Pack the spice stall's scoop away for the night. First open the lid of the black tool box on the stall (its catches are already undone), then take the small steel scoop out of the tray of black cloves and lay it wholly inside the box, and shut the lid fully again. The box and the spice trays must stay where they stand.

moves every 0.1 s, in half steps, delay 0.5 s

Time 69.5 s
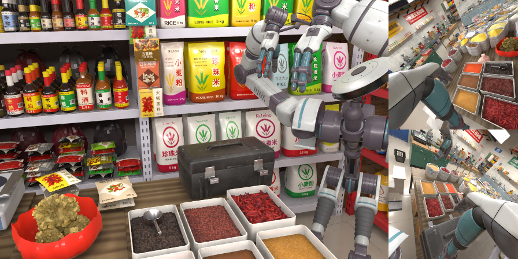C518 R583551610500600500449500414119t521486652i530630654m506630655e573568719 L587542504499600500550500587119t521514652i530370654m506370654e693538479

hold
R492504498500506500500t500503501i500497501m500496500
R480510493500518500500t500507501i500493501m500493500
R459522488500534500500t500510501i500490501m500490500
R441532483500550500500t500511501i500489500m500489500e547476513
R431540480500560500500t500510500i500490500m500489500e561464512
R429544480500564502500t500511500i500490500m500489500
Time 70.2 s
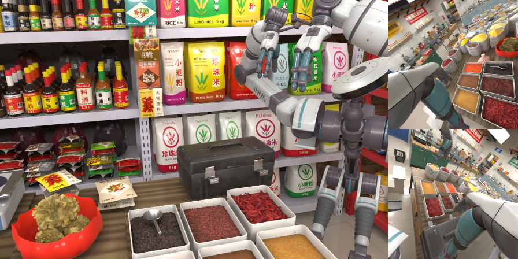C518 R583551610500600500449500414119t521486652i530630654m506630655e573568719 L587542504499600500550500587119t521514652i530370654m506370654e693538479

R429548480500566504500t500510500i500490500m500489500e531456490
R429550480500566504500t500511500i500489500m500489500e513452479
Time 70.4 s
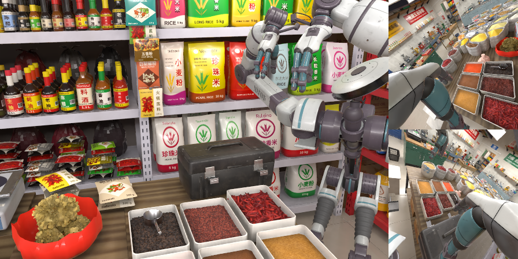C518 R580552609500600500442500419113t521491653i530624655m506625654e574567719 L587542504499600500550500587119t521514652i530370654m506370654e693538479

R429552480500566502500t500511500i500489500m500489500e508446471
R431556480500566502500t500510500i500489500m500488500e494446462
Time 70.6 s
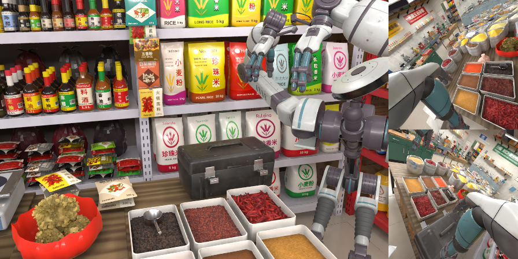C518 R573556607501600500427501431100t521498653i530617655m506618654e578565720 L587542504499600500550500586119t521514652i530370654m506370654e693538479

R435558482500566502500t500509500i500495500m500494500e495438454
R437562482500564502500t500507500i500495500m500495500e479444447
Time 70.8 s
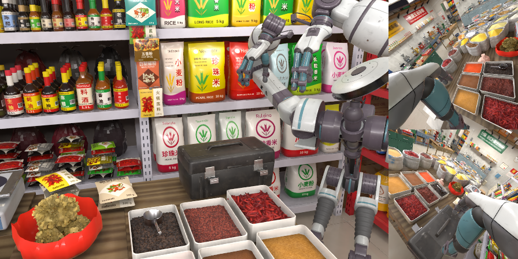C518 R566560605501600500414501450087t522504653i530611655m506612654e584561721 L588542504499600500550500587119t521514652i530370654m506370654e693538479

R439564484502564502500t500502500i500496500m500497500e472442440
R441568483502566502500t500502500m500497500e478434431
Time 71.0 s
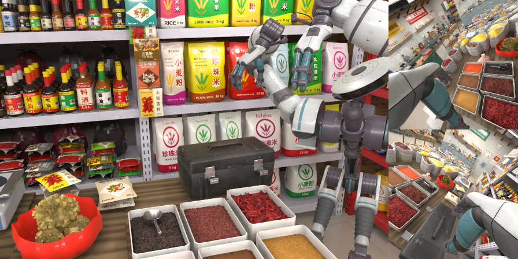C518 R558565603501600500404501471074t521511654i530604655m506605654e586556718 L588542504499600500550500586119t521514652i530370654m506370654e693538479

R447570485502566502500e484432425
R453574485500566502500t500508499i500495499m500497499e455456423
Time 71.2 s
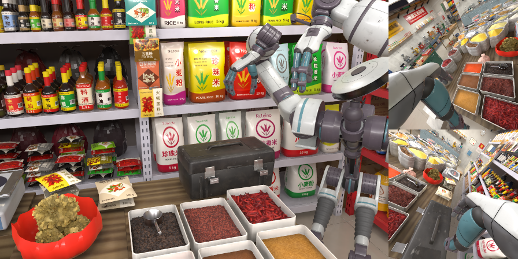C518 R552571601501600500400501494061t521517653i530598655m506598655e585550715 L588542504499600500550500587119t521514652i530370654m506370654e693538479

R457576487500564502500t500501500i500499500m500499500e447464421
R459582490502564502500i500501500
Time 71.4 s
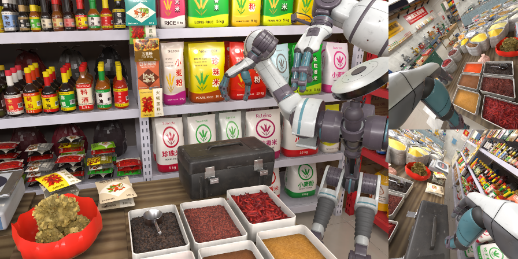C518 R545577600501600500401501517055t521521653i530596655m506596655e584544710 L588542504499600500550500587119t521514652i530370654m506370654e693537479

R467582492502564502500
R478580493500562502500m500501500e461472420
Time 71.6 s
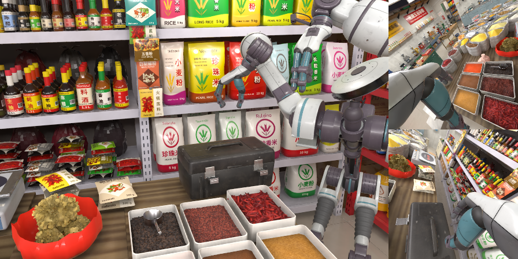C518 R539584598501600500408501540052t522521654i530593655m506594655e581538703 L587542504499600500550500586119t521514652i530370654m506370654e693537479

R486574495500554500500e439508446
R490568499500542500500e440520462
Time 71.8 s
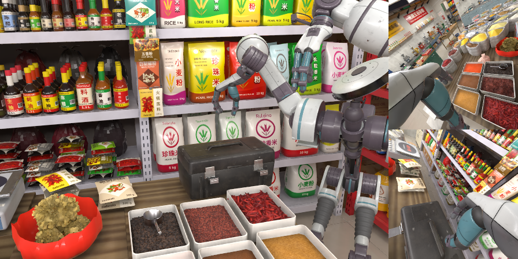C518 R535592597501600499420501560047t522525653i530591654m506593654e577533695 L588542504499600500550500587119t521514652i530370654m506370654e693538479

R492556500500526500500e460514472
R496540500
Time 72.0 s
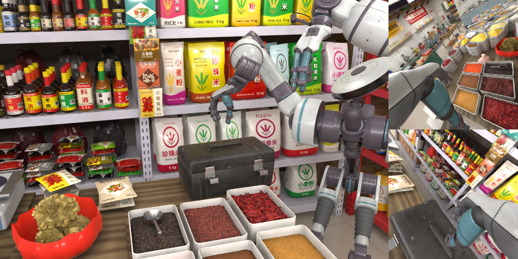C518 R530601596501600500436500577049t521523653i530592655m506593654e573529687 L587542504499600500550500586119t521514652i530370654m506370654e693537479

R502522500
hold
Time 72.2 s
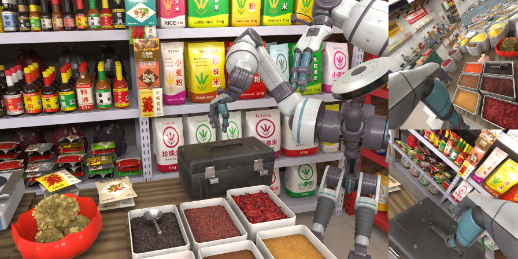C518 R529609595500600500454500589050t521523653i530593655m506593654e569525678 L588542504499600500550500587119t521514652i530370654m506370654e693537479

hold
hold
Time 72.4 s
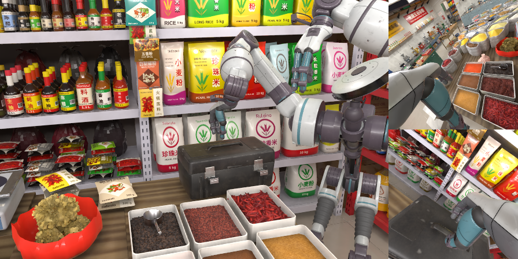C518 R527616595500600500467500594050t521523653i530593655m506593654e562527674 L587542504499600500550500586119t521514652i530370654m506370654e693538479

Rt500501500i500499500
R500502498t500504500i500496500m500496500
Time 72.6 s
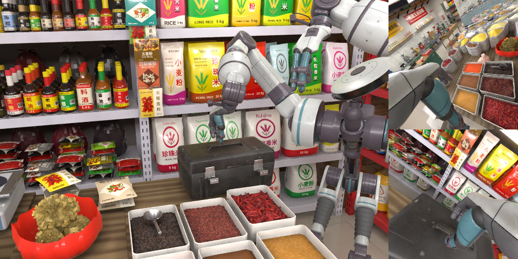C518 R527619595500600500469500595050t521523653i530593655m506593654e560528672 L587542504500600500550500587119t521514652i530370654m506370654e693538479

R498506498i500497500m500499500
R496510498t500502500
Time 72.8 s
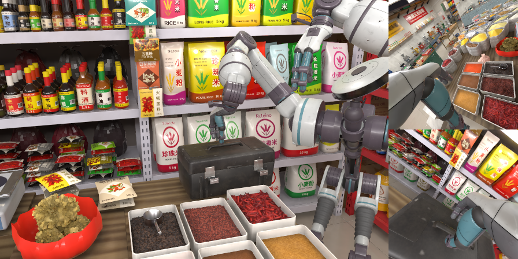C518 R527620595500600500469500595050t521523653i530593655m506593654e559529672 L588542504499600500550500587119t521514652i530370654m506370654e693537479

R496514498t500503500i500497500m500497500
R498514498t500504500i500496500m500495500
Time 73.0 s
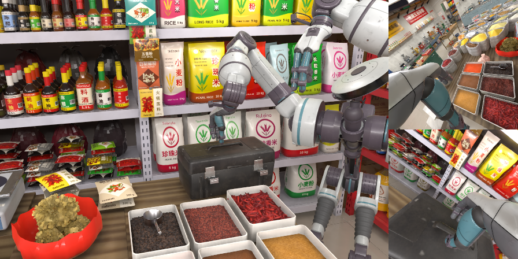C518 R527620595500600500469500595050t521523653i530593655m506593654e559529672 L587542504499600500550500587119t521514652i530370654m506370654e693538479

R500512500
R500510500t500505499i500497499m500499500
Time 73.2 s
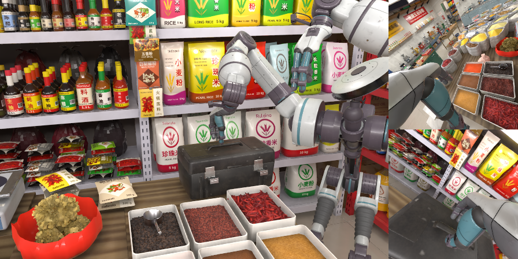C518 R527620595500600500469500595045t522525654i530590655m506591654e559529672 L588542504499600500550500586119t521514652i530370654m506370654e693538479

R500512500t500511498i500493499m500498500
R500512500t499500500i501500500m500499500
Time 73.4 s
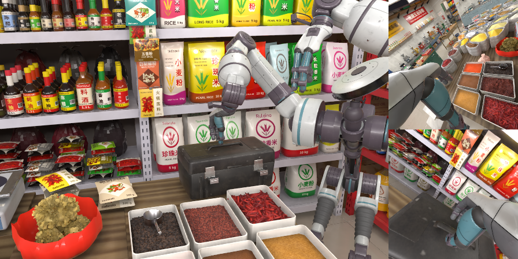C518 R527621595500600500469500595045t522526654i530590655m506592654e559529672 L588542504499600500550500586119t521514652i530370654m506370654e693538479

R500512500t500497500i500502500
R500512500t500494501i500504501
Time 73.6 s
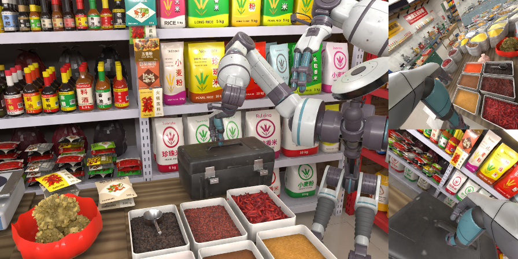C518 R527622594500600500469500595039t522528654i530587655m506588654e558529671 L587542504499600500550500586119t521514652i530370654m506370654e693538479

R500512500
R500512500
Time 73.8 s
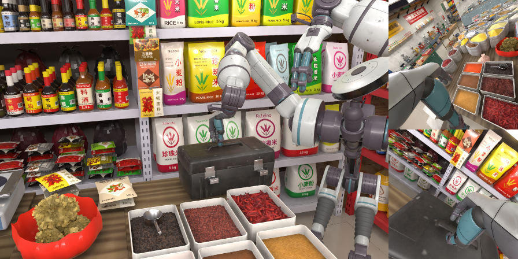C518 R527623594500600500469500595035t522531653i530585654m506587654e557530671 L588542504499600500550500587119t521514652i530370654m506370654e693538479

R500512500
R500512500
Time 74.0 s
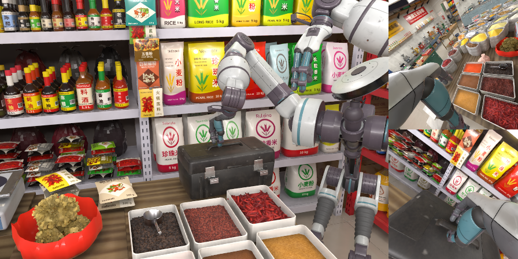C518 R527625594500600500469500595030t521534653i530583654m506586654e557530671 L587542504499600500550500586119t521514652i530370654m506370654e693538479

R500500500
hold
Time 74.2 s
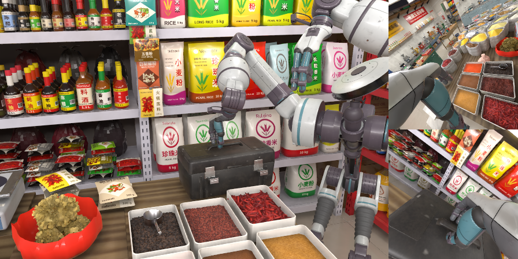C518 R527626594500600500469500595036t521530653i530586655m506586654e556530671 L587542504499600500550500586119t521514652i530370654m506370654e693538479

hold
hold
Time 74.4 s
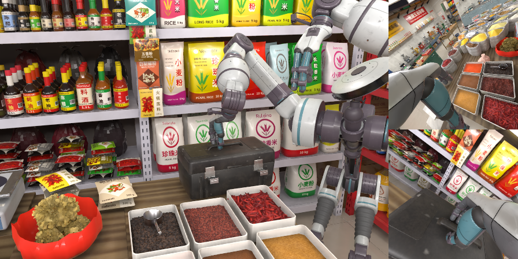C518 R527627594500600500469500595037t521530653i530586655m506586654e555531670 L588542504499600500550500586119t521514652i530370654m506370654e693538479

hold
hold
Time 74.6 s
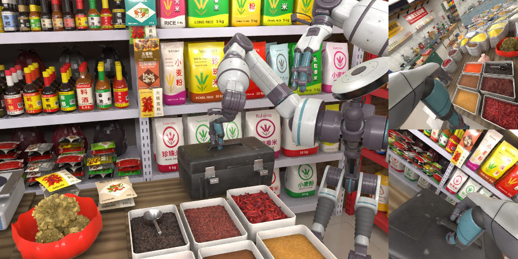C518 R527627594499600500469500595037t522530653i530586655m506586654e555531670 L588541504499600500550500586119t521514652i530370654m506370654e693537479

Rt500503500i500497500m500498500
R500500500t500506500i500494500m500495500
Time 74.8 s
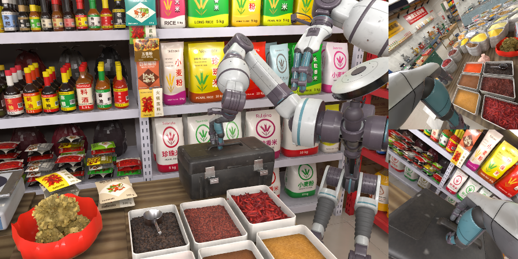C518 R526627594500600500469500595037t522530653i530586655m506586654e555531670 L587542504499600500550500586119t521514652i530370654m506370654e693538479

Ri500494500
Rt500505500i500493500m500495500
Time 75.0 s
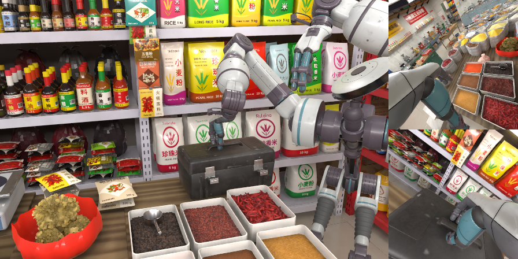C518 R527627594500600500469500595037t522530653i530586655m506586654e555531670 L587542504499600500550500586119t521514652i530370654m506370654e693538479

Rt500504500i500493500m500495500
Rt500504500i500493500m500495500
Rt500504500i500493499m500495500
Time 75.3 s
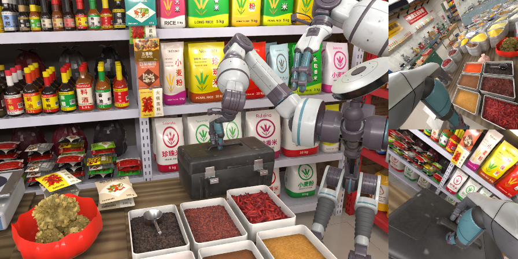C518 R527627594500600500469500595036t522530653i530586655m506586654e555531670 L588542504499600500550500586119t521514652i530370654m506370654e693538479

Rt500499500i500498499m500495500
Rt500506498i500493498m500499499
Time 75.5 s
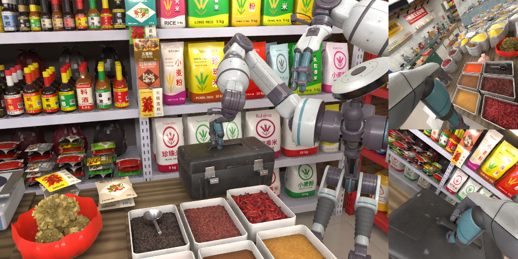C518 R527627594500600500469500595028t522534653i530582655m506582654e555531670 L587542504499600500550500586119t521514652i530370654m506370654e693538479

Rt501517495i500487496m500496498
Rt502528490i499481493m500493496
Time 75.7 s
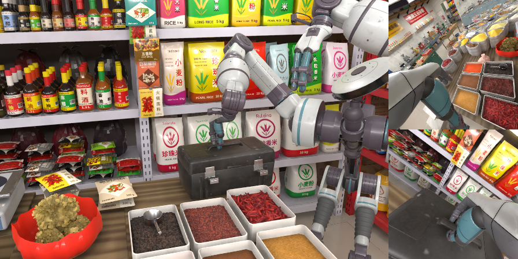C518 R527627594500600500469500595022t522536653i530578655m506580654e555531670 L587542504499600500550500586119t521514652i530370654m506370654e693538479

Rt503528490i499480492m500492496
Rt503528490i499479492m500492496
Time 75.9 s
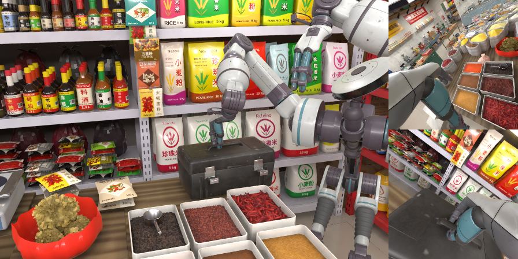C518 R527627595500600500469500595019t522537654i530576655m506577655e555531670 L587542504499600500550500586119t521514652i530370654m506370654e693538479

hold
Rm501492497
hold
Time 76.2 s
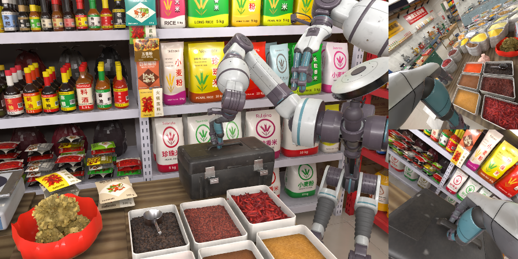C518 R527627595500600500469500595018t522538653i530575655m506576654e555531670 L587542504499600500550500586119t521514652i530370654m506370654e693538479

hold
R498494504494500498500 L478512495500502502500t500498501i500502501m500502500
R497488510488500495500 L451524491502504506500t500495501i500505501m500506500
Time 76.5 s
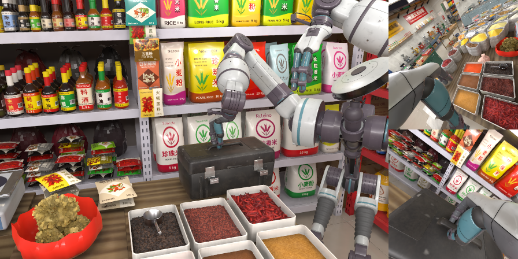C518 R527627595500600500469500595016t522539653i530575655m505576654e555531670 L587542504499600500550500586119t521514652i530370654m506370654e693538479

R493482518482500493500 L425540486502508508500t500492501i500508501m500509500
R491476525475500491500 L411548483503510510500t500490501i500510500m500511500
R490472533469500490500e548534595 L405552482505510512500t500489500i500510500m500511500
R488472537465500488500e556540601 L405552484505510512500m500504500
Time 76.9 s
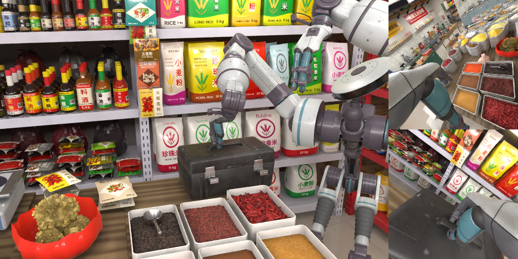C518 R527627595500600500469500595016t522539653i530575655m506576654e555531670 L587542504499600500550500586119t521514652i530370654m506370654e693538479

R486472541463500488500e556552603 L407554483503510514500t500493501m500502500
R487474545463500488500 L403556484503510514500t500499500m500501500
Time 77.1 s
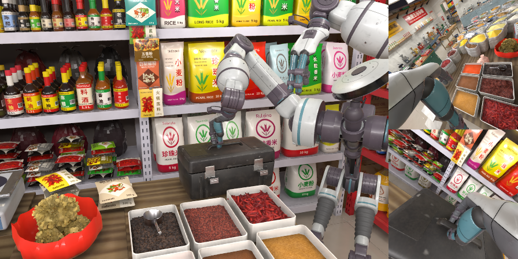C518 R526627595501600496469504595016t522539653i530575655m506576654e556533674 L583544503498600501551500586118t522511653i530373654m506372654e690539478

R485478547463500488500 L401558482505510514500t500498500i500503500m500505500
R485482547463500488500 L403560482505510514500t500492500i500505500m500503500
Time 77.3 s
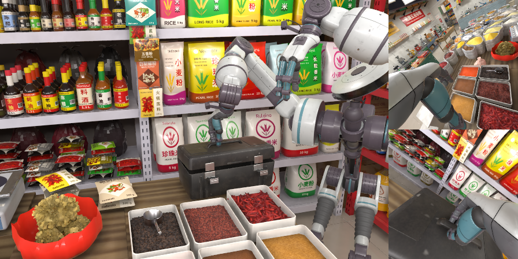C518 R526624597504599488469513594016t522538653i530574655m506575654e558537683 L574549501495600502554501584106t522506653i530379655m506379654e686543477

R485486547463500488500 L405560482503510514500t499501500i500500499m500501500
R483490549463500488500 L405562484503508514500t499500500i500499500m500501500
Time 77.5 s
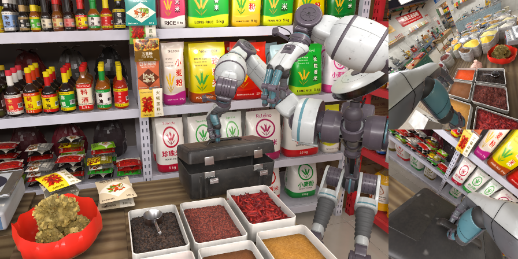C518 R525622600508597476470526592016t522538653i530574655m506575654e564540693 L564554500492600505557501582094t522499653i530385655m506384654e680547476

R483494551463500488500 L405564486503510514500i500499500
R483496551463500488500 L405564486503510514500i500501500m500502500
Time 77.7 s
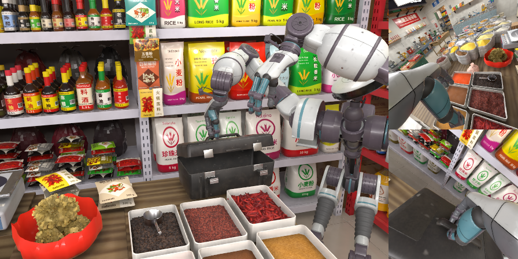C518 R524619603512592463472539588016t522538653i530574655m506575654e569547703 L554560498488599506560503580091t522497654i530386655m506384654e675552475

R483502551463500488500 L407566485505510514500m500501500
R483506551463500488500 L409570485505510514500i500501500
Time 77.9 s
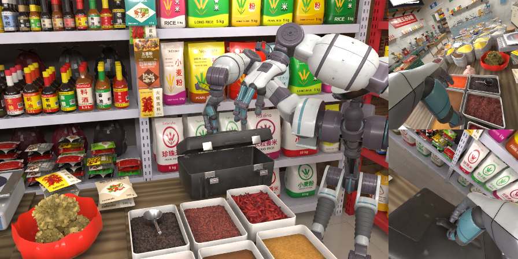C518 R522617607516586451473552581016t522538653i530574655m506575654e575554712 L543566496484598509563503578087t522495653i530388655m506387654e669557475

R483510549463500488500 L409572485503510514500e459544510
R485514547463500488500 L409574489503510514500e465518518
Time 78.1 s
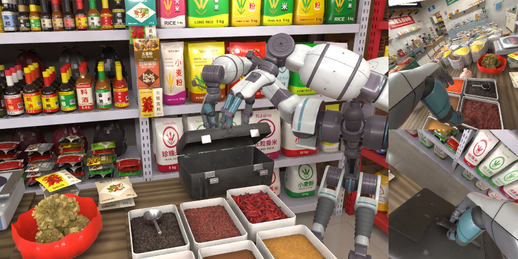C518 R521615611520577440476563574016t522538653i530574655m506575654e580561719 L533572494481598510565505576087t521495654i530388654m506387654e664562475

R485518547465500488500 L413574489505508514500e473502522
R485520547465500488500 L417576489505508514500e469510522
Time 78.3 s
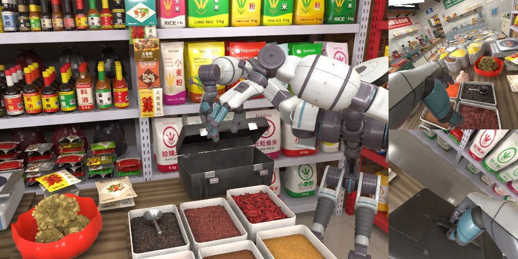C518 R519614617524565428480576562016t522538653i530574655m506575654e587572727 L521580493476596513569507572086t521495654i530388654m506388654e656571476

R487524545463500488500 L419580489503510516500e459534518
R486528541463500488500 L421586491503510514500e455562517
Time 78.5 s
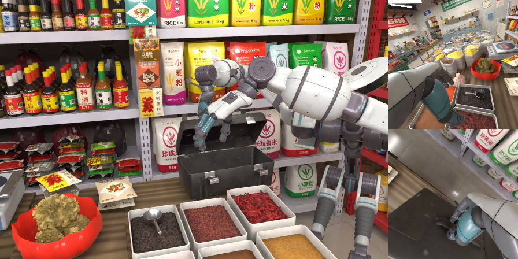C518 R518614620526557422482582554016t522538653i530574655m506575654e589576729 L514585492474595515570508571086t521495654i530389654m506388654e654574476

R486530539465500486500 L426590494505508514500
R488532537465500488500 L430592496505508514500
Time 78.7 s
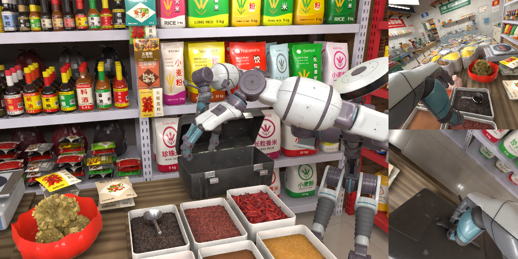C518 R517614624528544415486590542016t522538653i530574655m506575654e592583733 L504593491471594517573510568086t521495654i530389654m506388654e649576478

R490530531469500490500 L436598500503508512500
R493526522477500491500 L444600503503506510500
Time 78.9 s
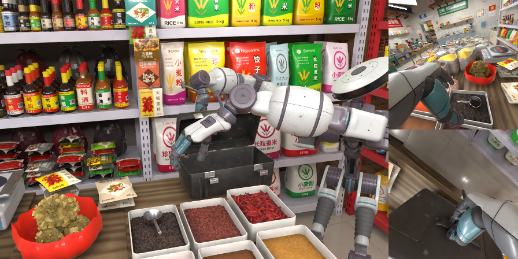C518 R515616629530532410490595530016t522538653i530574655m506575654e595590735 L496600490468593520574512566086t521495654i530389655m506388654e646577481

R497518512486500495500 L456594507502504508500
R498512506492500498500 L470584506
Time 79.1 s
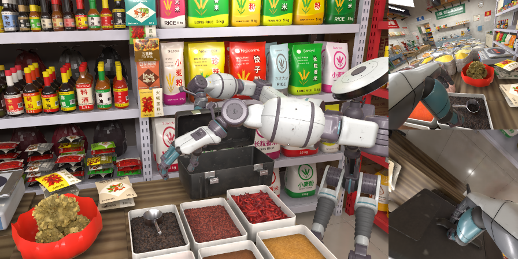C518 R514617633531517406494598516016t522538653i530574655m506575654e597599737 L487609489465591522577514563086t521495653i530389655m506388654e641583483

R500506502 L482562505
L490540505
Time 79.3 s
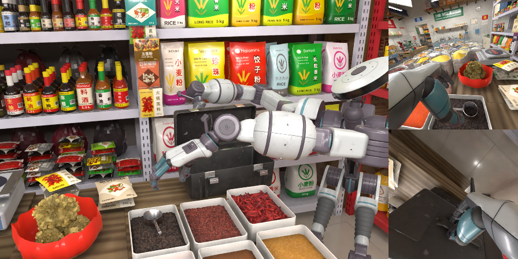C518 R513620637531504405499600503016t522538653i530574655m506575654e599606738 L480618489462589525578516561086t521495654i530389655m506388654e636591485

L496522502
hold
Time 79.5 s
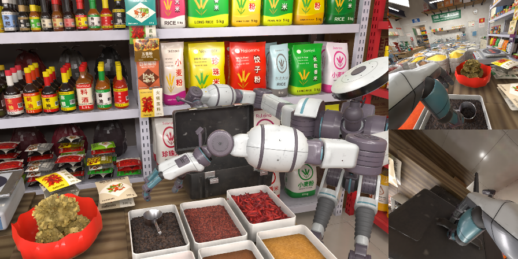C518 R512622640531493405502600494016t522538653i530574655m506575654e600611738 L474628490460588527579518559086t521495654i530389655m506388654e632598488

R502500498502500500500
hold
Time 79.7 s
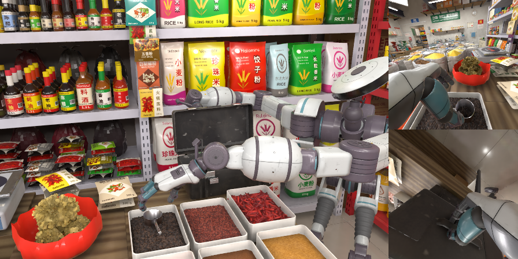C518 R511623641531489406503599489016t522538653i530574655m506575654e600614739 L470637490459587528579519558086t521495654i530389655m506388654e629604490

hold
hold
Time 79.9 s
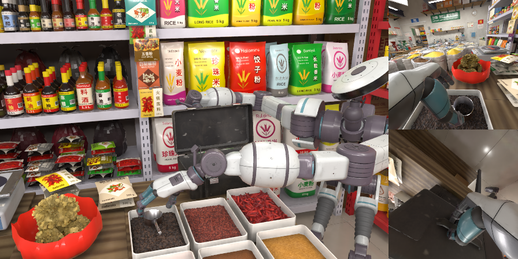C518 R511623641531488406503599489016t522538653i530574655m506575654e600614739 L469642491459587528579519558086t521495654i530389655m506388654e628607491

L498508506t500498500i500502500m500503500
L495518514t500499500m500501500
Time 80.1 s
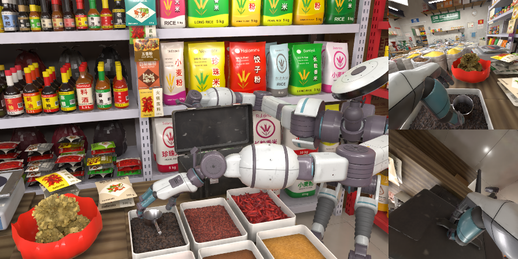C518 R511623641531488406503599489016t522538653i530574655m506575654e600614739 L469643491458587528579519558086t521495654i530389655m506388654e628607491

L489534525t501493500i500506500m500503500
L488544527t500499500i500501500m500501500
L487548525t500496500i500503500m500502500
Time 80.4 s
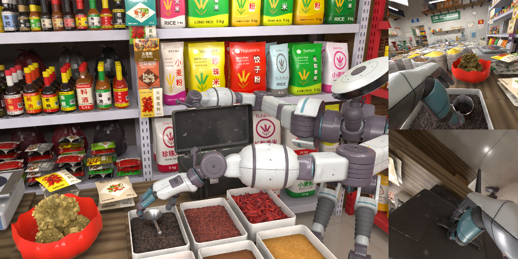C518 R511623641531488406504599489016t522539653i530574655m506575654e600614739 L469643491458587528579519558086t521495654i530389655m506388654e628607491

L489544519t500501500i500502500
L493534510t500497500i500503500m500505500
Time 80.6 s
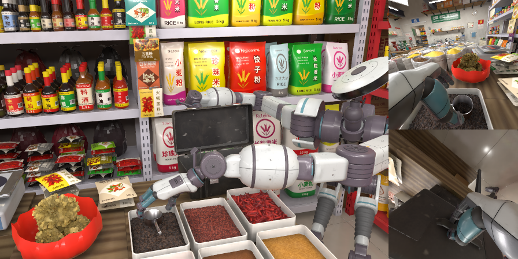C518 R511623641531488406504599489016t522539653i530574655m506575654e600614739 L469644492458587528579519558084t521494653i530390655m506390654e628607491

L496522504t500497500i500503500m500502500
L500510502t500501500i500501500
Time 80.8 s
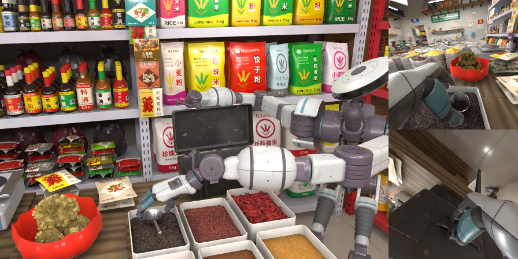C518 R511623641531488406504599489016t522539653i530574655m506575654e600614739 L468648494458587528579519558079t521492654i530393655m506391654e627609492

Lt500501500m500501500
L500502500t500495500i500504500m500503500
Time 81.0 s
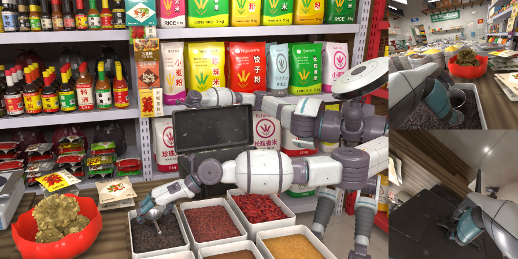C518 R511623641531488406504599489016t522539653i530574655m506575654e600614739 L466653497458587528579519558078t521491654i530393655m506391654e626611493

Lt500490500i500508500m500505500
Lt500484499i500511499m500506499
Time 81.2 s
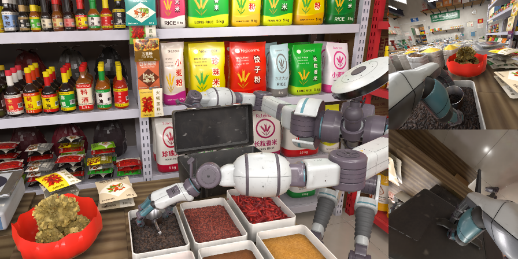C518 R511623641531488406504599489016t522539653i530574655m506575654e600614739 L466656498458587528579519558075t521490654i530395655m506394654e625613494

Lt500484498i500511499m500507499
Lt501485498i500512499m500509499
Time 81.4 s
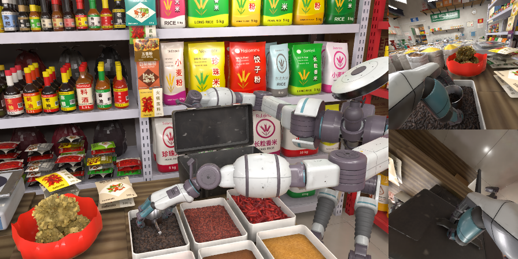C518 R511623641531488406504599489016t522539653i530575655m506575654e600614739 L466656498458587528579519558073t522489654i530396654m506394654e625614495

Lt501485498i500513499m500508500
L500490500i500514499m500506500
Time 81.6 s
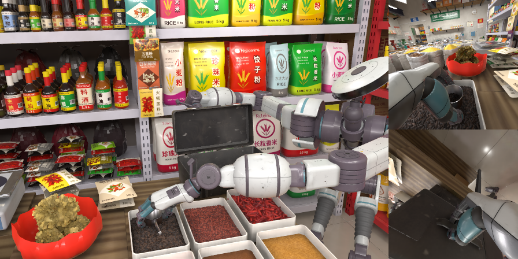C518 R511623641531488406504599489016t522539653i530575655m506575654e600614739 L466657498459587528579519558070t522488654i530398655m506396655e625614495

L500478500t502484497i500515498m500505499
L502458502t502483497
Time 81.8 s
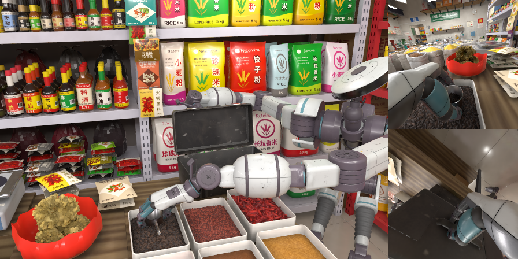C518 R511623641531488406504599489016t522539653i530574655m506575654e600614739 L466657498459587528579519558058t522480653i530403654m506400654e625614495

L504442504t501483497m500509498
L509422512
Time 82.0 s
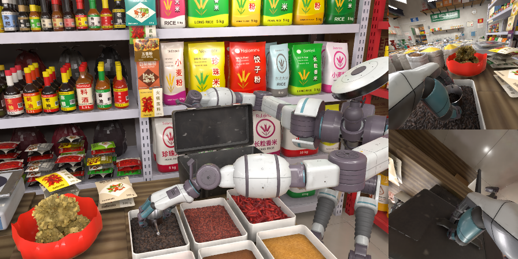C518 R511623641531488406504599489016t522539653i530574655m506575654e600614739 L466657498458587528579519558054t521478653i530403654m506405654e625614495

L513414517m501511498
L515428521
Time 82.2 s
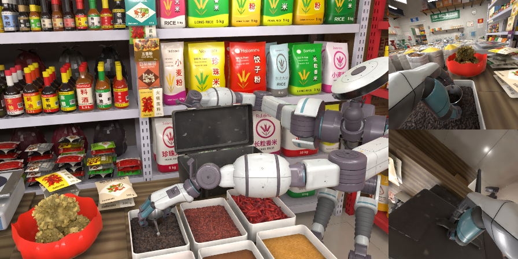C518 R511623641531488406504599489016t522539653i530574655m506575654e600614739 L466656498458587528579519558051t521478653i530407655m506406654e625613495

L513450519
L509476512
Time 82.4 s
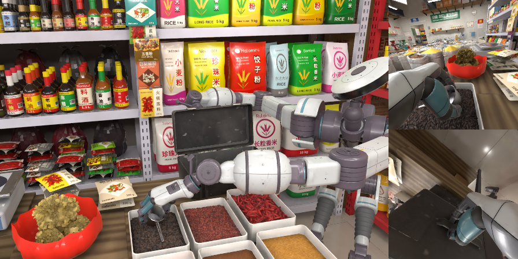C518 R511623641531488406504599489016t522539653i530574655m506575654e600614739 L466651498458587528579519558046t522475653i530412654m506404654e625612494

L504492504
hold
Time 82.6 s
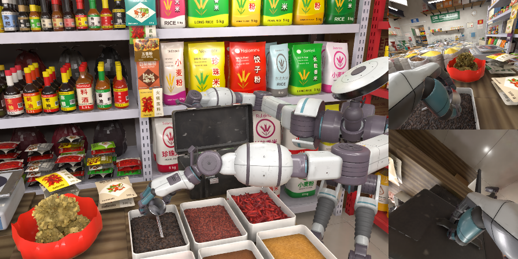C518 R511623641531488406504599489016t522539653i530574655m506575654e600614739 L467643500458587528579519559045t522475653i530413654m505405654e626607494

hold
L515492517498502500500
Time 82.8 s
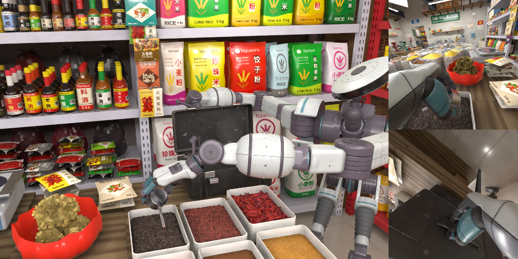C518 R511623641531488406504599489016t522539653i530575655m506575654e600614739 L469636502458587528579519559045t522475653i530413654m506405655e627602493

L530482538496506498500
L548472559492516496500
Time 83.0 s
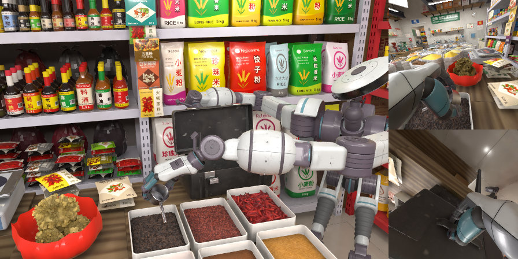C518 R511623641531488406504599489016t522539653i530575655m506575654e600614739 L469634503458587528579519558045t522475653i530413654m506405655e628600492

L558470573486528495500
L563474580482534493500
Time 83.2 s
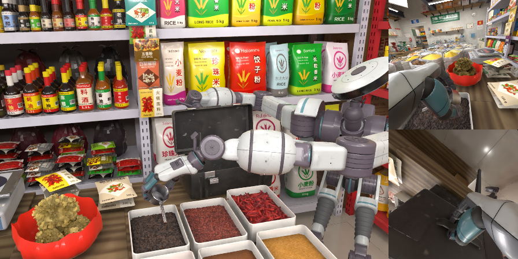C518 R511623641531488406504599489016t522539653i530575655m506575654e600614739 L469634503458587528579519558045t522475653i530413654m506405655e628600492

L565480584481536491500
L565490588483536491500
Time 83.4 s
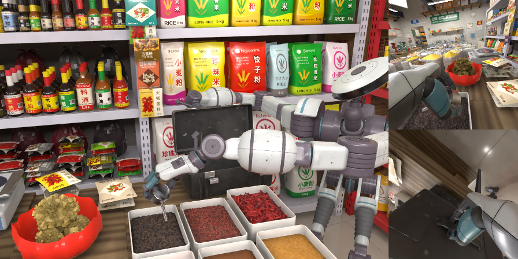C518 R511623641531488406504599489016t522539653i530574655m506575654e600614739 L471633505459587527579520558045t522475653i530413654m506405655e629600491

L567494586484536493500
L567498588483536491500e519472491
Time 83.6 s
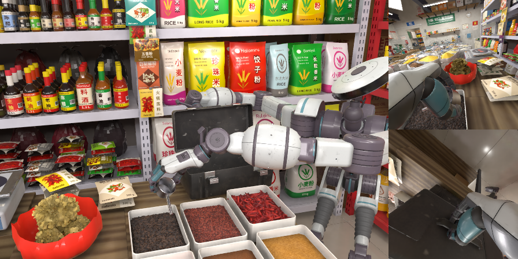C518 R511623641531488406504599489016t522539653i530575655m506575654e600614739 L476630512461588527583521552045t522475653i530413654m506405655e632596488

L567498586481536491500
L565496588481536491500
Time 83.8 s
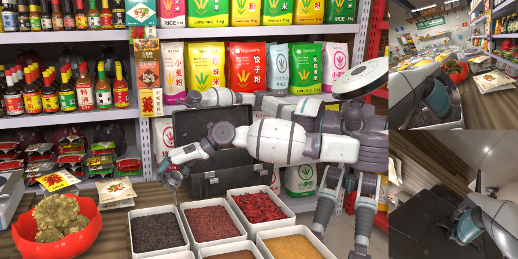C518 R511623641531488406504599489016t522539653i530575655m506575654e600614739 L483628520466591524589522540045t522475653i530413654m506405655e635593485

L565498588483536491500
L565498588483536491500
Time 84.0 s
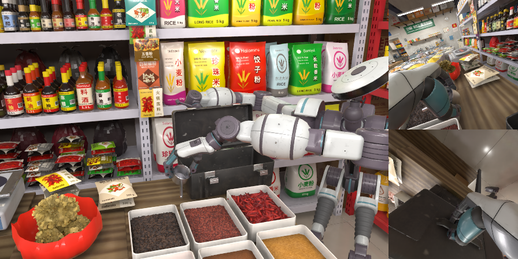C518 R511623641531488406504599489016t522539653i530575655m506575654e600614739 L490627529471593522594522527045t522475653i530413654m506405655e638590483

L567498588482536493500
L567498590482536493500
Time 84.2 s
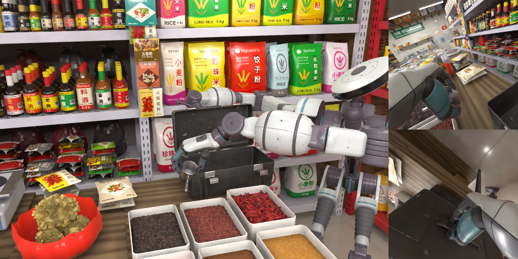C518 R511623641531488406504599489016t522539653i530575655m506575654e600614739 L498627538476595519597521514045t522475653i530413654m506405655e640588482

L567498590481536491500
L567498590483534491500i499505500m501512497e489470523
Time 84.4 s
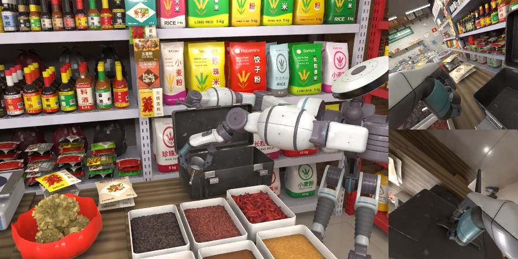C518 R511623641531488406504599489016t522539653i530575655m506575654e600614739 L505627547481597515598520500045t522475653i530413654m506405655e641585481

L567498590483534491500e488466527
L567498588481536491500e492440537
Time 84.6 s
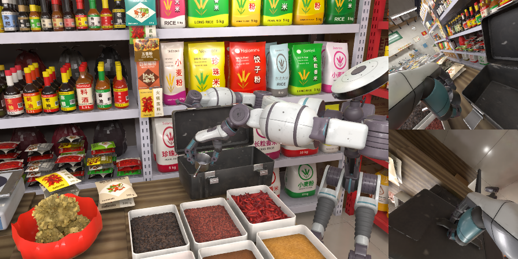C518 R511623641531488406504599489016t522539653i530575655m506575654e600614739 L512627555485598511598517487045t522475653i530413654m506405655e642583482

L567498588481536491500e489438543
L567502590482534493500e484456541
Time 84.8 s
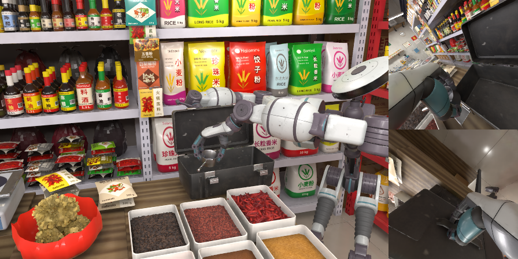C518 R511623641531488406504599489016t522539653i530575655m506575654e600614739 L519627564487599506596514474045t522475653i530413654m506405655e642581483

L565510588484532493500e478478537
L556538573490520495500e478492529
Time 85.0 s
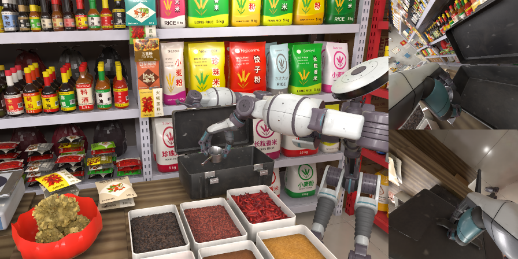C518 R511623641531488406504599489016t522539653i530574655m506575654e600614739 L526627573490600500592509462045t522475653i530413654m506405655e641578485

L545566555e481506517
L528592532e478538501
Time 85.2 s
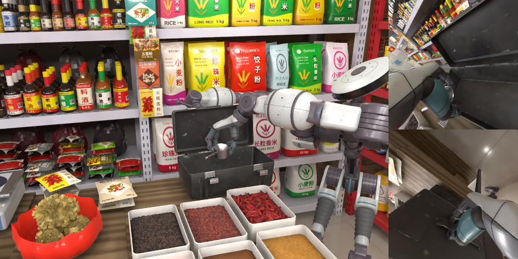C518 R511623641531488406504599489016t522539653i530575655m506575654e600614739 L533627581493600494587503450045t522475653i530413654m506405655e640572488

L511602513e476558493
L500602502e478558493
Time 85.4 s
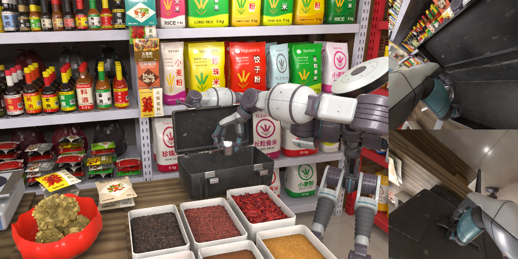C518 R511623641531488406504599489016t522539653i530575655m506575654e600614739 L540628591494599488580498440045t522475653i530413654m506405655e639567492

L500592500500502500500t499484498e479566491
L502578502500502500500e481578487
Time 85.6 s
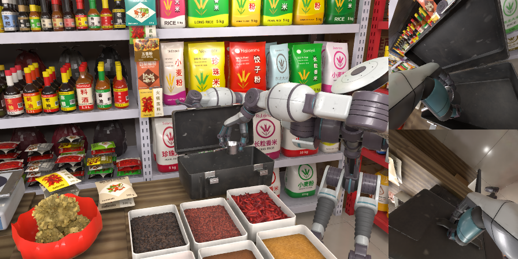C518 R511623641531488406504599489016t522539653i530575655m506576654e600614739 L546632598494599485576495436045t522475653i530413654m506405655e637565496

L502566500e483594483
L500554498e489594483
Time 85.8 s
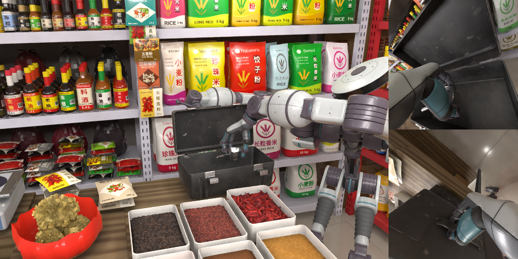C518 R511623641531488406504599489016t522539653i530575655m506576654e600614739 L548642600495599486576495436045t522475653i530413654m506405655e634568496

L500544500e491584488
L500530500e494554496
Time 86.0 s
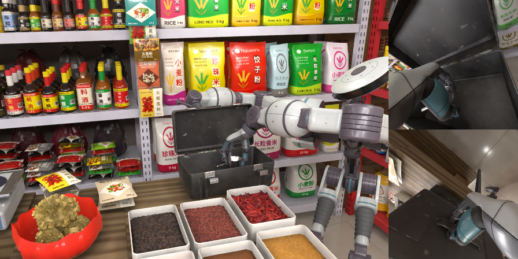C518 R511623641531488406504599489016t522539653i530575655m506576654e600614739 L548653600495599486576495436045t522475653i530413654m506405655e632575496

L502518500
L500508500
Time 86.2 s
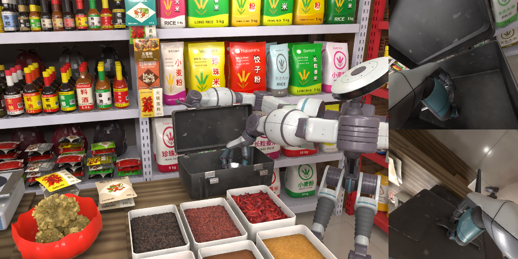C518 R511623641531488406504599489016t522539653i530575655m506576654e600614739 L548661601495599486576495435045t522475653i530413654m506405655e630583495

Lt500488498i499503499m501509498
Lt500496500i500501500m500503500
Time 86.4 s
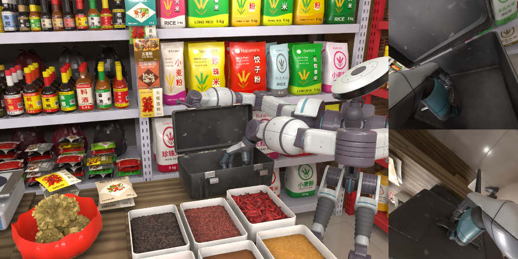C518 R511623641531488406504599489016t522539653i530575655m506576654e600614739 L548666600495599486576495435045t522475654i530413654m506405655e628593493

Lt500501500i500499500m500499500
hold
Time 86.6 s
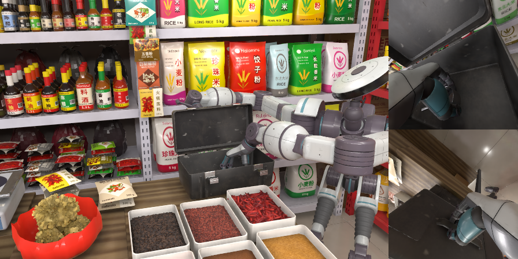C518 R511623641531488406504599489016t522539653i530575655m506576654e600614739 L548669600495599486576495435045t522475654i530413654m506405655e628599492

Li500499500m500499500
Lt500500499i500498500m500499500
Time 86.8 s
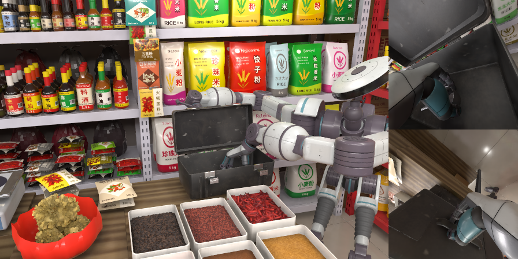C518 R511623641531488406504599489016t522539653i530575655m506576654e600614739 L548669600495599486576495435045t522476654i530414654m506405654e628600492

Lt500502500i500496500m500497500
Lt500507500i500491500m500492500
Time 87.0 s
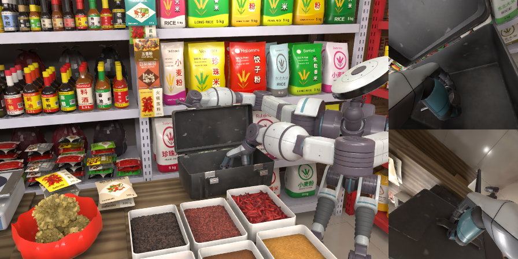C518 R511623641531488406504599489016t522539653i530575655m506576654e600614739 L548669601495599486576495435047t522477654i530413654m506405655e628600492

Lt499510500i500488500m500490500
Lt499510500i500487500m500489500
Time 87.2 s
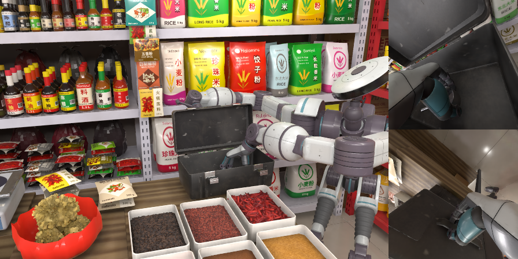C518 R511623641531488406504599489016t522539653i530575655m506576654e600614739 L548669600495599486576495435049t522478654i530412654m506404655e628600492

Lt500507500i500490500m500493500
Lt500504500m500497500
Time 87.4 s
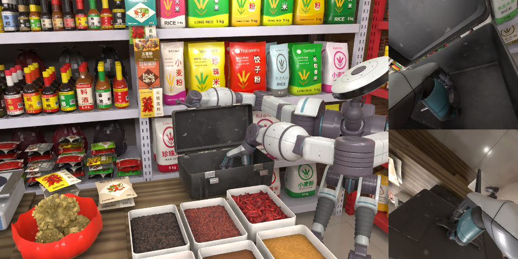C518 R511623641531488406504599489016t522539653i530575655m506576654e600614739 L548670600495599486576495435050t522478653i530411654m506403655e628600492

Lm500501500
Lm500502500
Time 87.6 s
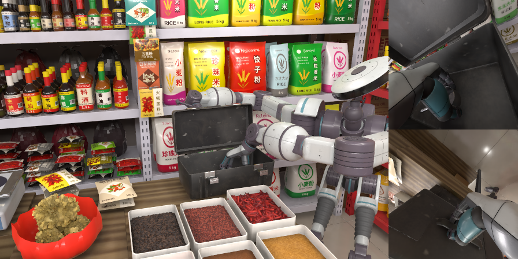C518 R511623641531488406504599489016t522539653i530575655m506576654e600614739 L548669600495599486576495435058t522482654i530406654m506399655e628600492

Lm500503500
hold
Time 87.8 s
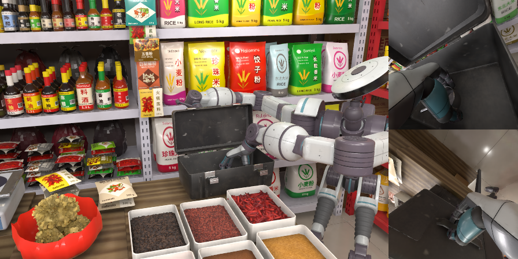C518 R511623641531488406504599489016t522539653i530575655m506576654e600614739 L548669600495599486576495435072t521488654i530398654m506392655e628600492

hold
L500478500
L500452500
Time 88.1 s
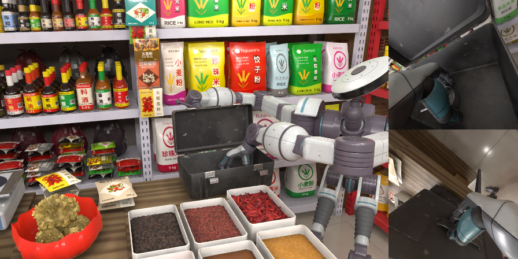C518 R511623641531488406504599489016t522539653i530575655m506576654e600614739 L548669600495599486576495435077t521490654i530394654m506392655e628600492

L500422498
L500406498e510442501
L500394498e519400509
L500394498e527366520
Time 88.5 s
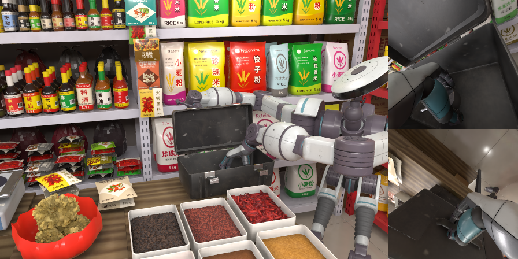C518 R511623641531488406504599489016t522539653i530575655m506576654e600614739 L548669600495599486576495435076t521491654i530394654m506393655e628600492

L502394494500496500500e533374520
L501396484500494500500e541388516
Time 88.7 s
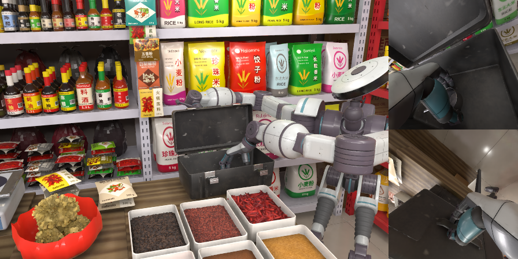C518 R511623641531488406504599489016t522539653i530575655m506576654e600614739 L548663601495599486576495435076t521491654i530394654m506393655e628595492

L506408460502488500500e550412499
L510424435502482500500
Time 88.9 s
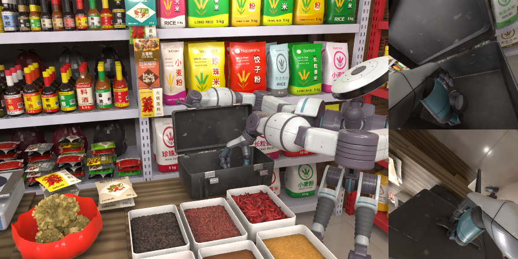C518 R511623641531488406504599489016t522539653i530575655m506576654e600614739 L548653600495599486576495435076t521491654i530394654m506393655e630586493

R502500496 L517446415502478498500
R502500496504500502500 L518466403500476498500
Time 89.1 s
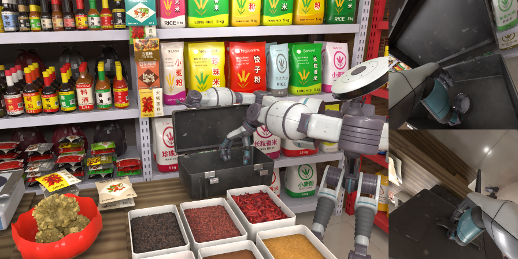C518 R511623641531488406504599489016t522539653i530575655m506576654e600614739 L548645600495599486576495435076t521491654i530394654m506394655e632579494

R504496492508500502500 L520478397500476500500
R505488486514500505500 L520482397498478500500e561504448
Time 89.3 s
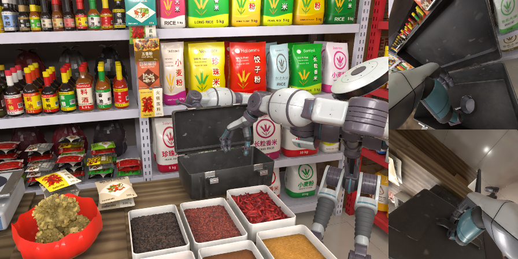C518 R511623641531488406504599489016t522539653i530575655m506576654e600614739 L549634599495599485577495437076t521491654i530394654m506394655e636567496

R509478475527500508500 L520482395500478498500e561508450
R512472467535498512500 L518482395500478498500
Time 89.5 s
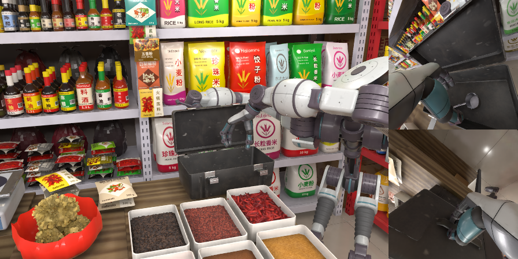C518 R511623641531488406504599489016t522539653i530575655m506576654e600614739 L550625593495599486581495441076t521491654i530394654m506394655e642560494

R514470459539498512500 L520482395498478500500
R513472457541500512500 L520482397498478500500
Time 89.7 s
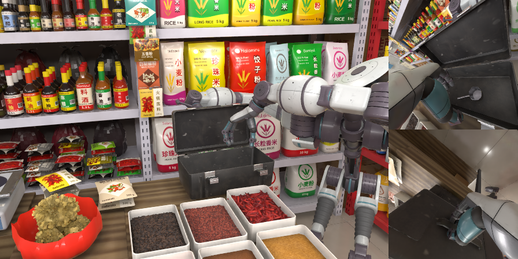C518 R511623641531489406503599489016t522539653i530575655m506575654e600614739 L551621583497599486586495448076t521491654i530394654m506394655e648558489

R515476457541500514500e481424483 L520482397500478498500e564492470
R515480455539500514500e477428479 L518482397500478498500
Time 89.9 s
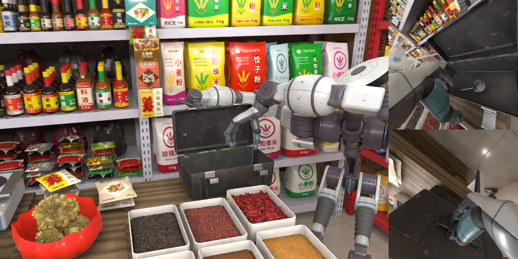C518 R512622640531492405502600493016t522539653i530575655m506576654e600612739 L554619573498599485589496456076t521491654i530394654m506394655e655558483

R515484453539500514500e475428477 L518482399498478500500
R515486453539500512500 L517484409498480500500e546516471
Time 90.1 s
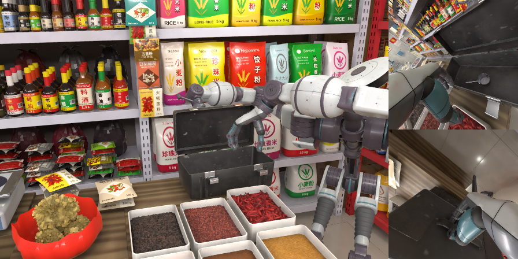C518 R513620637531504405498600504016t522539653i530575655m506575654e599605738 L555618562499599486593495463076t521491654i530394654m506394655e662559478

R515490451539500512500 L514488429500484500500e528536470
R515494451539500512500 L507494451500488498500e513532479
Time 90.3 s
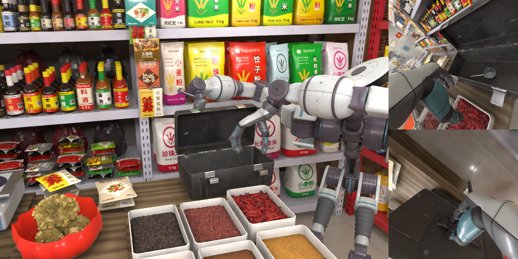C518 R514617633531519407494598518016t522539653i530575655m506576654e597597737 L558616551500599485595496470076t521491654i530394654m506394655e668559474

R517498451539500514500 L502496474
R515502453539500514500t504528490i499481493
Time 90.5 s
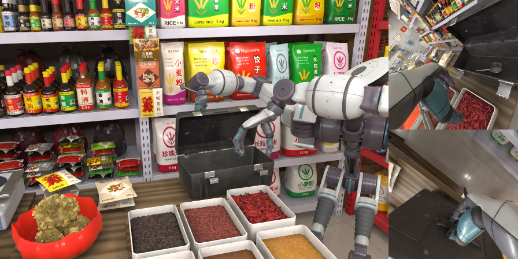C518 R515615629530532410490595531016t522539653i530574655m506575654e595590735 L560614540502599486597495478076t521491654i530394654m506394655e675558471

R515504455539500512500
R515508453539500512500
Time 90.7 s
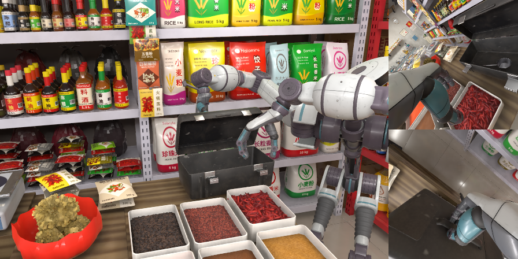C518 R517614625528546415486589543016t522539653i530575655m506575654e592582732 L562612531502599486599496485076t521491654i530394654m506394655e681559468

R515512453537500512500
R515514455537500512500
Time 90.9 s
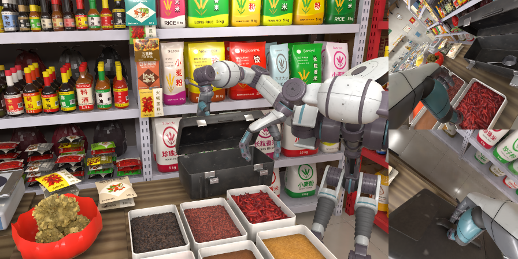C518 R518614620525558423482582555016t522539653i530574655m506575654e589575729 L563611525504599487599495490076t521491654i530394654m506394655e682563466

R513518455539500512500
R513520457539500512500
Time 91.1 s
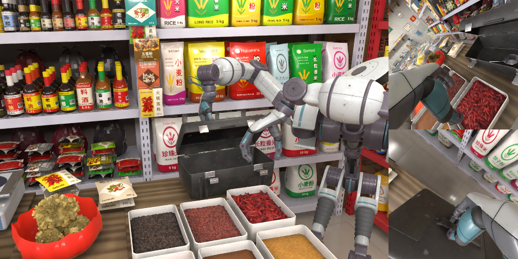C518 R520614615522569431478572566016t522538653i530574655m506575654e585567724 L563611524504599486599495491076t521491654i530394654m506394655e683563465

R514524459537500512500
R514526461535500510500e441458409
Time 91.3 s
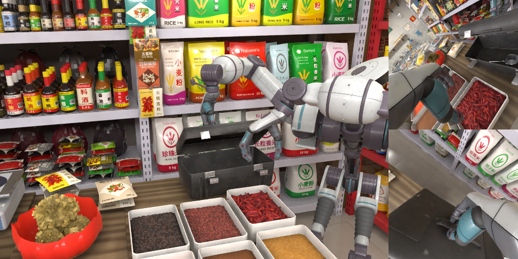C518 R521615611519579441475562575016t522538653i530574655m506575654e580560718 L563611524504599486599495490076t521491654i530394654m506394655e682563466

R510524467531500510500e443470413
R508522473527500508500e455472421
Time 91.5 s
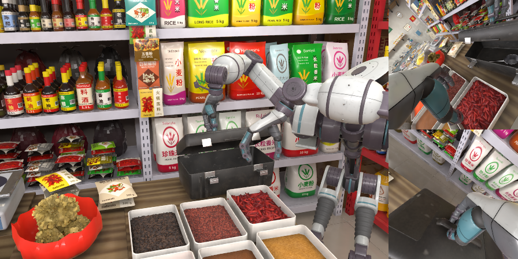C518 R523617607515587452473550582016t522539653i530575655m506575654e574553711 L563611524504599486599495490076t521491654i530394654m506394655e682563466

R507516480522500507500
R505514484518500505500
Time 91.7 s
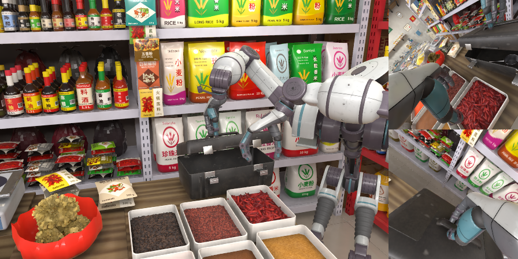C518 R524619603511593465471537588016t522539653i530574655m506575654e568546702 L563611524504599486599495490076t521491654i530394654m506394655e682563466

R503510488512500503500
R504508492508500504500
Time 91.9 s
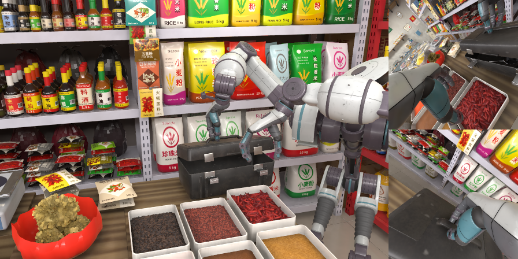C518 R525622600507597477470524592016t522539653i530575655m506575654e562541692 L563611524504599486599495490076t521491654i530394654m506394655e682563466

R504504494506500504500
R502502496504500502500
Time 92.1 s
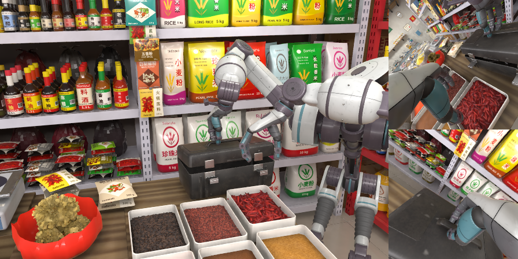C518 R526624597504599487469513594016t522538653i529574655m506575654e557538684 L563611524504599486599495490076t521491654i530394654m506394655e682563466

R502502496
hold
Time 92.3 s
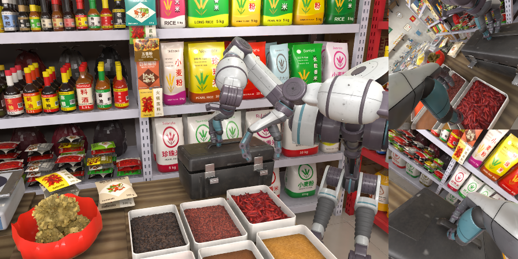C518 R526626596502600495469506595016t522539653i529575655m506575654e555535677 L563611524504599486599495490076t521491654i530394654m506394655e682563466

hold
Rt502516495i500489496m500495498
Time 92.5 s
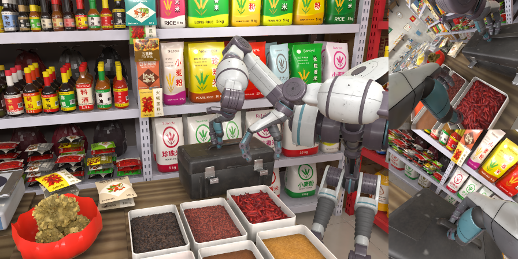C518 R527627595500600499469501595016t522539653i529575655m506576654e554533672 L563611524504599486599495490076t521491654i530394654m506394655e682563466

R502498496t500502500i500499500m500499500
R502490498t500499500i500501500m500501500
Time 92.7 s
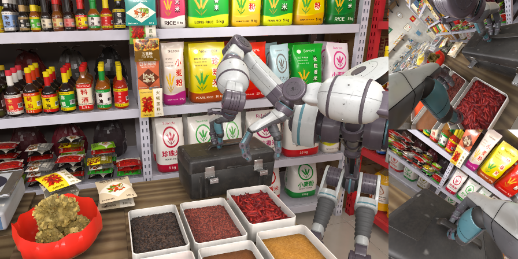C518 R527627595499600501469499595016t522539653i530575655m506576654e554532671 L563611524504599486599495490076t521491654i530394654m506394655e682563466

R500480498
R500460502498500498500t500499499i500500499m500500499 L502500500
R498442506494500498500t500499500m500501500
R495424516486500495500t500495500i500506500m500505500
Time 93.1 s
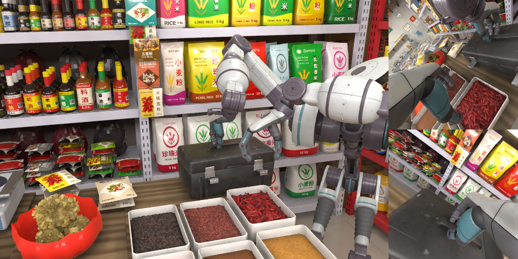C518 R527627595499600501469499595016t522539653i530575655m506576654e554532671 L563611524504599486599495490076t521491654i530394654m506394655e682563466

R491414525477500491500t500493500i500509500m500508500
R490410531473500492500t500490500i500511500m500511500
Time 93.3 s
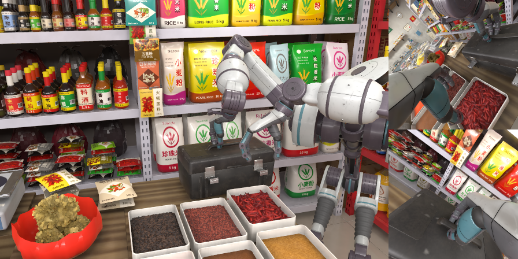C518 R527626595500600501469499595020t522538653i530577656m506578655e554532671 L563611524504599486599495490076t521491654i530394654m506394655e682563466

R490416531475500491500t500489500i500511499m500512500
R491436525482500493500t500488501i500511500m500512501e529520550
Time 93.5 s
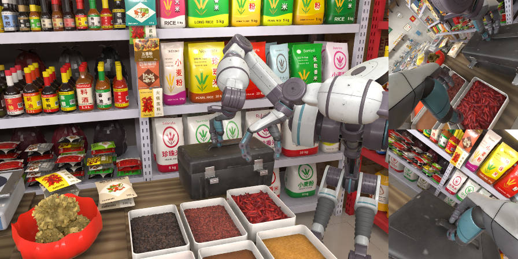C518 R527623594500600500469500595019t522538653i530577655m506577654e555532672 L563611524504599486599495490076t521491654i530394654m506394655e682563466

R495458514490500497500t500489500i500510500m500510500e520512529
R496480506496500498500t500493500m500506500e511504513
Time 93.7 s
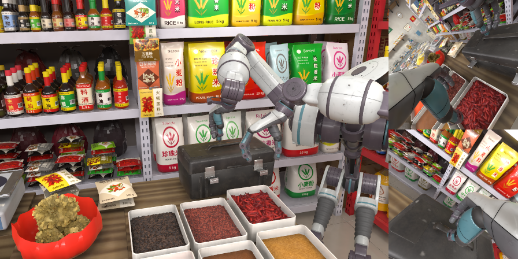C518 R526616595501600496469505595022t522537653i530578655m506579654e559532678 L563611524504599486599495490076t521491654i530394654m506394655e683563466

Rt500497500
hold
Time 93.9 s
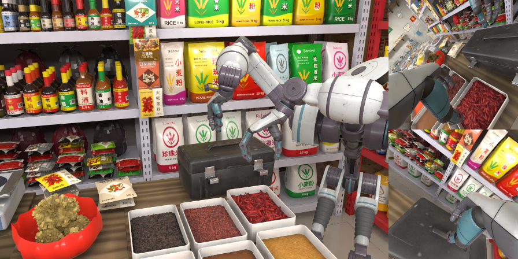C518 R525606598505599486469515594033t522531653i530585655m506585654e563536687 L563611524504599486599495490076t521491654i530394654m506394655e683563465

hold
R502500500
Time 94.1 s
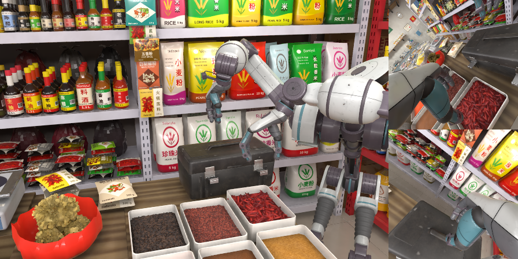C518 R525599601507597478470523592048t522524653i530591654m506593654e566539693 L563611524504599486599495490076t521491654i530394654m506394655e683563466

hold
R500500500
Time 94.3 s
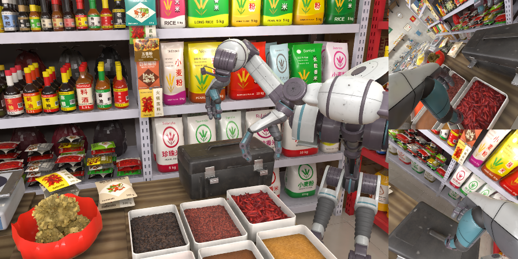C518 R524596601508597476470525592059t521519653i530597655m506598654e567540695 L563611524504599486599495490076t521491654i530394654m506394655e683563466

hold
hold
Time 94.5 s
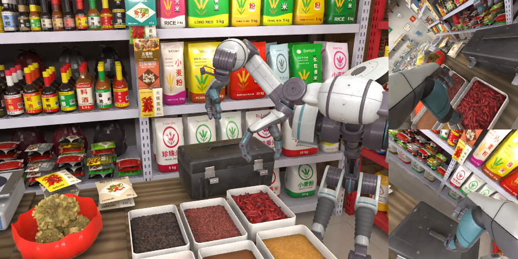C518 R524596602508597476470525592060t521518653i530598655m506599654e567540695 L563611524504599486599495490076t521491654i530394654m506394655e682563466

hold
hold
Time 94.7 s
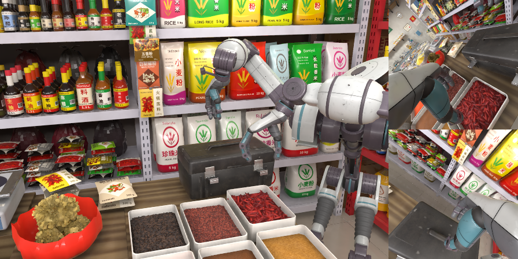C518 R524596602508597476470525592060t521518653i530598655m506599654e567540695 L563611524504599486599495490076t521491654i530394654m506394655e682563466

hold
hold
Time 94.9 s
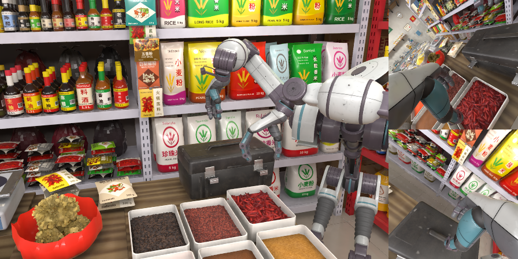C518 R524596602508597476470525592060t521518653i530598655m506599654e567540695 L563611524504599486599495490076t521491654i530394654m506394655e683563466

hold
hold
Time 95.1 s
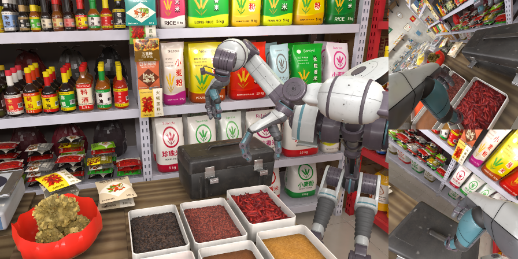C518 R524596602508597476470525592060t521518653i530598655m506599654e567540695 L563611524504599486599495490076t521491654i530394654m506394655e683563466

hold
hold
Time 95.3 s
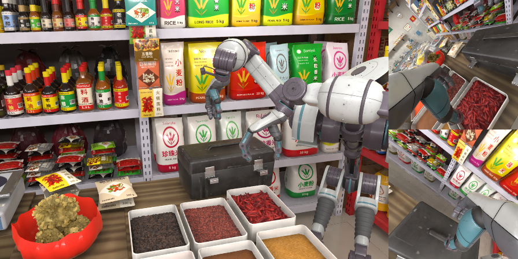C518 R524596602508597476470525592060t521518653i530598655m506599654e567540695 L563611524504599486599495490076t521491654i530394654m506394655e683563466

hold
hold
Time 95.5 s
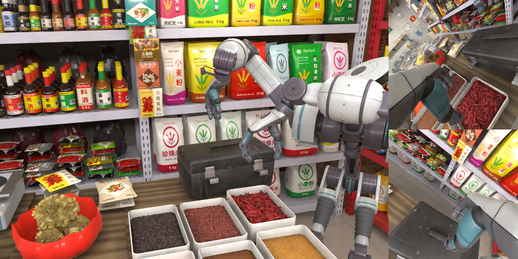C518 R524596602508597476470525592060t521518653i530598655m506599654e567540695 L563611524504599486599495490076t521491654i530394654m506394655e683563466

done
